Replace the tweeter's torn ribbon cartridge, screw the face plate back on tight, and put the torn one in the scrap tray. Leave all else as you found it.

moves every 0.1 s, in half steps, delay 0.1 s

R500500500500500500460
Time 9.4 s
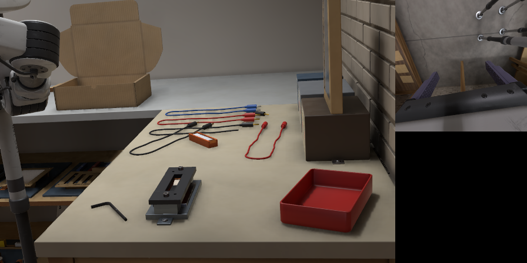C514 R342548458500600500501500600110e418514501

R517502506500500500460
R542504518500502500460
R573506531500502500460
R599506542500504500470
R616508549500504500500
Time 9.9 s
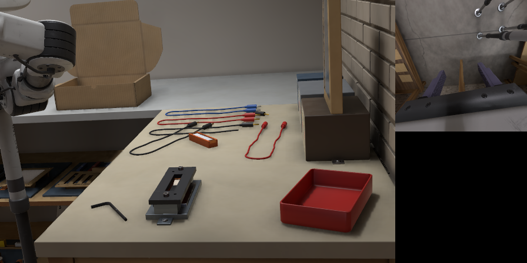C514 R352549463500600500502500600070e425515504

R624508550502506500500
R624510550502506500500e596502595
R624510552502508500500e589502602
R624508552500508498500e582500610
R624510552500508500500e572502615
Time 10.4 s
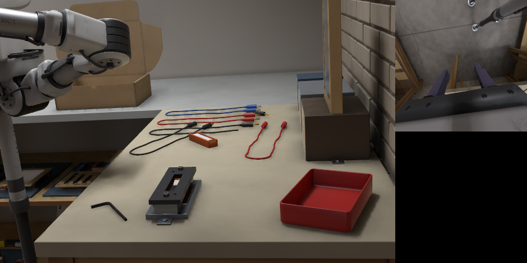C514 R382551475500600500507500600060e450518525

R624510552502508500500e562506616
R624508552502508500500e551498624
R624508550500508498500e540504621
R624508550500506498500e529492626
R622510552502508500500e522506616
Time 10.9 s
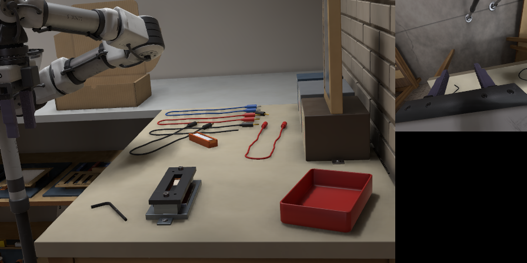C514 R413554488500600499514501599060e465519555

R624508552502508500500e512500613
R624510550e505504606
R624508550500506498500e500506599
R616508549e491494589
R607508545500504500500e489496573
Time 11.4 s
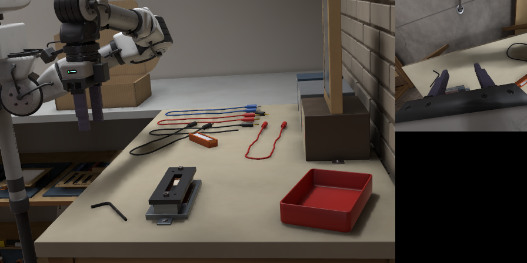C514 R444556501500600500520500598060e467520583

R586506535500504498500
R563506526
R538504514
hold
hold
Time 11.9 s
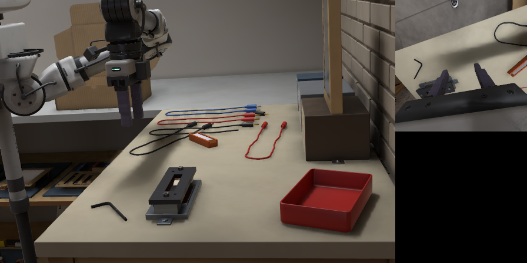C514 R461557508500600500522500598060e466521595

hold
hold
hold
B501498500
B502493500
B505486500
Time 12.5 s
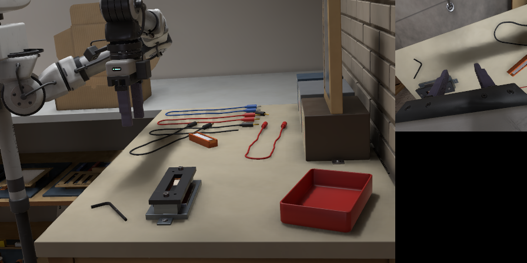C514 R461557507500600500522500598060e466521595

B508479500
B510472500
R502500500 B512466500
B513462500
B515459500
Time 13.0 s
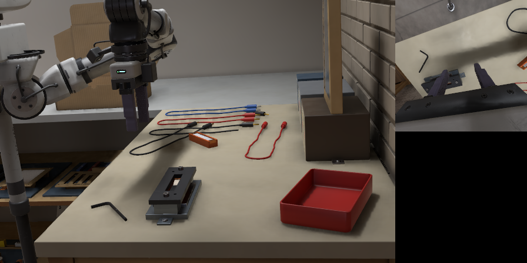C514 R465557495500600500522500598060e470521584

B516457500
B516456500
B516456500
B515458500
B514461500
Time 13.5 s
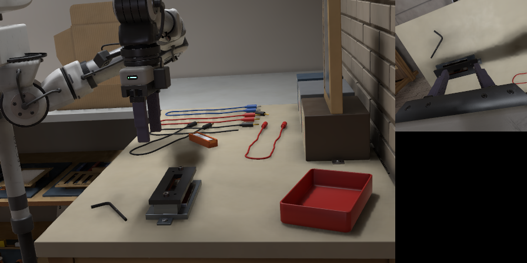C514 R473557473500600500522500598060e477521563

B512465500
B510471500
B508477500
B506484500
B504491500
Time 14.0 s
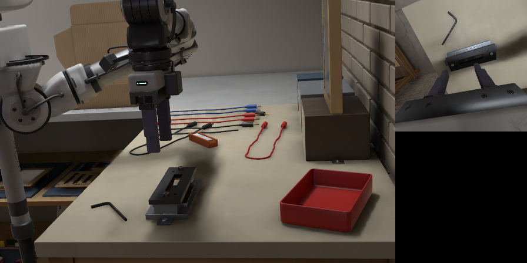C514 R478557458500600500522500598060e483521546

hold
hold
hold
hold
hold
R501522490500500500468
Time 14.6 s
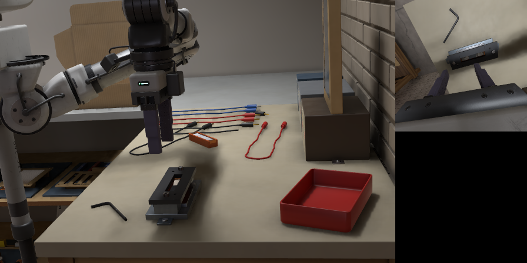C514 R479557456500600500522500598060e484521544

R502544478
R503566468
R503574468
R502568476
R501552488500500500500
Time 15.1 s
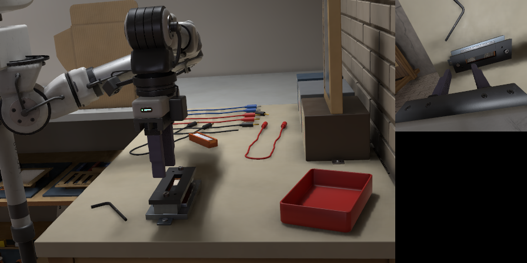C514 R479568451500600500522500598040e486526540

R500528496
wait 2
R500500500
hold
R500502500
R500508500
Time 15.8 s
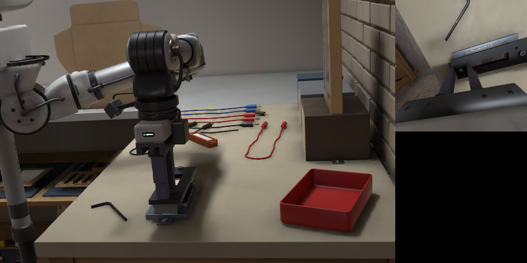C514 R479575449500600500522500598028e487529539

R500512500
R500512500
R500508500
R500500500
hold
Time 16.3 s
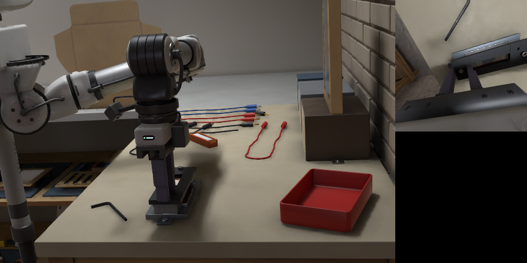C514 R479577449500600500522500598028e487530539

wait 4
R500500500500500500488
R500498500500500500472
hold
hold
hold
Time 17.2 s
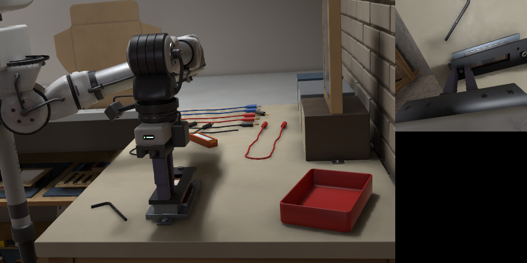C514 R479576449500600500522500598010e487530539

R500500500500492500500
R500500500500452500500
R500500500500408500500
R500500500500380500500
R500500500500376500500
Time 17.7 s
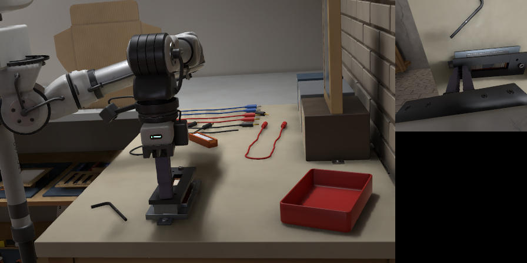C514 R479576450500600500492500600008e487527539

R500500500500374500500
R500500500500382500510
R500500500500422500505
hold
R500500500500494500500
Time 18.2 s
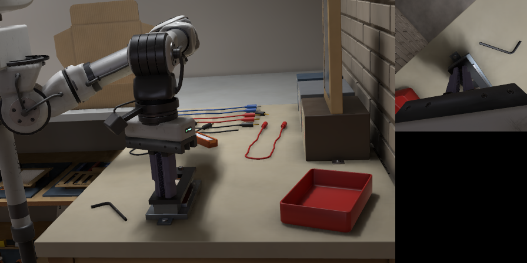C514 R479576450500600500413500550008e484519540

R502500498
R510500495
R513498491
R498498482
R482498478498500498500
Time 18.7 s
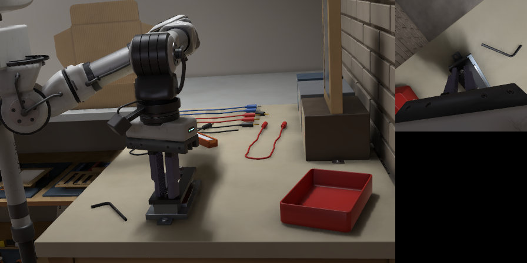C514 R480576449499600501412499548015e484519539

R481500496
R493500527
R516500541
R526500536
R521500504
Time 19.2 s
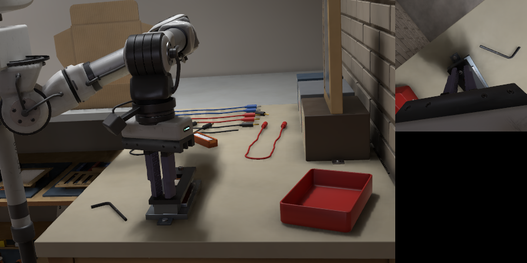C514 R479576450501600499412501548014e484519541

R507500473
R484500459
R474500462
R481500494
R493500527
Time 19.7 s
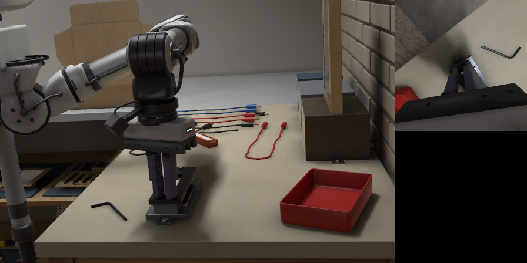C514 R478576447500600500412500548013e484519537

R516498541
R526498536
R521498504
R507500471
R484502459
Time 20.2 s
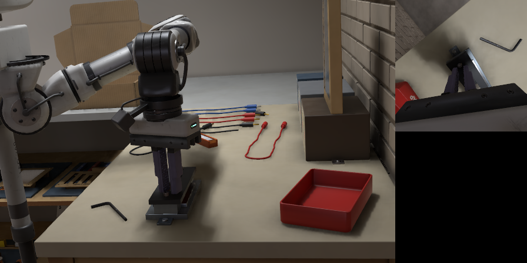C514 R481576452500600499412500548013e484519543

R474500462
R481500494
R493500527
R516498541
R526500536
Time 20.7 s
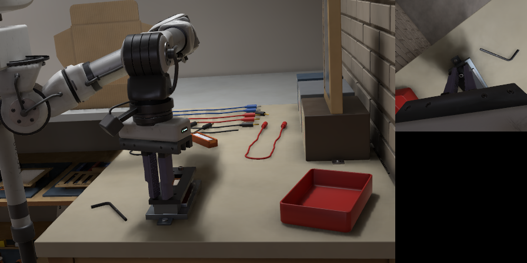C514 R478576448500600500412501548015e484518539

R521500504
R507500473
R484500459
R474500462
R481500494
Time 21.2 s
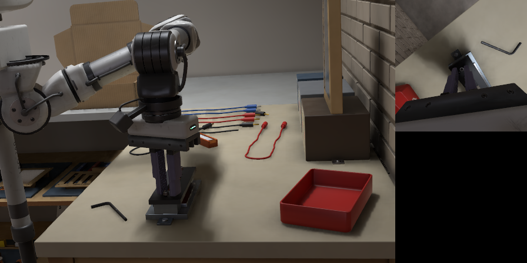C514 R479576449499600501412499548014e484519539

R493500527
R514498541
R526500534
R521500504
R507500471
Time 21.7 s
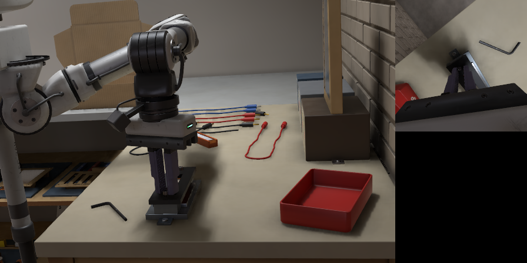C514 R480576452500600499412501548013e484519543

R484500459
R476498466
R482500498
R493500529
R514500541
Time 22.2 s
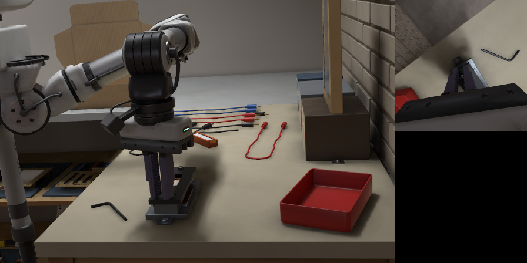C514 R477576447500600500412500548013e484518537

R525500532
R518500500
R507500471
R484502459
R477502468
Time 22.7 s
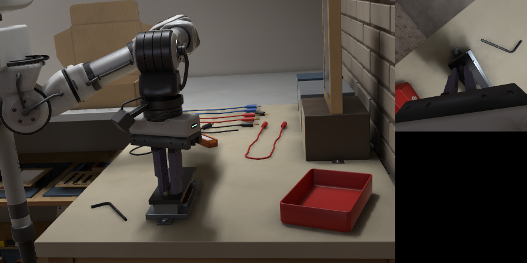C514 R480576450499600500412499548015e484519541

R482502498
R493502529
R516500541
R525500532
R518500500
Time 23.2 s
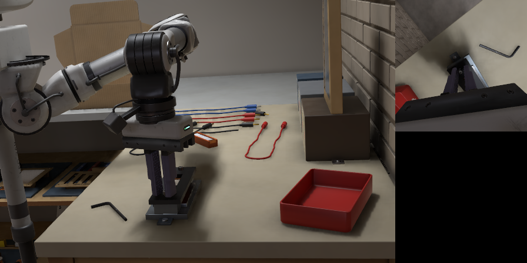C514 R479576451501600499412501548014e484518542

R507500471
R484502459
R477502468
R482502498
R493502529
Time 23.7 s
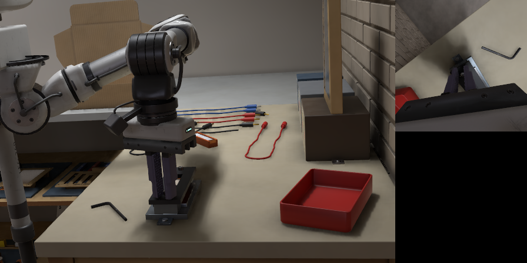C514 R478576447500600500412500548013e484518537

R516500541
R525500532
R518500502
R509500473
R493502475
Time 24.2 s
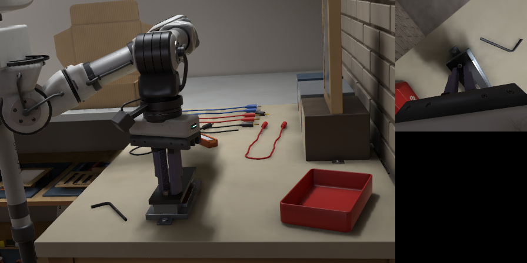C514 R481576452500600500412500548013e484519543

R491500491
R494500503
hold
hold
hold
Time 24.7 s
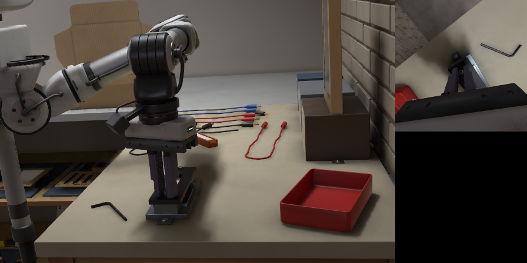C514 R479576450500600500412500548013e484519540

R500500500500500500487
hold
hold
hold
hold
hold
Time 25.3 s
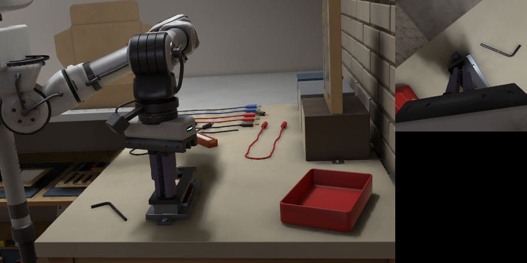C514 R479576450500600500412500548009e484519540

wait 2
R500498500500472500500
R500496500500448500500e496488498
R500496500500444500500e500500500
R500498500500462500500e508522499
R500498500500480500500
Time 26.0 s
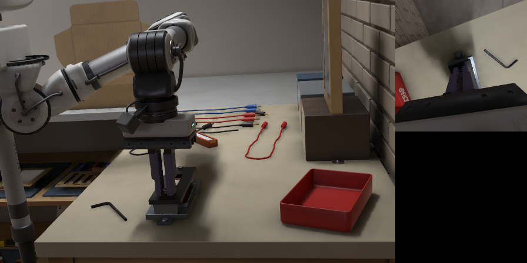C514 R479576450500600500402500520009e484517540

hold
R500500500
hold
hold
hold
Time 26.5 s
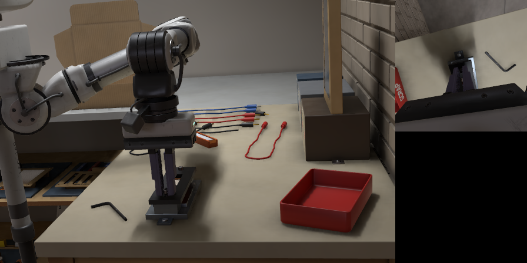C514 R479575449500600500401500515009e485520540

R500502500
R500504500500500500511
R500504500
hold
hold
hold
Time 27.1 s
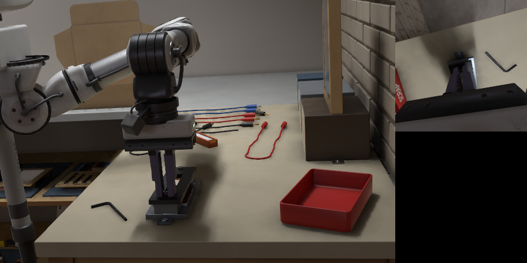C514 R479576449500600500401500515015e485520540

hold
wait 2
R501482510500510500508
R502468522500526500500
R506470540500548500500
R509486553500568500500
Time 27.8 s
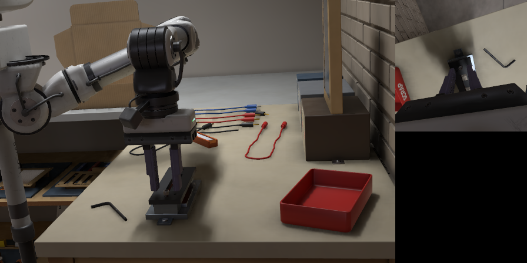C514 R479573451500600500402500522028e484519542

R510498561500582500500
R508500561500588500500
R508500558500590500500
R508500556502590500500e483510554
R510500555502588500500e479502552
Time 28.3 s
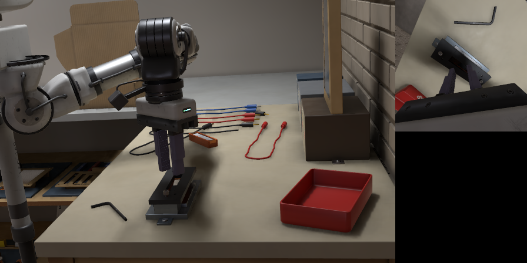C514 R481571465500600499438501578028e482527556

R508500558502588500500e479510552
R508504559500584500500e473506555
R510510555500574500500e473506553
R506522540500556500500e483514534
R502532520502536500500
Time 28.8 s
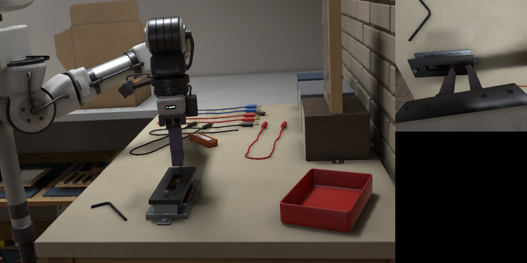C514 R484572480500600499505501600028e476528569

R501526506502518500500
R500512500500506500500
hold
hold
hold
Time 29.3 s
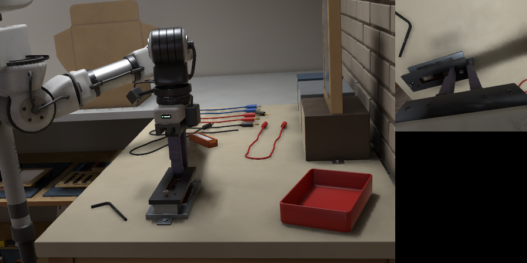C514 R484576482500600499522500598028e476532572

R502498500502500500488
R502498500502500500472
hold
hold
hold
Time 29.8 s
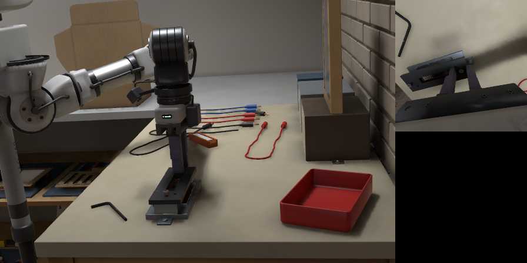C514 R484576482500600500522500598018e476531571

hold
hold
R500500500500492500500
R500500500500452500500
R500500500500408500500
R500500500500380500500
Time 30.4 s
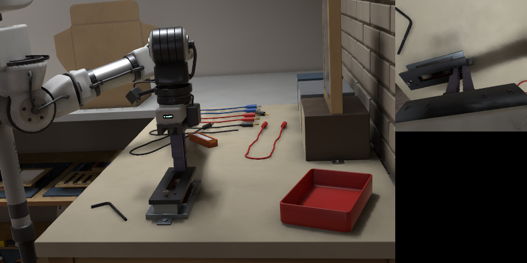C514 R484576482500600500511499599008e476530571

R500500500498374500500
R500500500500374500500
R500500500500382500510
R500500500500422500505
hold
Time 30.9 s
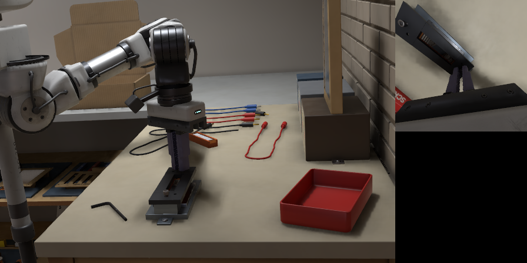C514 R484576482500600500420500560008e472520572

hold
hold
hold
R502500498
R510500495
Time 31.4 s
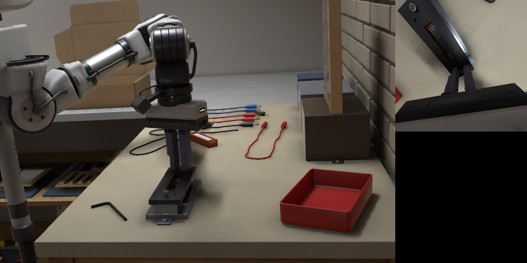C514 R484576482500600500412500548013e472518572

R513498491
R498498482
R482498478
R481498496
R493500527
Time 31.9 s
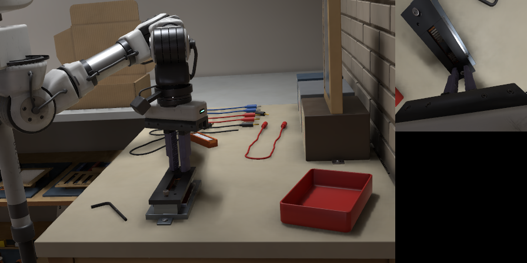C514 R483576480499600500412499548013e473518569

R514500541
R526500536
R521500504
R507500473
R486502459
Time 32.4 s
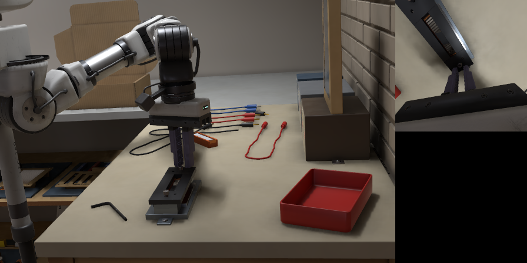C514 R486576485500600499412500548013e470519574

R474502464
R479502494
R493500527
R514498541
R526500534
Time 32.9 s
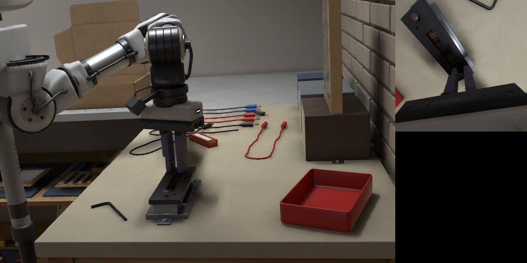C514 R483576481500600500412500548015e472518571

R521500504
R507500473
R486500461
R474498464
R479498494
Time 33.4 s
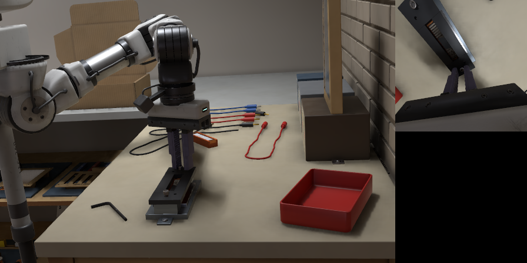C514 R485576482499600501412499548014e472518571

R492500525
R514500541
R526500536
R521500506
R507500473
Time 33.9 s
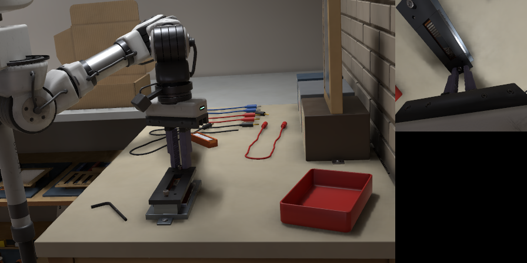C514 R485576485500600499412500548013e470519574

R486500459
R474498464
R479498494
R493500527
R514500541
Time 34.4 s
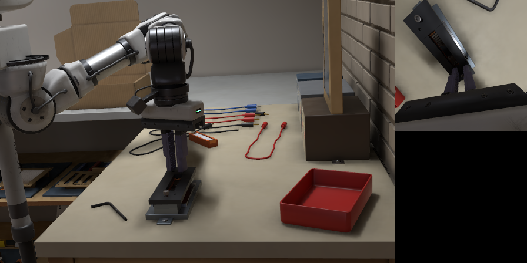C514 R482576479499600500412499548013e473518570

R526500536
R521500504
R507500473
R486500459
R474500464
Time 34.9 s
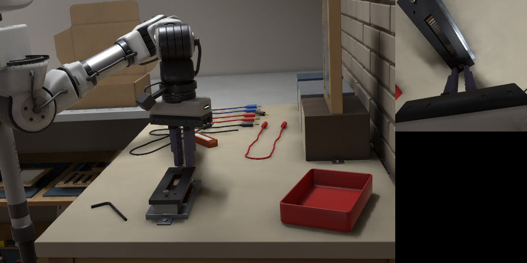C514 R486575484499600500412499548015e471519573

R479500494
R493500527
R514500541
R525502532
R520502502
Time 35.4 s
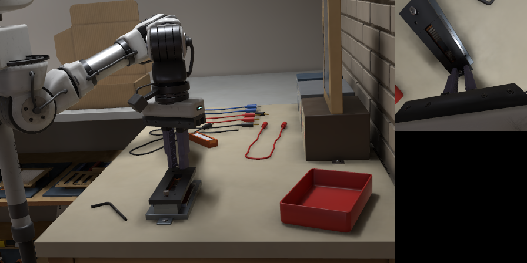C514 R484575483500600499412501548014e471518573

R507502473
R486502461
R474500466
R481502496
R493500527
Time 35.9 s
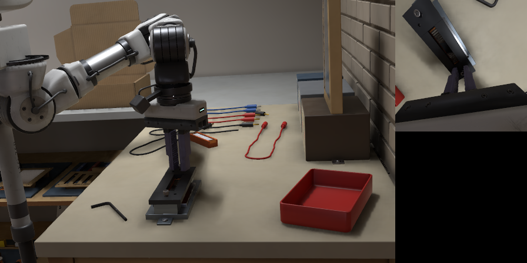C514 R483576480499600500412499548013e473518569

R514500541
R525500532
R520502502
R507502471
R486502459
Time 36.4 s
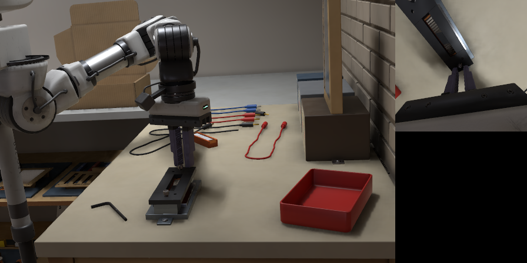C514 R486576485500600500412500548013e471519574

R477500468
R482500498
R493500527
R514500539
R525502532
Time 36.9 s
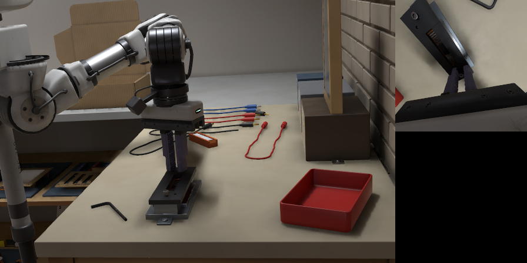C514 R483576481500600500412500548015e472518572

R520502502
R510500475
R493500475
R491500491
R494500501
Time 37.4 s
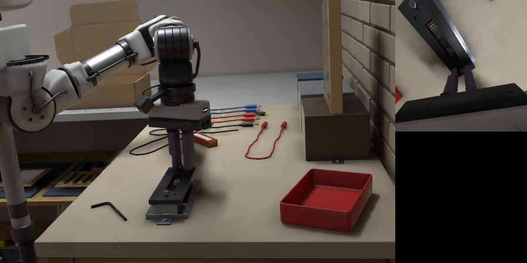C514 R485576482499600501412499548015e472519571

hold
hold
hold
R500500500500500500487
hold
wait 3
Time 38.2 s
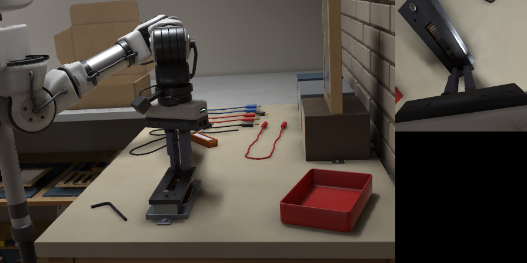C514 R484576482500600500412500548013e472519572

hold
hold
hold
R500498500500472500500
R500496500500446500500e496492500
R500494500500444500500e504510500
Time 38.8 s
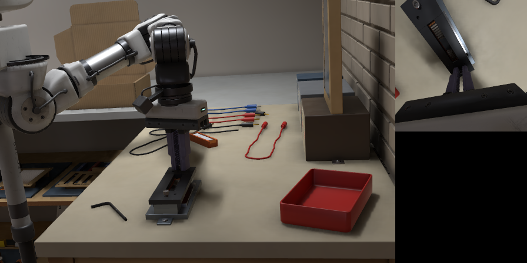C514 R484576482500600500407500538008e472518572

R500496500500462500500
R500498500500480500500
hold
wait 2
R500504500
R500506500500500500511
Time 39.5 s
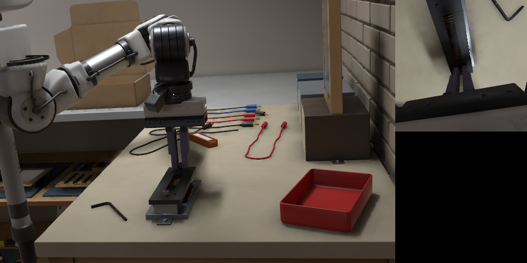C514 R484575482500600500401500515008e472519572

hold
hold
hold
hold
hold
R499480494500500500540
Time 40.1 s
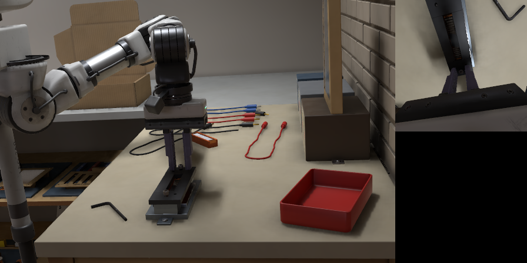C514 R484576482500600500401500515019e472519572

R498464482500500500540
R493468452500500500540
R488486425
R488512423
R490528441
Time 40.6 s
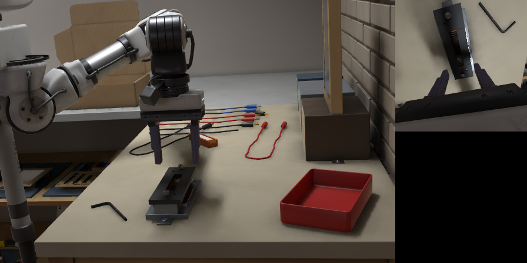C514 R483571474499600500401499515059e475516564

R495538468
R499536486
R500522498
hold
R500500500
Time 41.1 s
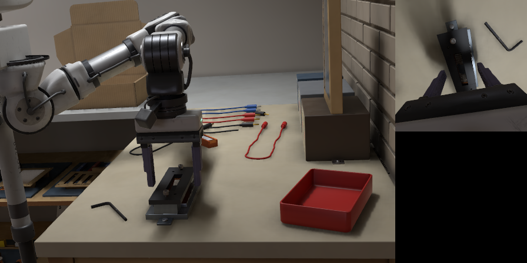C514 R482578466499600500401499514074e479517556

hold
hold
R500500500500500500492
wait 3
R500500500500500500492
R500500500500500500492
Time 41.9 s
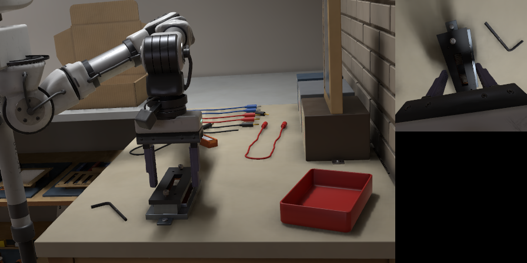C514 R482578466499600500401499515066e479518556

R500500500500500500492
R500500500500500500492
R500500500500500500492
hold
R500500500500500498492
hold
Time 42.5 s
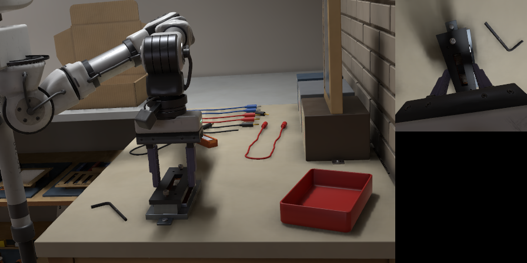C514 R482578466499600500401499515053e479518556

hold
R500496500
R500492500
R500488500
R500488500
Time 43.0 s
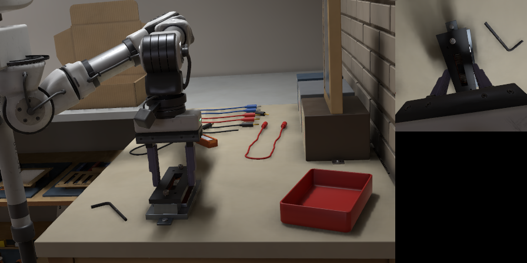C514 R482578466500600500401500515053e479517556

hold
R500496500
hold
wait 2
R508482499
R522466498
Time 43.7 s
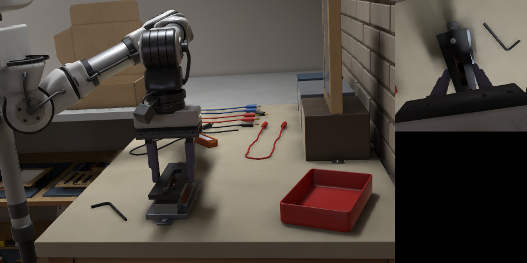C514 R482576466500600500401500515053e479516556

R556466492
R587484487
R609506485500502500500
R605522485
R571548491
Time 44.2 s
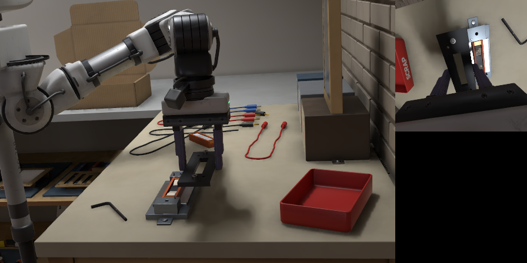C514 R497571464500600500401500515053e480517553

R532568495
R508566499
R500548500
R500524500
hold
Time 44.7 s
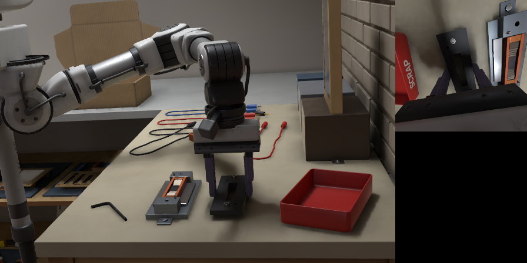C514 R507584462500600500401500516053e484524550

R500500500
hold
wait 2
R500500500500500500521
hold
hold
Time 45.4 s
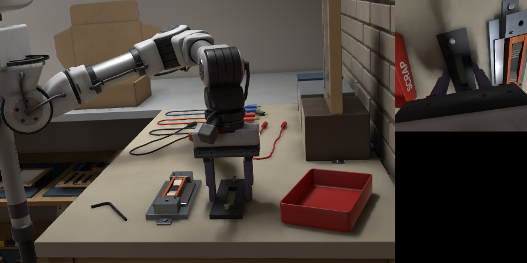C514 R506585462500600500401500516053e484525550

hold
hold
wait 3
R500478500
R496456500500500500492
R474440505
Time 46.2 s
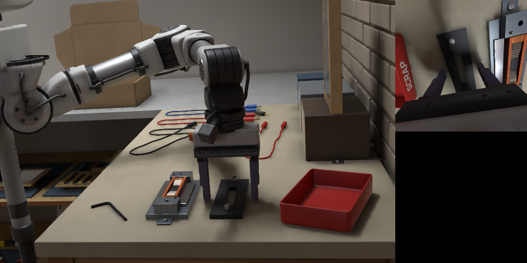C514 R506584462500600500401500516074e484524550

R446444507
R415464513
R397488514500500500492
R405512516
R427528511500500502492
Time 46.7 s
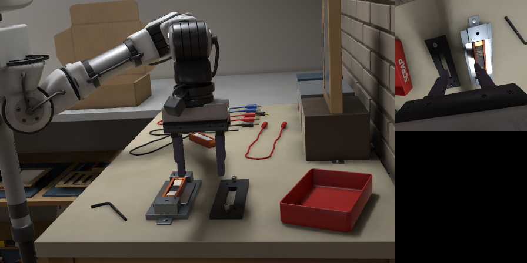C514 R492574464501600500401501515058e480517555

R460538506
R484538502500500502494e506518499
R498524498500500500500e506516497
Re504510498
hold
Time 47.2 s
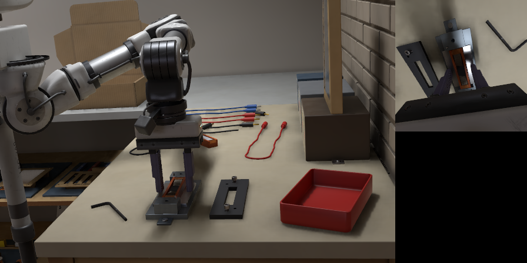C514 R482581466500600500401501515044e480519557

hold
R500500500500500500492
hold
R500500500500500500492
hold
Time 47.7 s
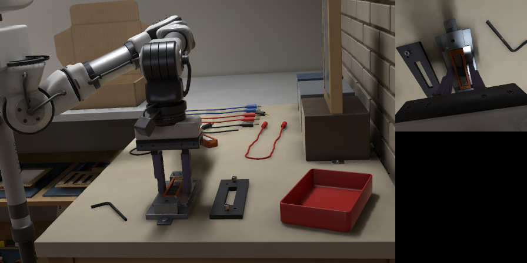C514 R482581466501600500401501515036e480519557

R500500500500500500492
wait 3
R500500500500500500492
hold
hold
R500476500
R506454499
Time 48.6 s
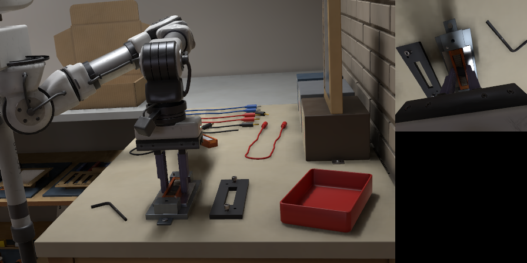C514 R482581466501600500401501515025e480519557

R537442490500502500500
R572450479500504500500
R607472467500508500500
R625488463500512500500
R631498463500514500500
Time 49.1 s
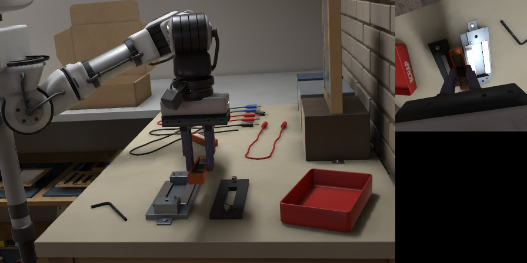C514 R497570461500600500402500519025e481517552

R633500460500514498500
R633502460500514498500
R633502460500514498500
R627500463500512498500
R615502466500510496500
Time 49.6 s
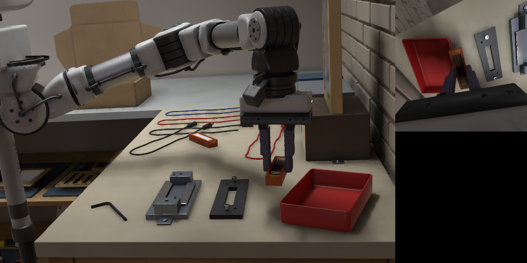C514 R530570452499600500405499531025e486523533

R586508475
R559514484
R529512491500502498500
hold
hold
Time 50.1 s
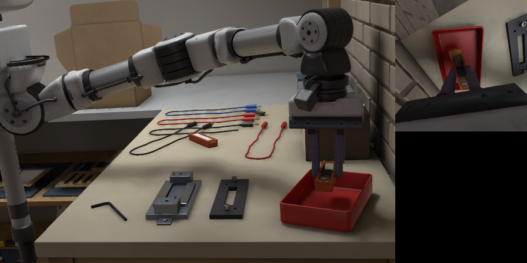C514 R546573447500600500406500535025e487527515

hold
hold
R502524502
R502546502
R502556504
R502542502
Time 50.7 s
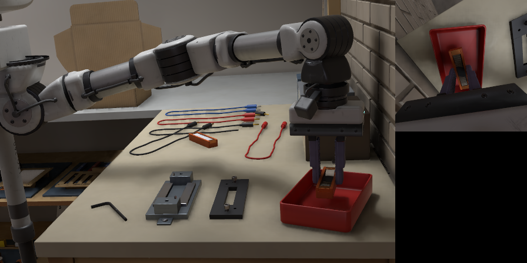C514 R546577447500600500406500535025e488529516

R500524502
hold
hold
hold
R500500500500500500519
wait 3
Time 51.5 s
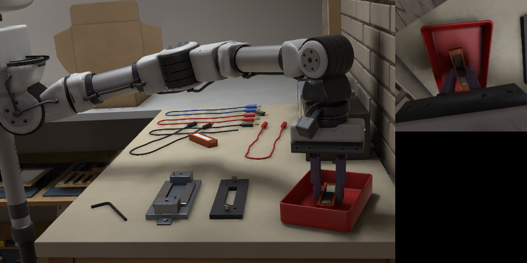C514 R546583447500600500406500535025e488531517

hold
hold
hold
hold
R500472500500498500508
R498442504500494500500
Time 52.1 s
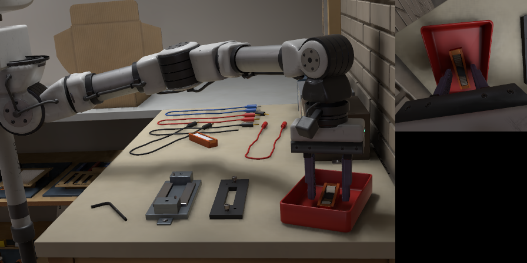C514 R546583447500600500406500535044e488531517

R487418525500490500500
R473422553500486500500
R461450586500480500500
R449480610500478500500
R444500622500476502500
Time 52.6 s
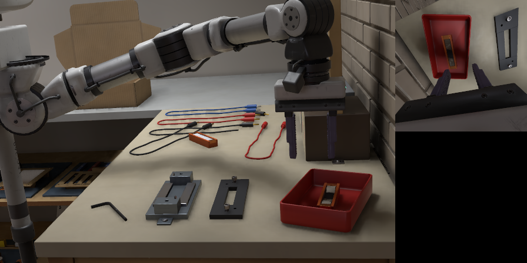C514 R540567459501600500403501523052e487523528

R442502622500474502500
R442502620500472502500
R442500620500472502500
R442502622500470502500
R442502622500470502500
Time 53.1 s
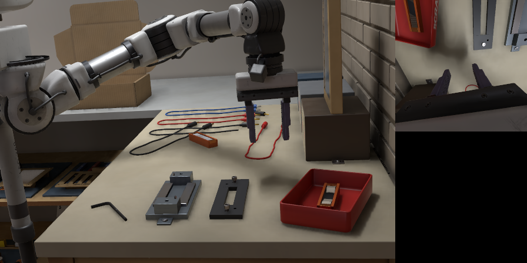C514 R526567489501600500400501501052e477519562

R442502620500470502500
R444500620500470502500
R444500620500470502500
R444500620500472502500
R442502620500472502500
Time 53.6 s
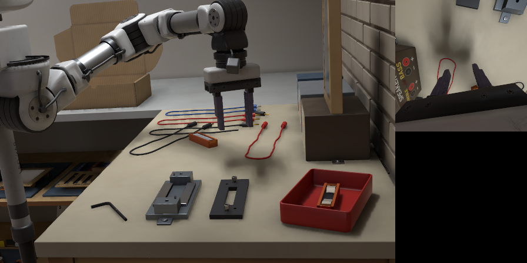C514 R512567519500600500403500475052e458518588

R444502622502474502500
R442500622502476502500
R444504618500478500500
R452524599500482500500
R465544574500486502500
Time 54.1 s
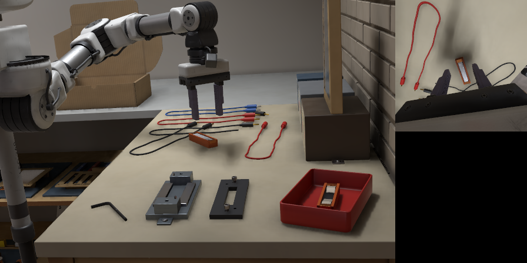C514 R498567549501600500410501456052e431519605

R482554540500492502500
R493548515
R500530502500498500500
hold
hold
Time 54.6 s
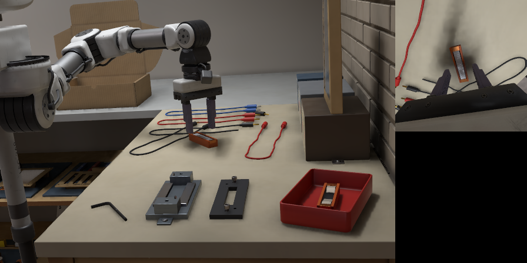C514 R495578557500600500413500451052e422526610

hold
R504512500502500500500
R504526500
R504532498
R502528500
R500516500
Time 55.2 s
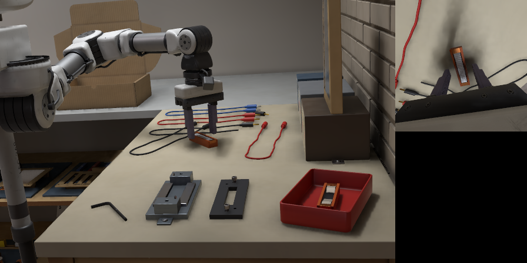C514 R495582556500600501413500451052e423527610

hold
hold
hold
R500500500500500500496
hold
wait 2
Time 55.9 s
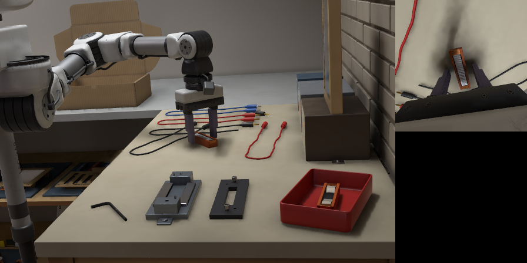C514 R495584556500600501413500451051e423528610

R500500500500500500496
hold
R500500500500500500496
hold
R500500500500500500496
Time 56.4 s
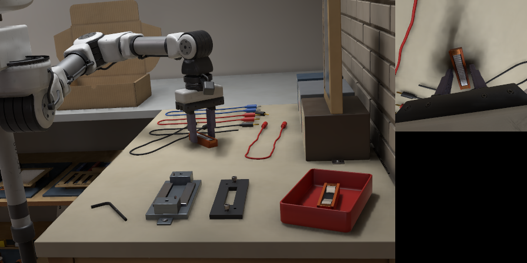C514 R495584556500600501413500451040e423528610

hold
R500500500500500500496
hold
R500500500500500500496
hold
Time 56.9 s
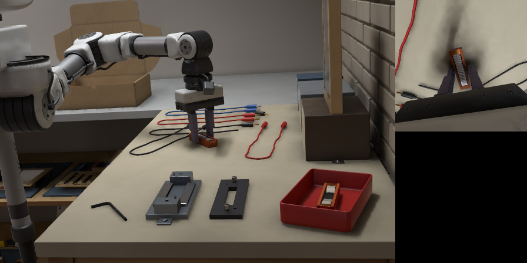C514 R495584556500600501413500451032e423528610

R500500500500500500496
hold
R500500500500500500496
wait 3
R500474500
R500444498500504500500
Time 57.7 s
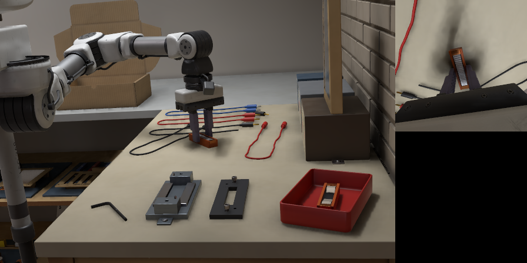C514 R495584556500600501413500451025e423528610

R498418482500510500500
R494414458500514500500
R488440419500520500500
R484474387500522500500
R481498371500526500500
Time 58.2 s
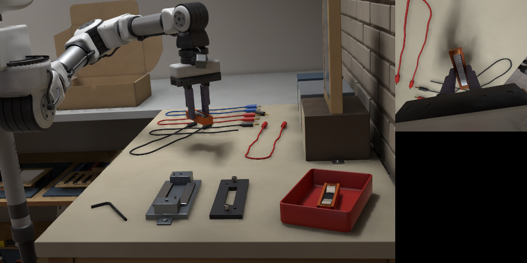C514 R494567545500600501408501461025e426520607

R481502369500526500500
R479502369498528500500
R481500369498530500500
R481500371498530500500e600508434
R481500371500528500500e605518425
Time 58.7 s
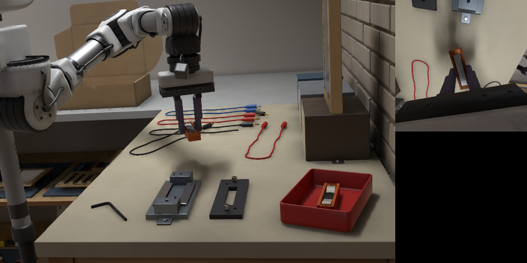C514 R489567513501600501401501484025e446515595

R481500371500528500500
R481500369500526500500
R481500369498524500500
R481502371498522500500e573504390
R485514389498518500500e568530401
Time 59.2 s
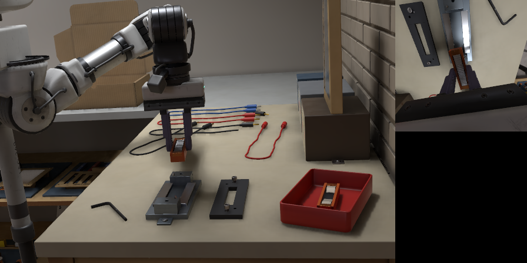C514 R484567480500600501400500506025e469514572

R487530415500514500500e554538420
R493540452e530528457
R496540482
R500524498498500500500
R500510502
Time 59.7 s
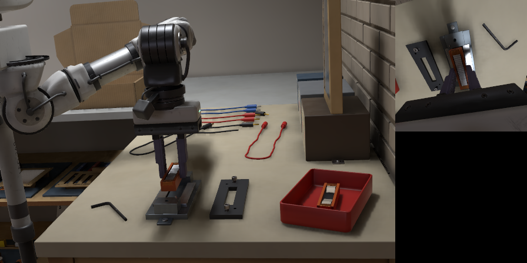C514 R482575466500600501401500514025e481520556

hold
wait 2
R500502500
R500504500500502500500
R500508500
R500510500
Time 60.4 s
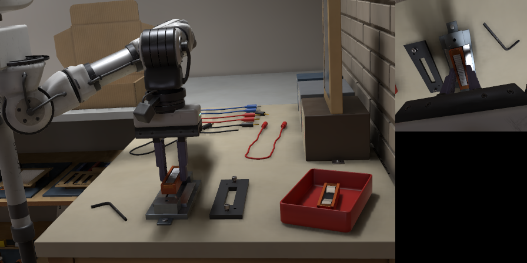C514 R482576466500600500401500515025e481521556

R500512500
R500512500
R500512500
R500512500
R500512500
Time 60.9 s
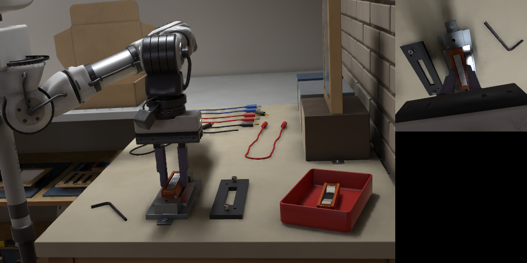C514 R482578466500600500401500515025e481523556

R500512500
R500512500
hold
R500506502
hold
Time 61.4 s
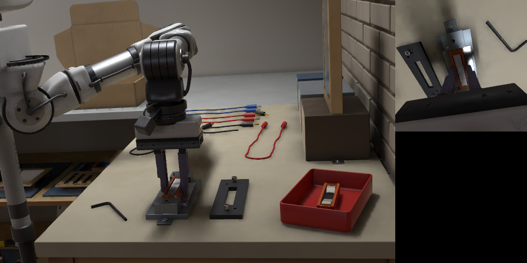C514 R482581466500600500401500515025e481524556

hold
R500506500
R500508500
R500512500
R500514502
hold
hold
R500514502
R500516502
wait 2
R500510502
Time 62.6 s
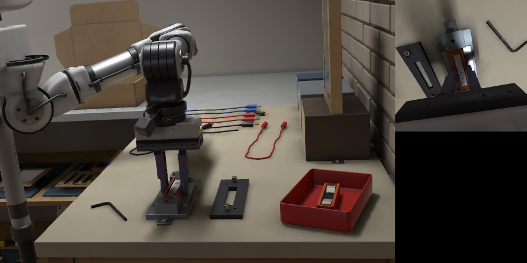C514 R482581466501600500401501515025e481524556

R500504502
R500502502
R500500502
R500498502
hold
hold
R500498502502500500519
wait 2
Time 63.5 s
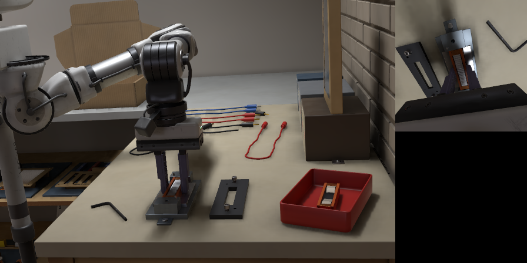C514 R482581466500600500401500515025e481524557

hold
hold
hold
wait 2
R506478497500500500532
R520458496
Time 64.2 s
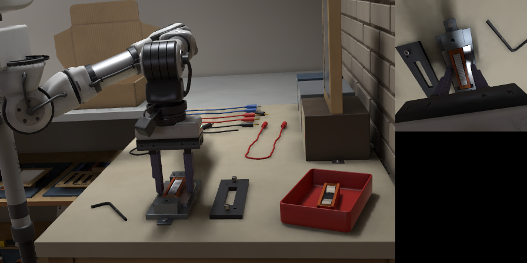C514 R482581466500600501401500515044e481524556

R557460490
R593478487
R609498485498500500500
R601508486
R567524491
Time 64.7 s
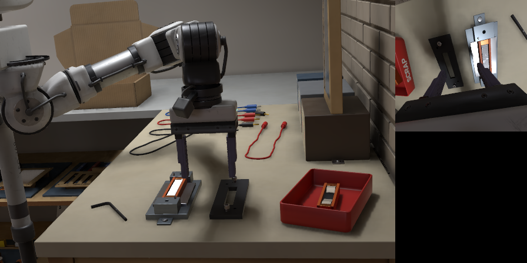C514 R500575463500600500401500515076e482523553

R532534495
R508528499
hold
hold
hold
R502512500
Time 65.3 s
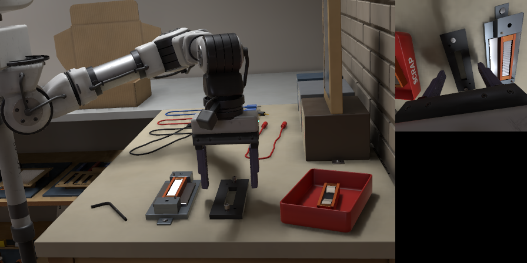C514 R506580462500600500401500515076e484526550

R502524500
R500530500502502500500
R500526500
hold
R500506500
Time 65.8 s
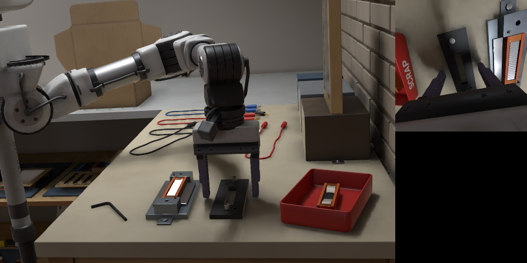C514 R506585462500600501401500516076e485528550

hold
hold
hold
R500500500500500500495
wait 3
R500500500500500500495
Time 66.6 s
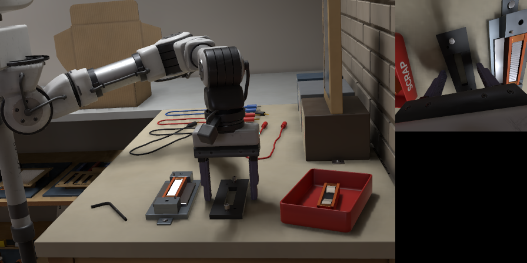C514 R506585462500600501401500516071e485528550

hold
R500500500500500500495
hold
R500500500500500500495
hold
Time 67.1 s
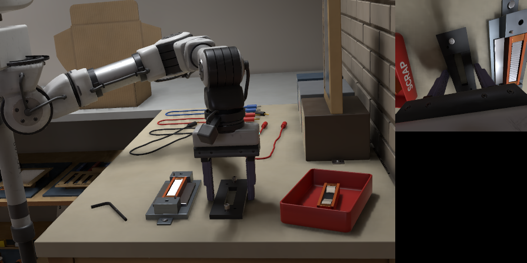C514 R506585462500600501401500516056e485528550

R500500500500500500495
hold
R500500500500500500495
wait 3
R500478500
R498454500
R486428501
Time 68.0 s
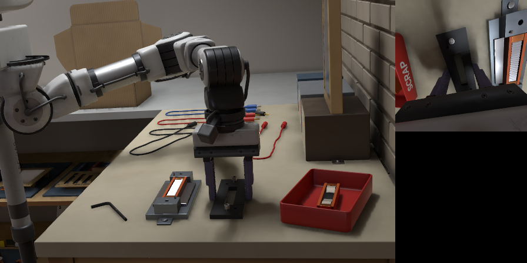C514 R506584462500600501401500516053e485528550

R466420505500498500500
R431442509
R401474514
R395500515
R411510513
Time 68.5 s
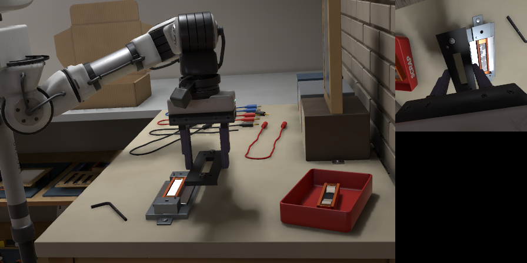C514 R494570464501600500401501515053e481520553

R444524508
R474532505
R494524501
hold
hold
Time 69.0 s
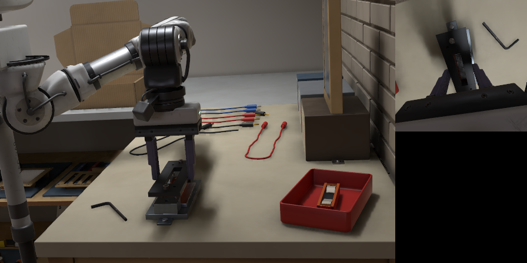C514 R482575466500600501401500515053e480520556

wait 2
R500504500
R500508502
R500512502500498500500
R500512500
R500510500
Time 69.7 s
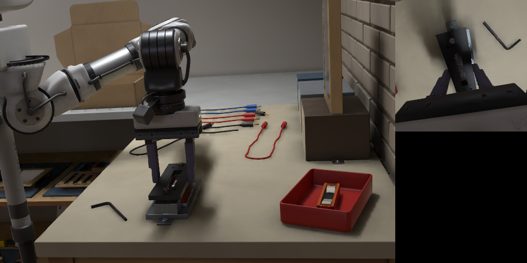C514 R482576466501600500401501515053e480521556

R500510500
hold
hold
R500502500500500500513
hold
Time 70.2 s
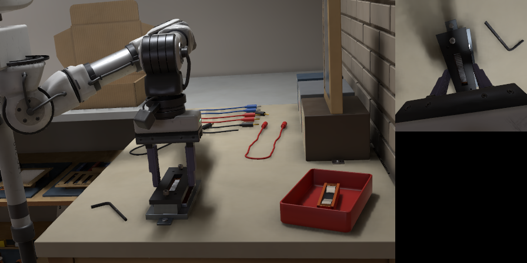C514 R482578466501600500401500515053e481521556

hold
R500502500
hold
hold
R500480500500500500495
R501462506
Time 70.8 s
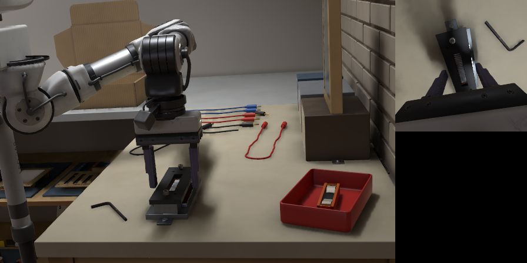C514 R482578466500600500401500515066e481522557

R505458534
R510472563
R512490579500500500495
R509506573
R507522548500500502495e484528544
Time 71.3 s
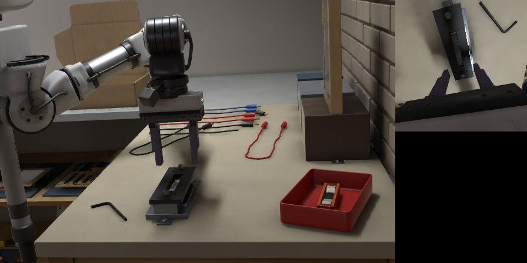C514 R484572478501600500401501514056e476520566

R504530520
R500524502500500500495
hold
R498500500500500500495
hold
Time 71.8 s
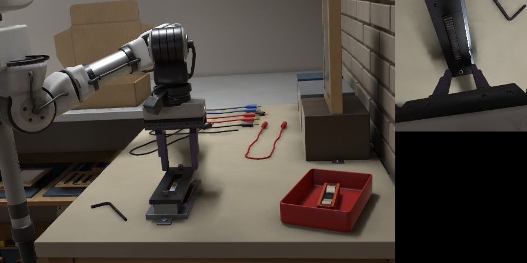C514 R484576482501600500401501515041e474524572

R502500500500500500495
hold
R500500500500500500495
hold
R500500500500500500495
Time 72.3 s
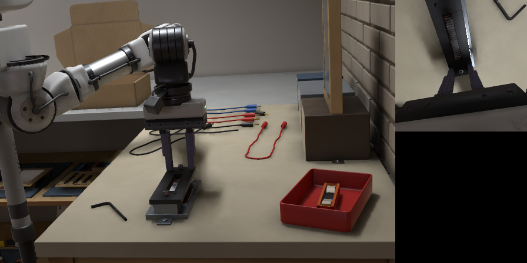C514 R484576482500600500401500515031e474524572

R500500500500500500482
hold
R502500500
R510500499
R516500502
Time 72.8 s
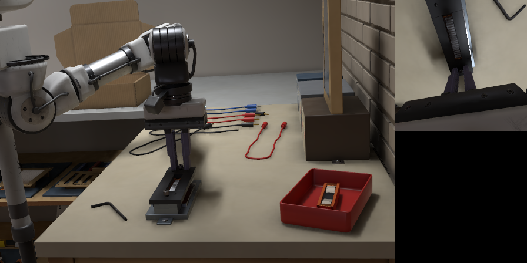C514 R485576482500600500401500514013e474524572

R506500518
R497500528
R485502512
R478500480
R490500457
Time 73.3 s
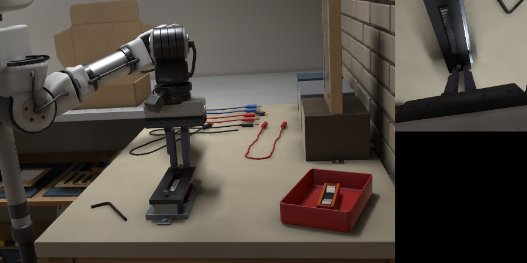C514 R484576485501600500401501514015e472525575

R500500456
R513500487
R522500522
R512500543
R500500542
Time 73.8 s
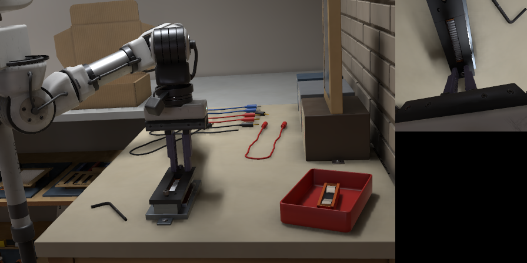C514 R485576481500600500401500515015e474524570

R485500514
R476500480
R490498457
R499498454
R513498485
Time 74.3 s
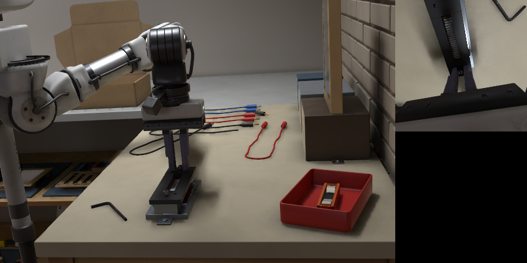C514 R484576481501600500401501514014e474523572

R522500520
R512502543
R500500542
R485500514
R478500480
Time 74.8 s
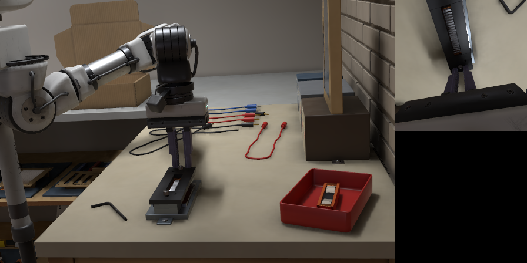C514 R485576486500600500401500514013e472525575

R490500457
R500500456
R513500487
R522500520
R512500543
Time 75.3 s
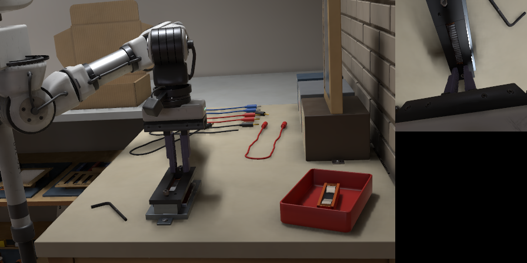C514 R484576480500600500401500515015e475523569

R500500542
R485500514
R476500480
R490500457
R499500454
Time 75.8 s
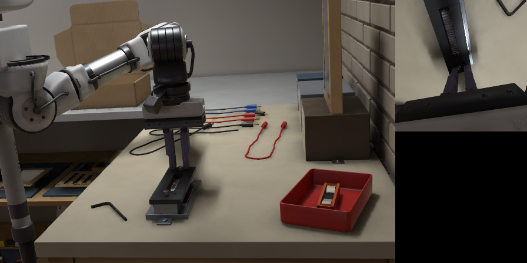C514 R484576483501600500401501514015e472524574

R513498485
R522498520
R512500543
R500500542
R485500514
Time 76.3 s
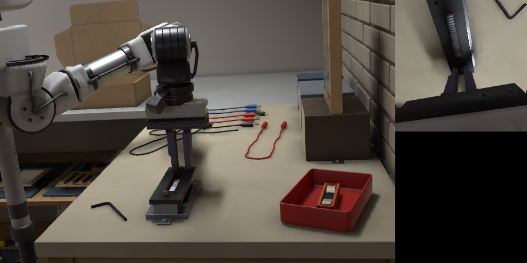C514 R485576484500600500401500515014e473524572

R478500480
R490500457
R501500450
R512500465
R521502512
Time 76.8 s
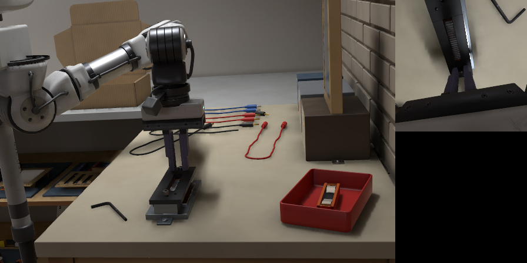C514 R484576479501600501401501514013e474522570

R511500545
R501500548
R486500518
R476500480
R490500459
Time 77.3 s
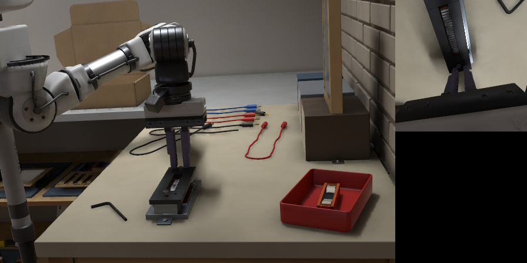C514 R484576485501600500401501514014e471524575

R501500450
R512500475
R522500518
R511500545
R501500550
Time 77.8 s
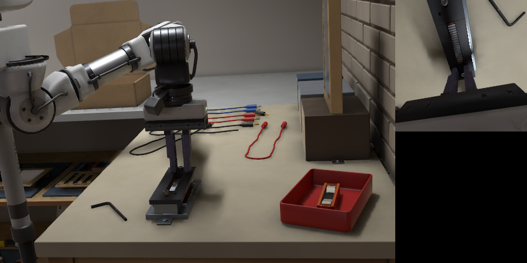C514 R485576480499600499401500515015e474523570

R486500520
R478500482
R490500457
R499500452
R512500479
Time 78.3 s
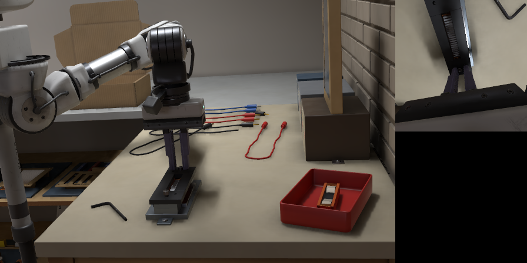C514 R484576481501600500401501514014e473522572

R522500516
R509500525
R498502522502500500485
R495500513
hold
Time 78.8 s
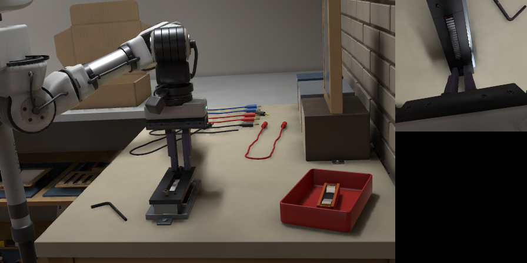C514 R484576482500600499401500514013e473523572

hold
hold
hold
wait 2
R500500500500530500500
R500500500500562500500
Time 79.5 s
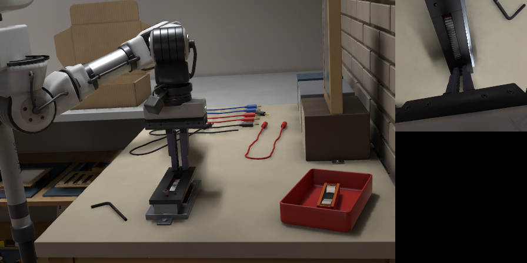C514 R484576482500600500401500515008e473523572

R500500500500500500500
hold
hold
hold
hold
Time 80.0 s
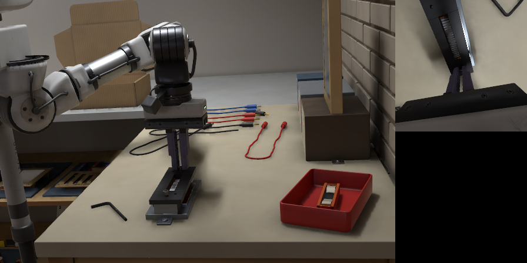C514 R484576482500600500402500521008e473523572

R500500500500500500516
hold
hold
R500502500
hold
hold
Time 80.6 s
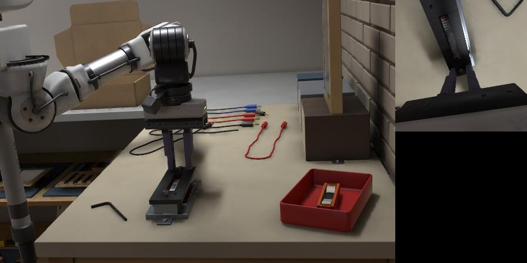C514 R484576482500600500402500521024e473523572

R500496498
R499482492
R496468478
R493472446
R487486415
R483498393
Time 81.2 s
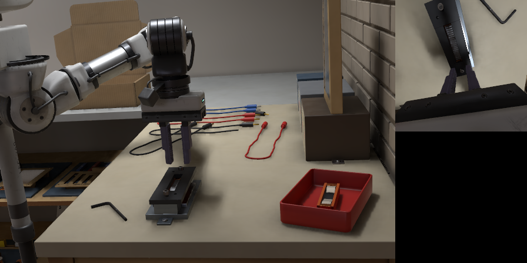C514 R484572478500600500402500520024e475521568

R483500389
R484504399
R487510415
R493522446
R498530476
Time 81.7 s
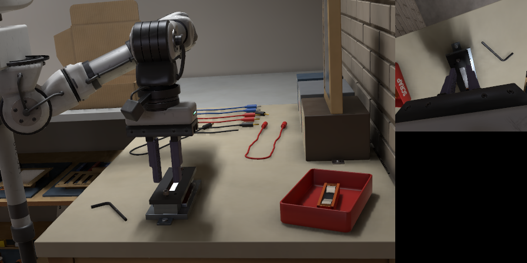C514 R480572453500600501402500520024e483517543

R500524496
hold
hold
hold
R500498500500500500489
R502498500
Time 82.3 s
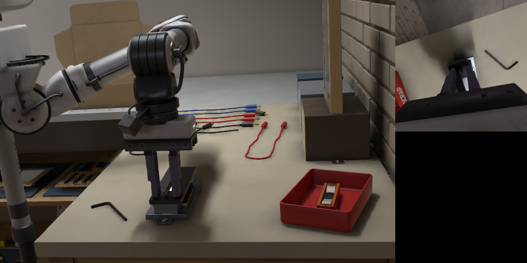C514 R479576450500600500402500521024e484519540

R510498499
R516500500
R512500517
R503500530
R489500515
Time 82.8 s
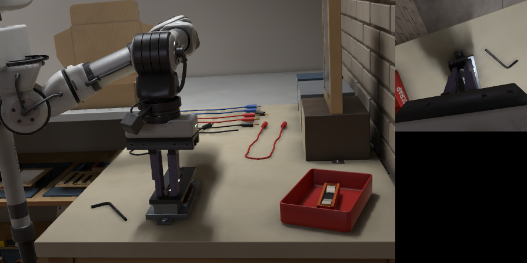C514 R480576451499600500402499521014e484519541

R478500486
R484500459
R498500456
R512500481
R524500516
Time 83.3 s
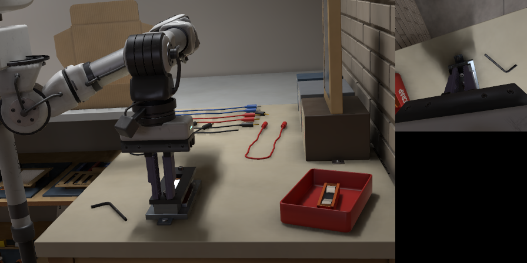C514 R478576446500600500402500520013e485518538

R516500541
R507500548
R490500519
R478500484
R484500459
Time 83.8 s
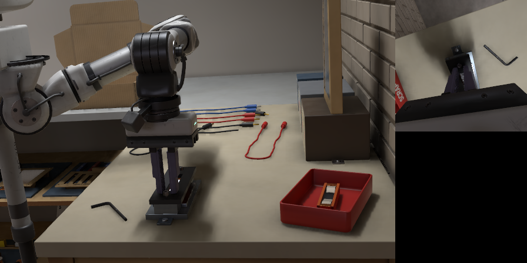C514 R479576453500600500402500520013e484519544

R497500454
R512500483
R524500516
R516500541
R507500546
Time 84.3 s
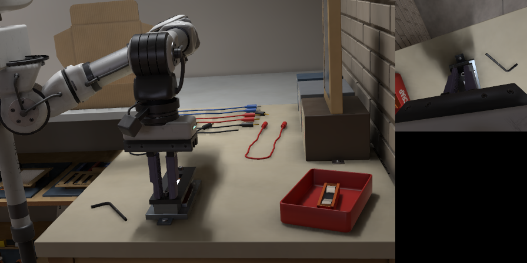C514 R479576448499600500402499521015e484519538

R490500519
R478500486500500498500
R484500459
R497500454
R512498481
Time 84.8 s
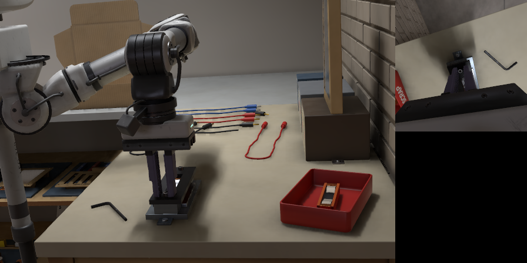C514 R478576448501600500402501520013e484518540

R524500516
R516500541
R507500548
R490500519
R478500486
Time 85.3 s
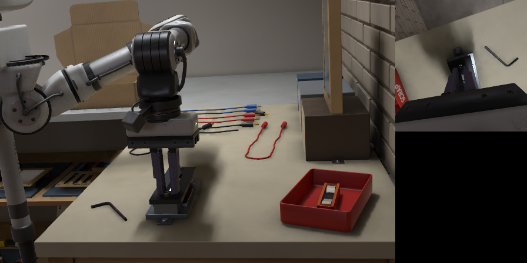C514 R480576453500600500402500520013e484519543

R484500459
R497500454
R512500481
R524500516
R516500541
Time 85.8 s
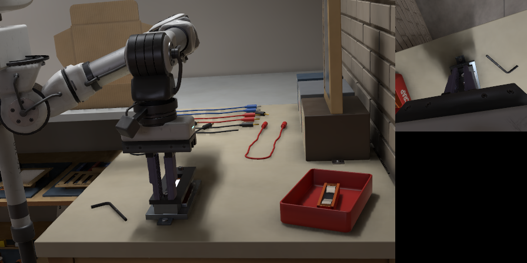C514 R479576446500600500402500521014e484518537

R505500548
R490502519
R476502486
R486500459
R497500450
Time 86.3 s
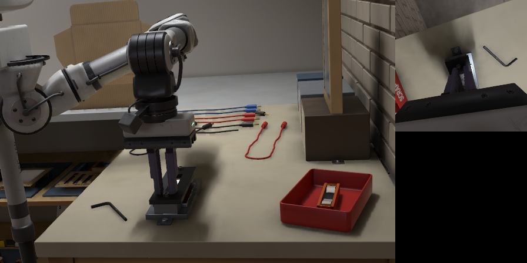C514 R479576453501600501402501519014e483518543

R510500463
R523502510
R516500543
R507500552
R492500523
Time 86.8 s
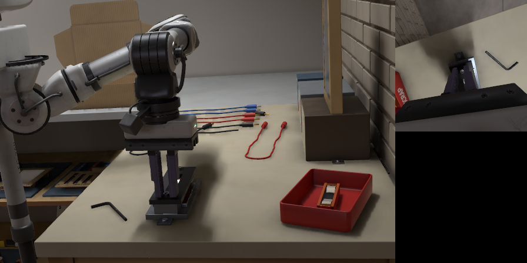C514 R480576450499600499402500521013e484519540

R479500488
R484498459
R497500450
R512500475
R524500516
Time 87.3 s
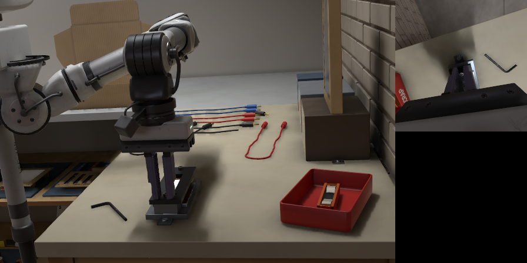C514 R478576446501600500402500520013e484518538

R516500543
R507500552
R490500523
R478500486
R484500459
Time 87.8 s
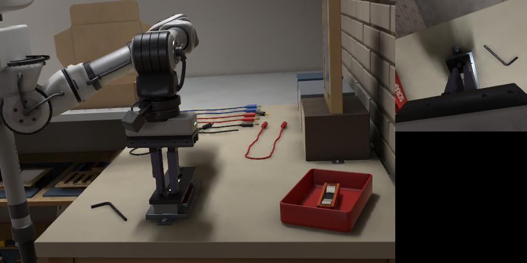C514 R479576453500600500402500520013e483518544

R497500450
R510500463
R519504492
R512502523
R500500522498500500486
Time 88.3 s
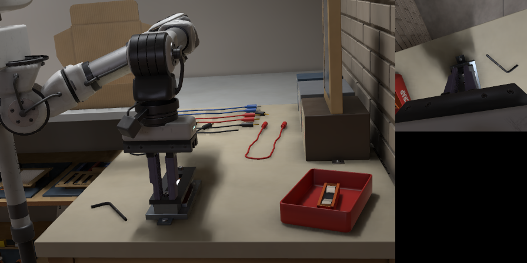C514 R479576446499600499402500521014e484518537

hold
hold
R501500506502500498500
R502500504
hold
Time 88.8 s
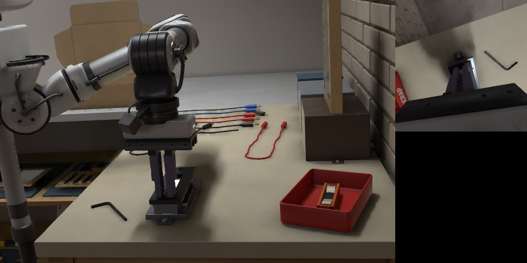C514 R479576449500600499402500521009e484518541

hold
hold
R502500504502530500500
R502500504502562498500
R502500504502580498500
R502500502502582498500
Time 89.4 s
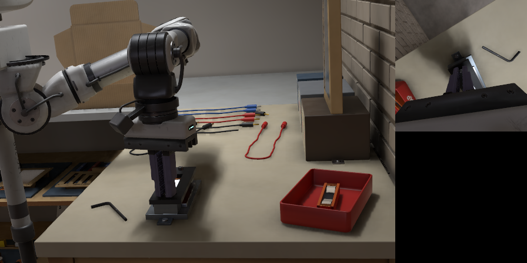C514 R479576449500600499411500545008e485520540

R500500500500482500500
hold
hold
hold
hold
R500500500500500500516
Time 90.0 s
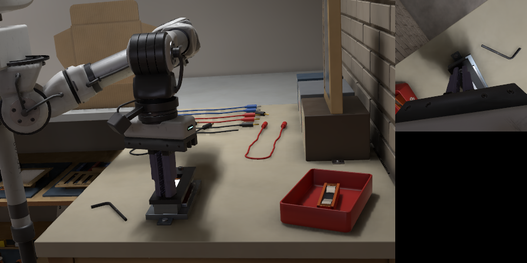C514 R479576449500600499410500544008e485520540

hold
hold
hold
hold
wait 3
R498478500500516500512
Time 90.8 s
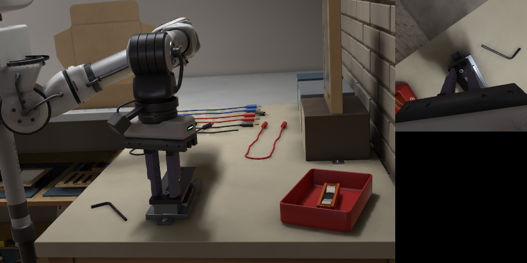C514 R479576449500600499410500544024e485520540

R494456501500536500500
R481450508500560500500
R465464516500578500500
R454482521500592500500
R450492519500598500500
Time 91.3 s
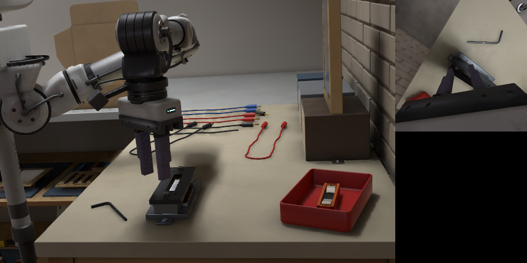C514 R474567451500600499438501578036e484520541

R452498519502598500500
R454500521502598500500
R454502521502600502500e499500508
R454502521500600502500e499502506
R456510519500598500500e499500506
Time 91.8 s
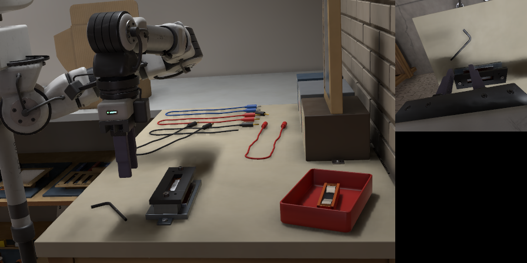C514 R462567456500600500518500598036e486525542

R459522516500596500500e501506506
R473538513502592500500e504518502
R485548508500584500500
R494554503500564500500
R498550500500542500500
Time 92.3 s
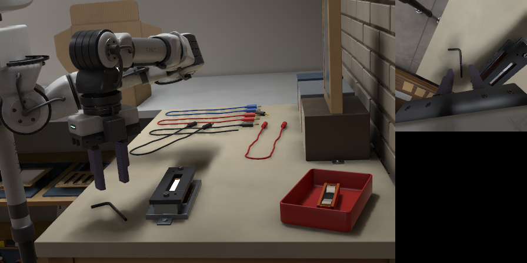C514 R455575460500600500582500557036e486529543

R500530500500520500500
R500512500
hold
hold
R500520500500498500488
R502538502
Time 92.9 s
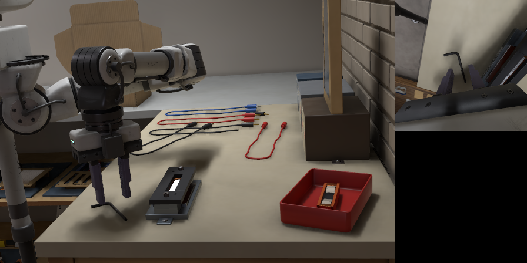C514 R455580460500600500589500546036e488535543

R500534502
R500514500
hold
hold
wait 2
R500500500500500500476
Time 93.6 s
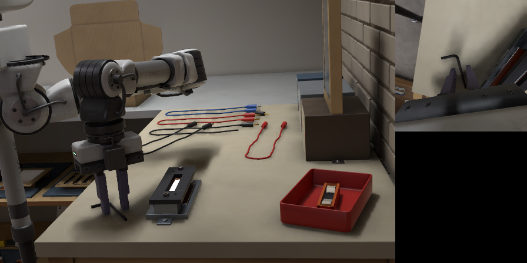C514 R455586460500600500589500546023e488537544

hold
hold
hold
hold
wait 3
R502482500500484500500
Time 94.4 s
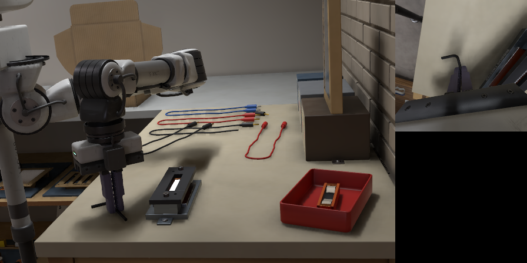C514 R455586460500600500589500546005e488537544

R502462500500466500500
R500452500500440500500
R498454500500422500500
R500460500500408500500
R502462500500404500500
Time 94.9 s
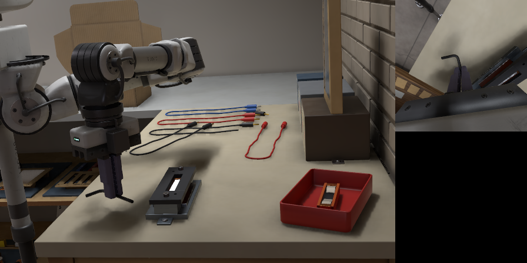C514 R455578460500600500566500575005e486530544

R504466500500402500500
R506468499500404502500
R512474501500404502500
R520480500500402500500e489478509
R524486500500402500500e493486509
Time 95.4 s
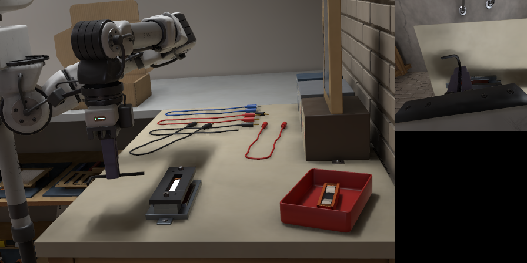C514 R456569460499600500490500599005e482517547

R528492499500402500500e499500506
R528494501500402500500e497498508
R528498501500402498500e497498508
R530498499500402498500e501504506
R528500499500402500500e496496504
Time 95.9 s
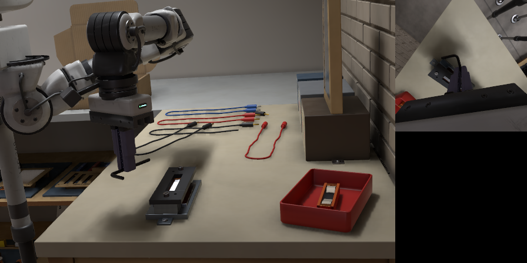C514 R463567460500600500419500558005e481515549

R528500499500402500500e502508504
R530498501500400500500e499502506
R530500501500402500500e500504504
R532500501500402498500e500504504
R532500501500402498500e498498504
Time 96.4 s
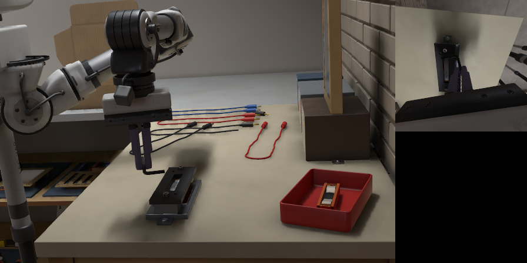C514 R470567460500600500403500477005e481516550

R534500501500402500500e500502500
R536500500500404500500e500502502
R538506498500406500500e498498502
R536518500500412498500e496494502
R530532501500424498500e508522501
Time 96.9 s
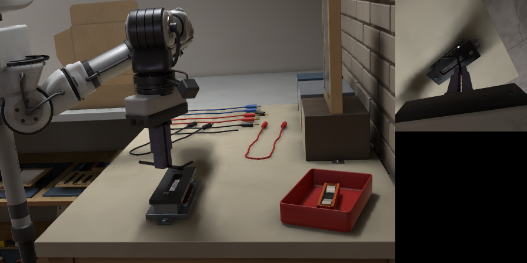C514 R479567460500600500451500413005e481516550

R518544500500454500500e514538503
R506546499500480500500e512534501
R500530500
R498512500
hold
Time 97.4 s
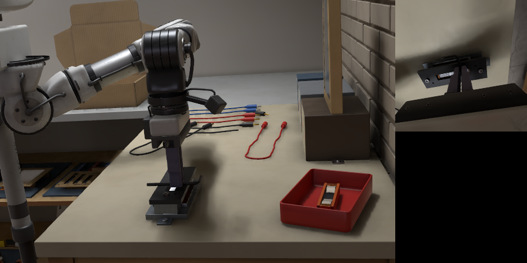C514 R483576460501600500486500401005e483522550

hold
hold
R500500500500500502535
hold
hold
hold
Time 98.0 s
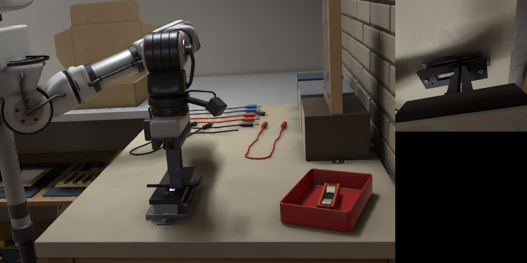C514 R483577460500600500486500401005e483522550

hold
hold
hold
hold
hold
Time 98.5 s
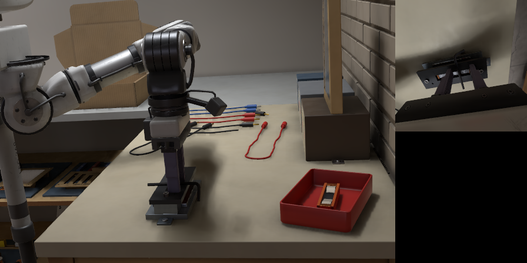C514 R483577460500600500486500401040e483522550

hold
hold
R516498498
R532496495
R542496494
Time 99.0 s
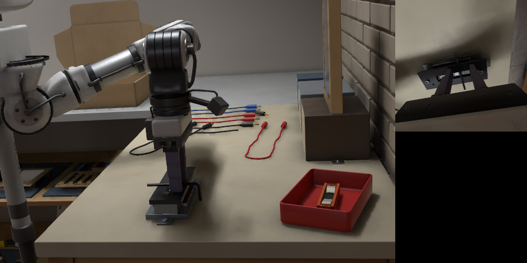C514 R485576460500600500486500401040e483522550

R540500494
R526506495
R510512497
R500516500
R498518500
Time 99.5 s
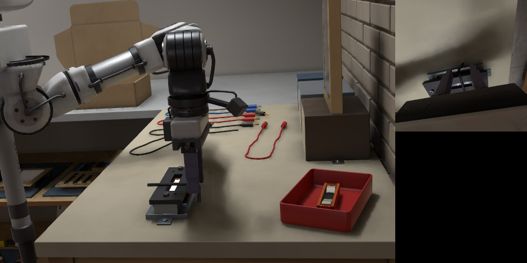C514 R491577458500600500486500401040e484523549

R498512500
hold
hold
hold
hold
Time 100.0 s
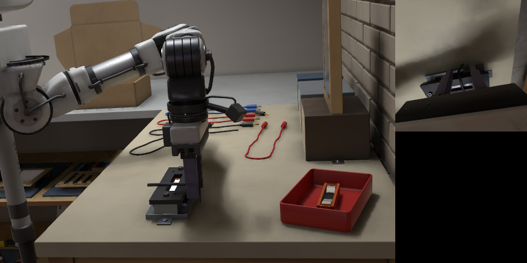C514 R491579459500600500486500401040e484524549

R500500500500500498460
hold
hold
hold
hold
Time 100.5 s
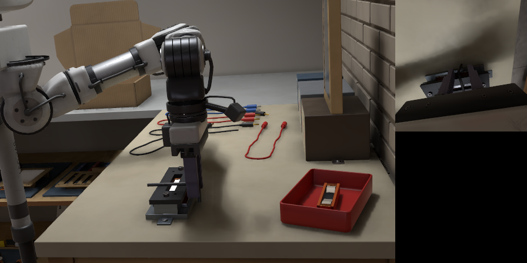C514 R491579459501600500486500401024e484524549

hold
hold
hold
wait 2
R500474500
R500444502500498500500
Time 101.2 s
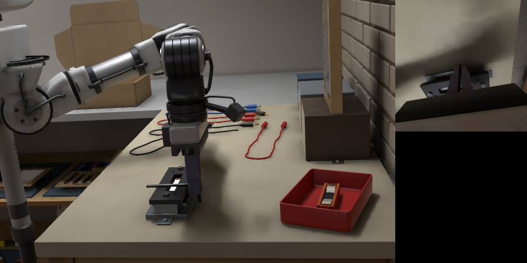C514 R491579459501600500486500401004e484524549

R495418513500486500500
R489416529500470502500
R478442561500456502500
R469476588500450500500
R466504598500452500500e454492597
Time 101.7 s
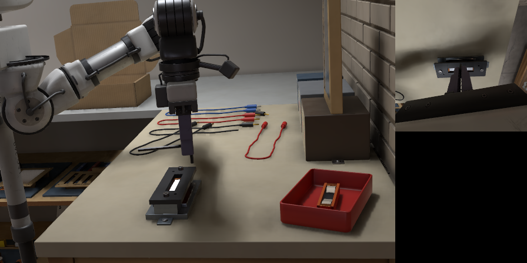C514 R488563467500600500508500400004e479515554

R469514588500458500500e456502585
R480528556500470502500
R490538525500482502500
R498530504
R500514500
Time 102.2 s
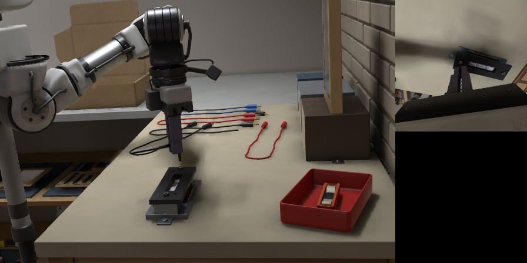C514 R483568482500600500535500406004e470515571

hold
hold
R502504500
R502508500
R502510500
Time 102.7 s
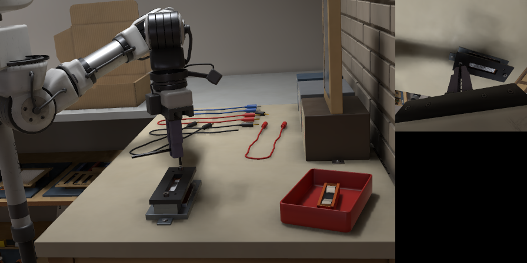C514 R483570482500600500535500406004e470515571

R500508500
hold
hold
R500506500502516500500
R502506502502532500500
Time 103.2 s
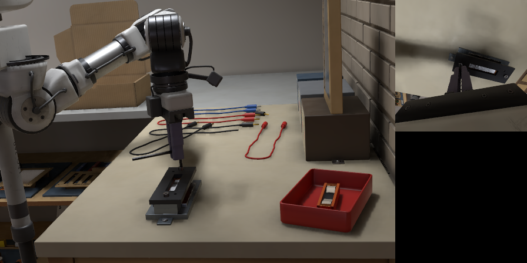C514 R483570481500600500534500406004e471516571

R500508504500542500500
R500508504500542502500
R498508504500542500500
R498508502500542502500
R498508500500544502500
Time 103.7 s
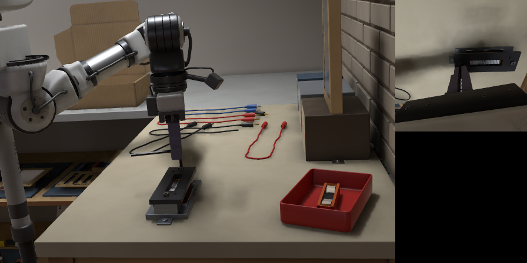C514 R483571482501600500501500400004e472519572

R500508498500544502500
R502510498500544500500
R502510500500542502500
R502510502500542502500
R502510504500544502500
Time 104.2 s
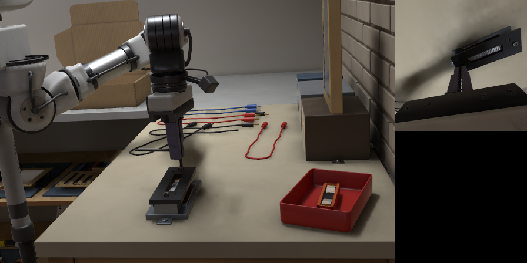C514 R483571482500600500465501406004e473523572

R500510504498544500500e506530503
R500510502500542500500e508530501
R498510500500542500500e506524501
R500510500502544502500e506514497
R500510498500544502500e498494500
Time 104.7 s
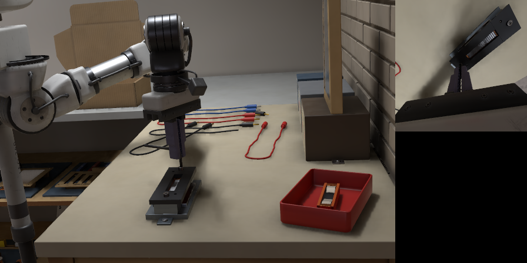C514 R483571483501600500434501425004e475528572

R502510498500544502500e496486498
R504510500500542502500e498496500
R506510501500542502500
R504510504500544502500
R500510504500544500500
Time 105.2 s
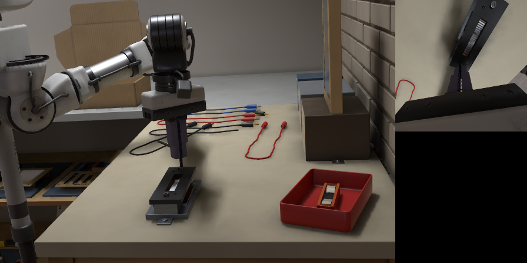C514 R484571483500600500412500453004e474527572

R498510502500542500500e494490505
R498510500502542500500e492480505
R498510498502544502500
R500510498502544502500
R502510498500544502500
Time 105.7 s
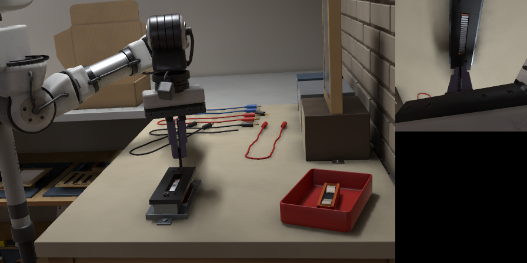C514 R484571483501600500401501487004e474526573

R502510500500542502500
R502510500500542502500e502508500
R502510500502544502500e494484505
R502510500502544500500e496486500
R502510500500544500500e500502500
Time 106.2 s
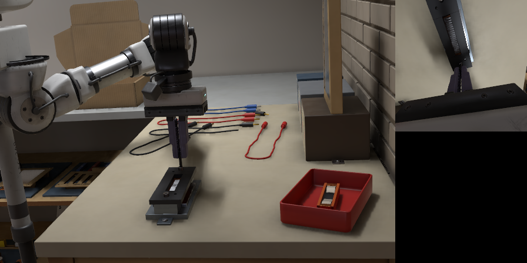C514 R485571483500600499403500524004e474527572

R502510500500542500500
R502510498500542502500
R502510498502542500500
R502510498502544500500e502498498
R502510498500544500500e494484503
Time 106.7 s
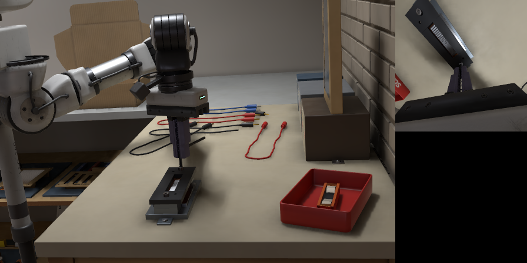C514 R485571483500600500417500556004e475529572

R502510498500540502500e496490502
R500510498500526502500
R500510498500512500500
hold
hold
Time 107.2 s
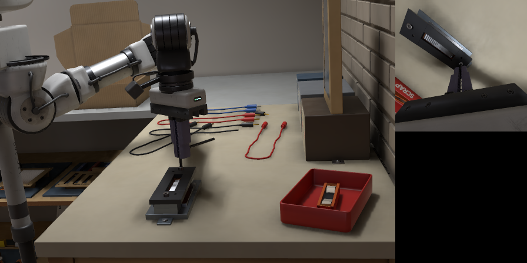C514 R486571483500600500432500573004e474526572

R500506498
R500500498
R500496498
R500492500
hold
hold
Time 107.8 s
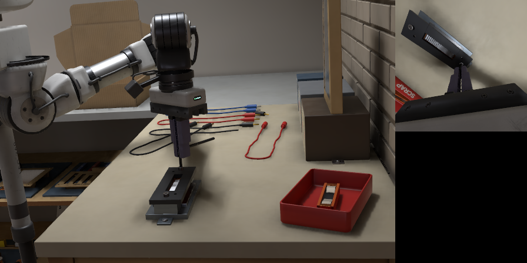C514 R486570483500600499432500573004e474526572

hold
R500494500
R498486500500498500500
R494484497500480500500
R489486493500460500500
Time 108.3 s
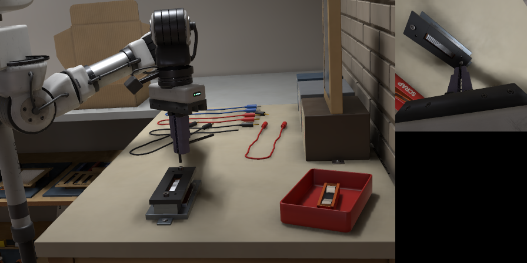C514 R485568483500600499431500573004e474525572

R491492493500434500500
R494498497500416500500
R498502500500406500500
R498502500500404500500e490478501
R498502498500404500500e498492500
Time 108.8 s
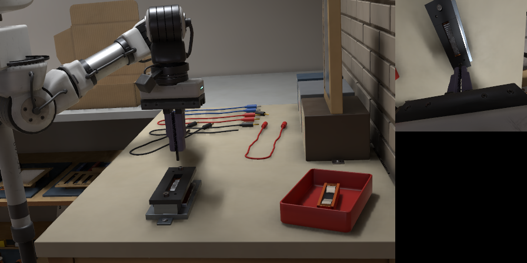C514 R484567482500600500401500517004e471517571

R498502498500404500500e498494498
R498502498500404500500e502502500
R498502500500402500500
R500502498500404500500e504504498
R500502500500404500500e500500500
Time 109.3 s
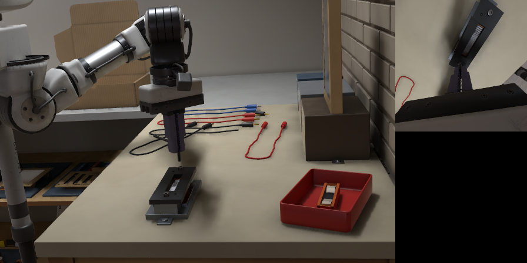C514 R483567482500600500421500438004e471515571

R500504500500404500500e500502500
R498504500500402500500e498498500
R498504500500404500500e502506500
R500504500500406500500e506512499
R500506500500412500500
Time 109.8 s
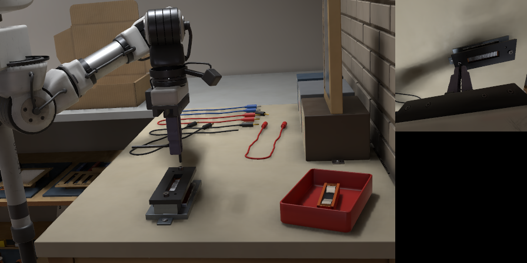C514 R483568482500600500492500400004e471516571

R500508500500426500500
R500506500500454500500e494486501
hold
hold
hold
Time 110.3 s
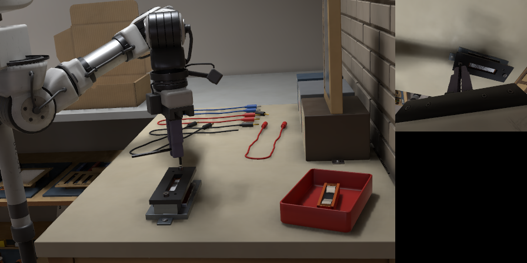C514 R483569481500600500535500406004e470514571

hold
R498504500
R496508500
R498510500
R500508500500498500500
R500506500
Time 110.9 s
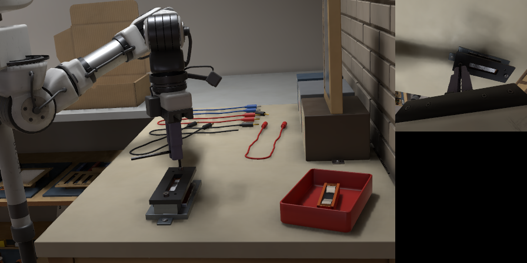C514 R483571481500600500534500406004e470515571

hold
hold
R500504500500516500500
R500504502500532500500
R500504504500542500500
R498506504500544500500
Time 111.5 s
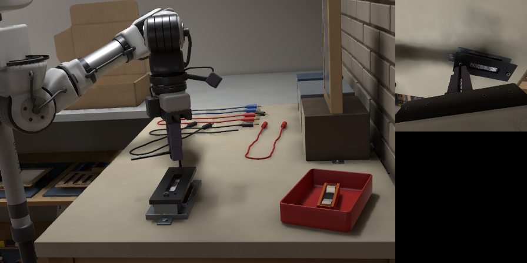C514 R483571482501600500526500403004e471516571

R498506504500544500500
R496504502500542502500
R498502500500542502500
R498502500502542500500
R500502500500544500500
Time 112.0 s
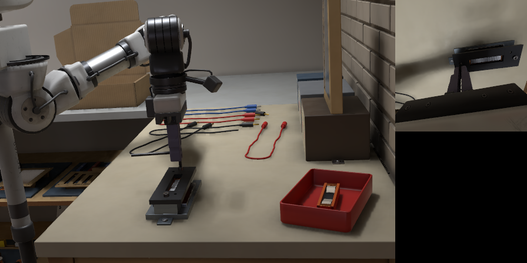C514 R483571482501600500490500401004e472520572

R502502502500542502500
R500500500500494500500
hold
hold
hold
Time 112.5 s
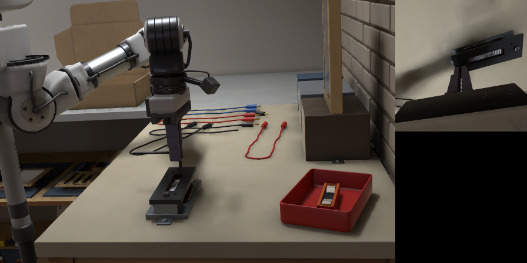C514 R483571482501600500478501402004e472521572

hold
R500500500500500500512
hold
hold
hold
R498500500
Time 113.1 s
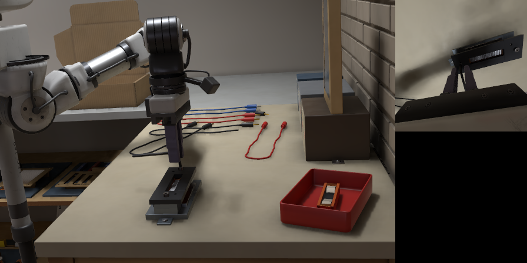C514 R483571482501600500479501402016e472521572

R484500504
R469500507500500502500
R457498510
R453498511
R461498508
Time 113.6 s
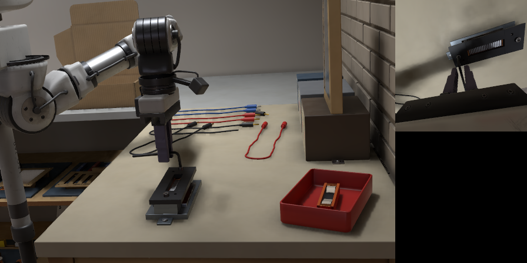C514 R476571484500600500479500402016e471520574

R474500505500502500484
R488500501
R496500500
hold
hold
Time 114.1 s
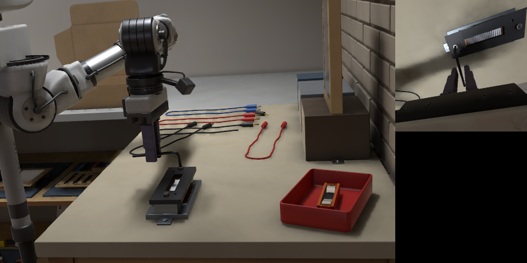C514 R472571485500600500478500403012e470520575

hold
R500500502500502500500
R503500510500520500500
R506502519500544500500
R511502525500558500500
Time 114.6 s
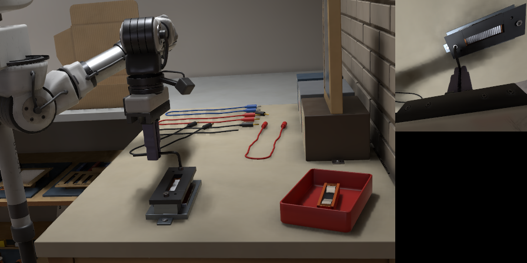C514 R472571486500600500470500405004e470520576

R515502525500564500500e502544518
R517502524502564500500e496526517
R520502522502564498500e488504517
R522502520500564498500e487504515
R524502518500566498500e489504515
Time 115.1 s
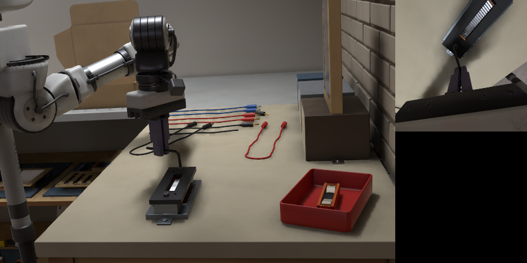C514 R475571491499600500426500432004e469527580

R526504517500566498500e487496513
R527504513500566498500e493500509
R529504511500566498500e494498505
R531504509500566498500e494492503
R533504505500568496500
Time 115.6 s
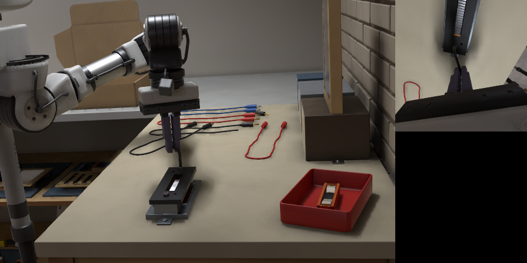C514 R481571494499600500402499479004e467527583

R532504503500568496500
R534504499500568498500e509510493
R534504495500568498500e505490489
R533504491500568498500e507492489
R533504489500564496500e515512486
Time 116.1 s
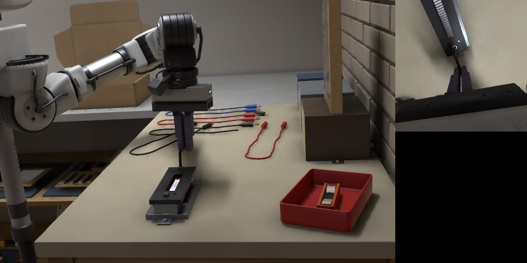C514 R488571494499600500405499532005e468527581

R525504491498546498500e513516489
R518504494
hold
hold
R500504502498480496500
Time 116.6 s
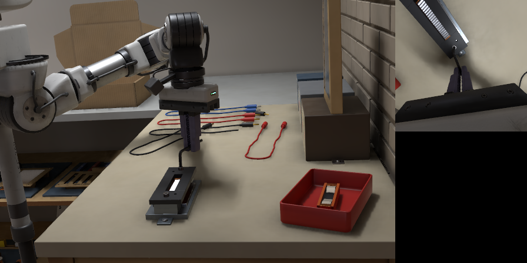C514 R490571493498600501415498553005e469528579

R493504507500458496511
R491504507500464498500
hold
hold
R500500496
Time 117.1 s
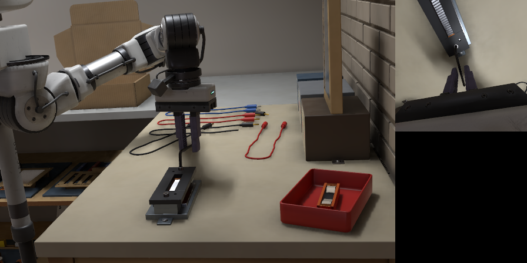C514 R489571494500600500406500535016e467526581

R492500483
R487500467
R483502455
R483502453
R488500463
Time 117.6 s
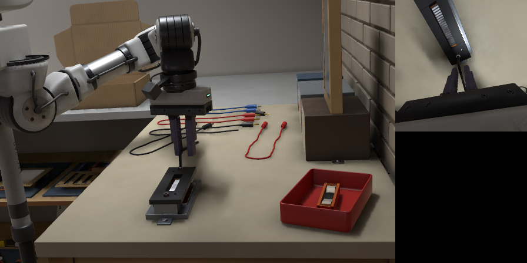C514 R486571488500600500406500535016e470524577

R492500477500500500484
hold
hold
R500500500
hold
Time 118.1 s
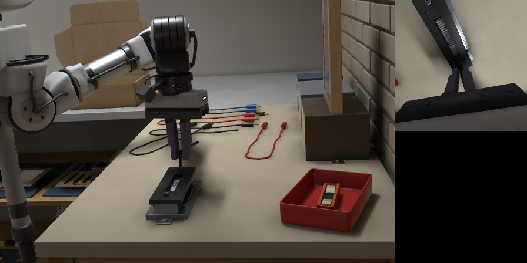C514 R485571483500600500406500535006e473523573

hold
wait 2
R500494500
R500486498500498500500
R499474486500488498500
R495464470500472498500
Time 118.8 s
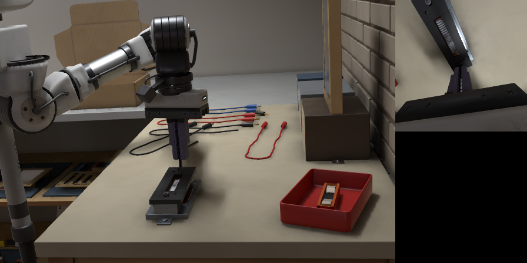C514 R485570483500600501406499534004e473523572

R492478457500448500500
R491494451502428500500
R491500449502414500500e519482450
R491500451502408500500e521492450
R493500454502406502500e523506453
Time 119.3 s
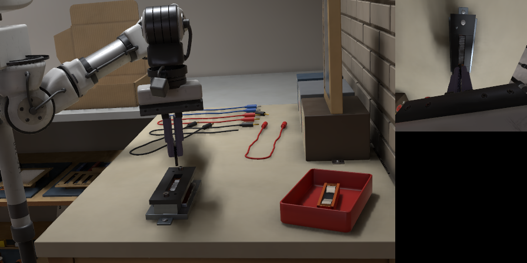C514 R483566472500600502402500480004e475514563

R492500457502404502500e518498456
R490500457502404502500e522514458
R492500457502404500500e516504458
R492500457502406502500e512500459
R491498455500408502500e512502461
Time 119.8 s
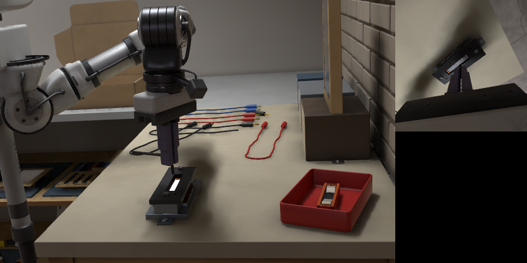C514 R481567461497600503447500415004e480516551

R489500451500412502500e510498461
R491502451500418502500e516514458
R492512459500434502500e515518466
R495518470498454502500
R499516486500476500500
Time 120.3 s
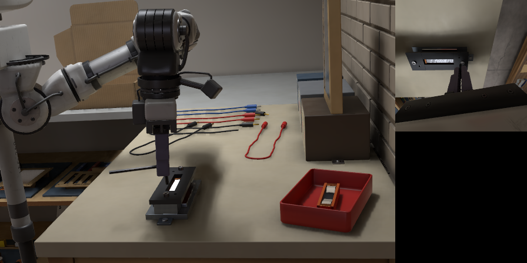C514 R479568450494600500512500401004e484517541

R499506494500490500500
hold
hold
R498504502
R496508502
R498510500
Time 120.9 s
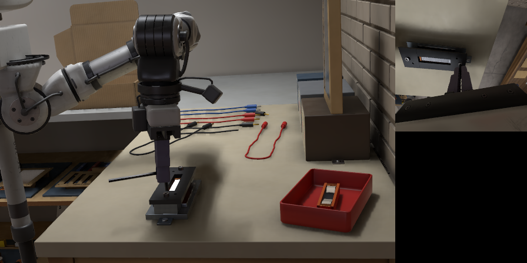C514 R478569449494600499519500402004e484517540

R500508500
hold
hold
hold
R502504500498514500500
R502504500498532500500
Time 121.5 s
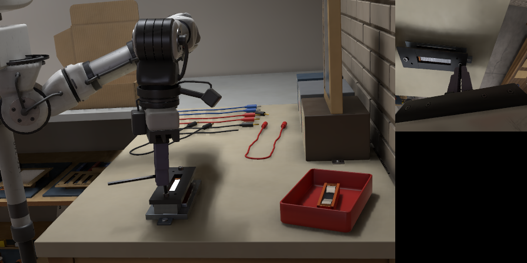C514 R478571449494600499519500402004e484518540

R502506502500542500500
R500506502500542500500
R500504502500542500500
R498502500500542500500
R500502498500544500500
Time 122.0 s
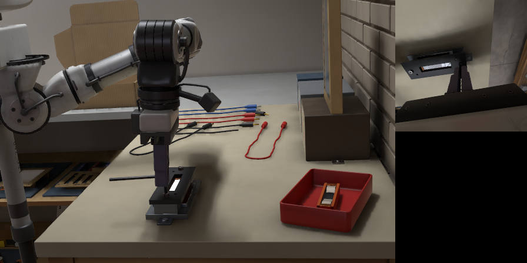C514 R478571450493600501488500401004e485521540

R500504498500542500500
R500500500500488500500
hold
hold
hold
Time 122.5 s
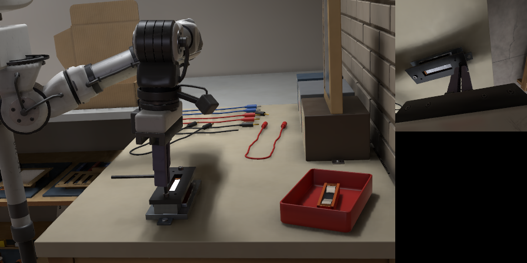C514 R478571450493600502480501402004e485521539

hold
R500500500500500500512
hold
hold
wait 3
R494500501500500498500
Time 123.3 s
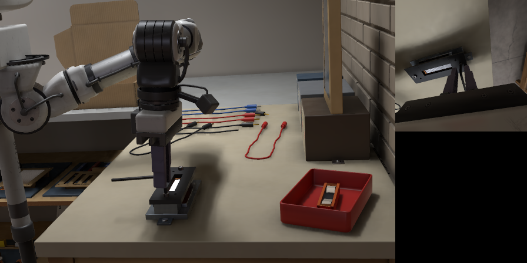C514 R478571450493600502480501402016e485521539

R478500504497500490500
R461498508497500486500
R451498513497500490500
R453498511
R465500508
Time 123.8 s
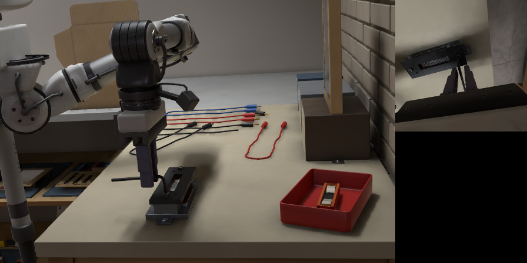C514 R471571451500600500480500402016e484518541

R478500504500500500484
R490500503
hold
hold
hold
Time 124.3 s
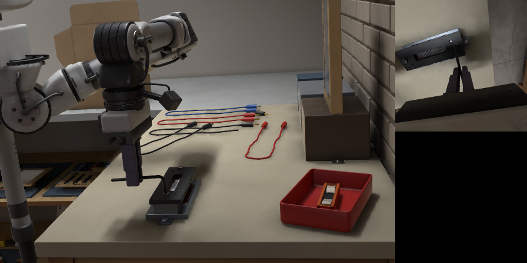C514 R466571452500600500480500402005e484517542

hold
R500500504500508500500
R503500514500530500500
R508500521500552500500e506530519
R511500527500562500500
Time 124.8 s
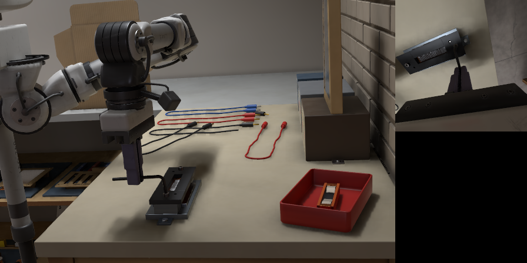C514 R467571454500600499468499405004e484518542

R515502527502564498500
R517502524502564498500
R519502524502564498500
R522502522500564498500
R524502520500566498500e494502523
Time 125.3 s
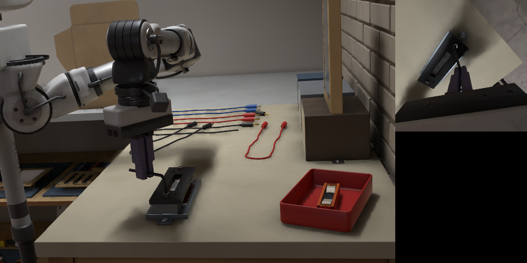C514 R470571459499600499425499434004e485526548

R526502515502566498500e494492517
R527502513502566498500
R529502511502566498500
R531502509500568498500e495496511
R531502505500568498500e495490509
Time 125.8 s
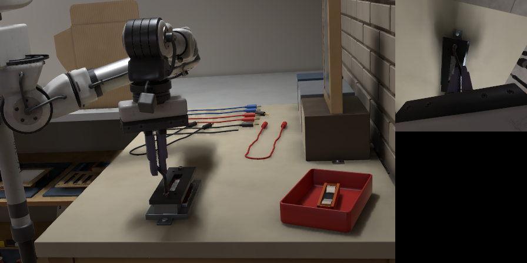C514 R476571462499600500402499481004e484528551

R532502501500568498500e498498504
R534502499500568498500
R534504495498568496500e500496496
R533504491498566496500e498486496
R531504489498558496500
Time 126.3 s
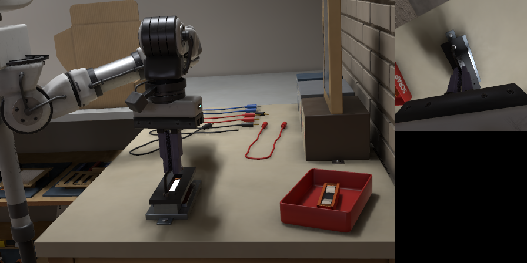C514 R482571462499600501406499535006e484527551

R523504492498536498500
hold
R512504497498506496500
hold
R510504497498502496500
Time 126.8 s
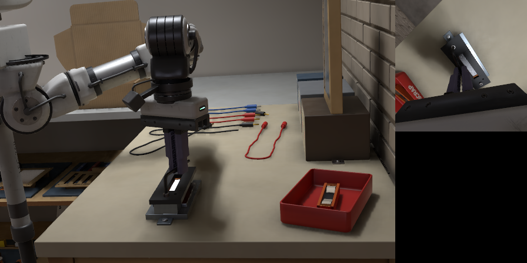C514 R485570461499600501415498552006e484526550

R502504502498482498500
R492504505498460498500
R489504507498462498500
R492502505
R498496502
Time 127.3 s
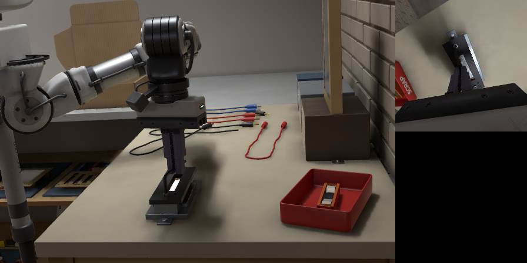C514 R483571462500600499406500533004e483525552

R500488500
R494472501502512498500
R484460498500526496500
R469464493497550494500
R455478491493570493500
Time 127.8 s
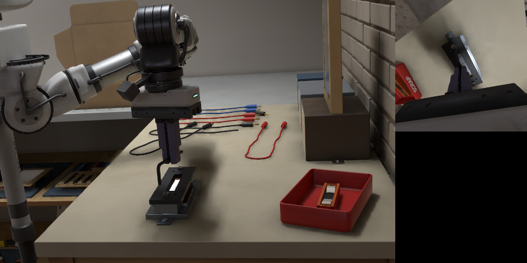C514 R481565462502600499410502544004e483522552

R447492489491584491500
R447498489491588491500
R447500489489590493500
R449500489487592495500
R449504489486592497500
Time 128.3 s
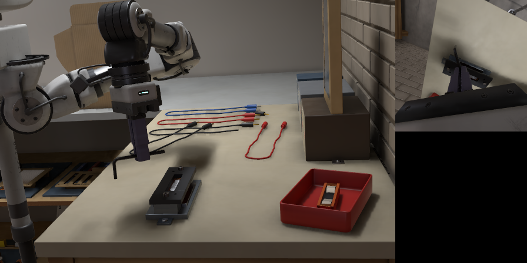C514 R468563459505599488463512592004e484528551

R449508489488592499500
R455522491488590501500
R465536493488590503500
R479550496486586505500
R488556499488580505500
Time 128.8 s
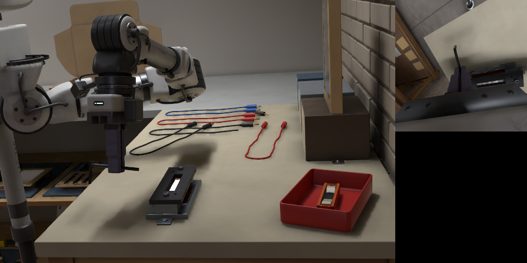C514 R458568457491597478538524590004e487544550

R494558501492562505500
R496554500496540502500
R498542500498520502500
R498530500
R500520500
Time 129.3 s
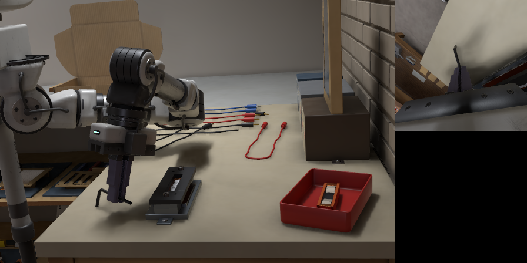C514 R456581457478595479568530567004e486560550

R500518500
R500514500
hold
hold
hold
R500500500500500500500
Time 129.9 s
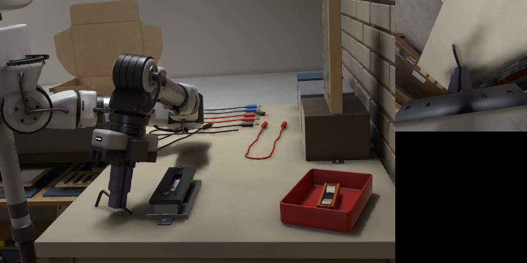C514 R456583457478595480568530567004e486562551

hold
hold
hold
R500500500500500500512
hold
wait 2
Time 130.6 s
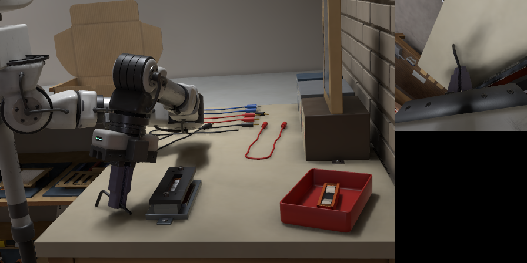C514 R456583457478595480568530567004e486563551

hold
hold
R500500500500500500508
R502502504500500498500
R505504508500500498510
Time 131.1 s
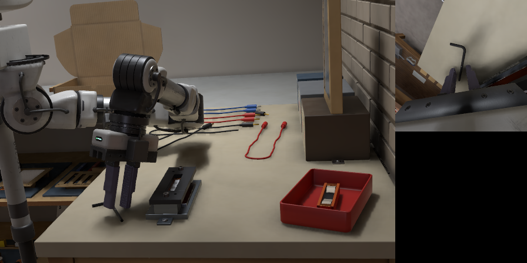C514 R456583457478595480568530567024e486563551

R507502509500500498500
R509498507500500498506
R506488503
R502476502502500498510
R502454502511500491500e513414489
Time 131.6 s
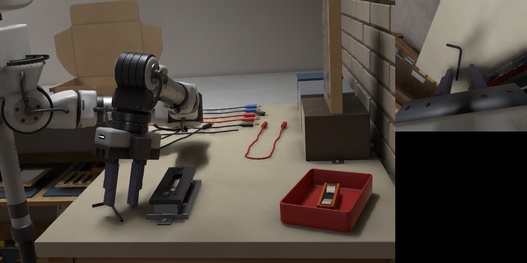C514 R458582458479596479569529567047e485562553

R501436506518500482540
R493422515524500475500e502334480
R482422522524500475500e485328489
R477428528520500480500e472346499
R473442527515500486500e474400499
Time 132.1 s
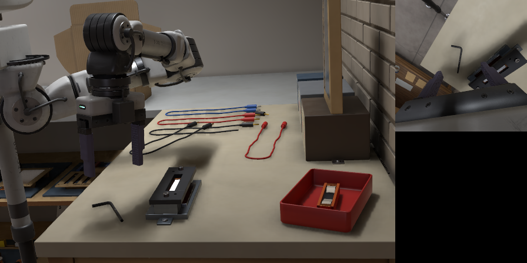C514 R456565462496600496571506570090e486532549

R478464520
R487480511
R495492507
hold
hold
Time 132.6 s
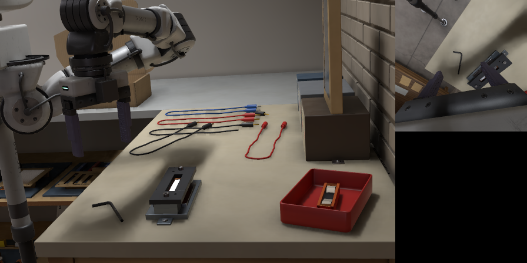C514 R452558466500600500571500570090e482518549

hold
hold
hold
hold
hold
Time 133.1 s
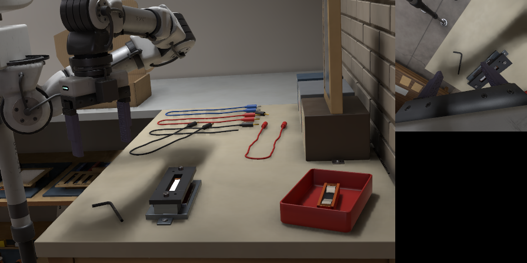C514 R452558466500600500572500570090e482518549

hold
hold
hold
hold
hold
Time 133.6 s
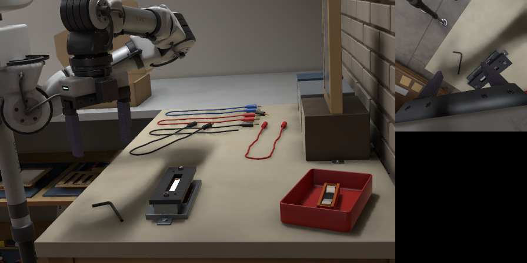C514 R452558466500600500572500570090e482518549

done
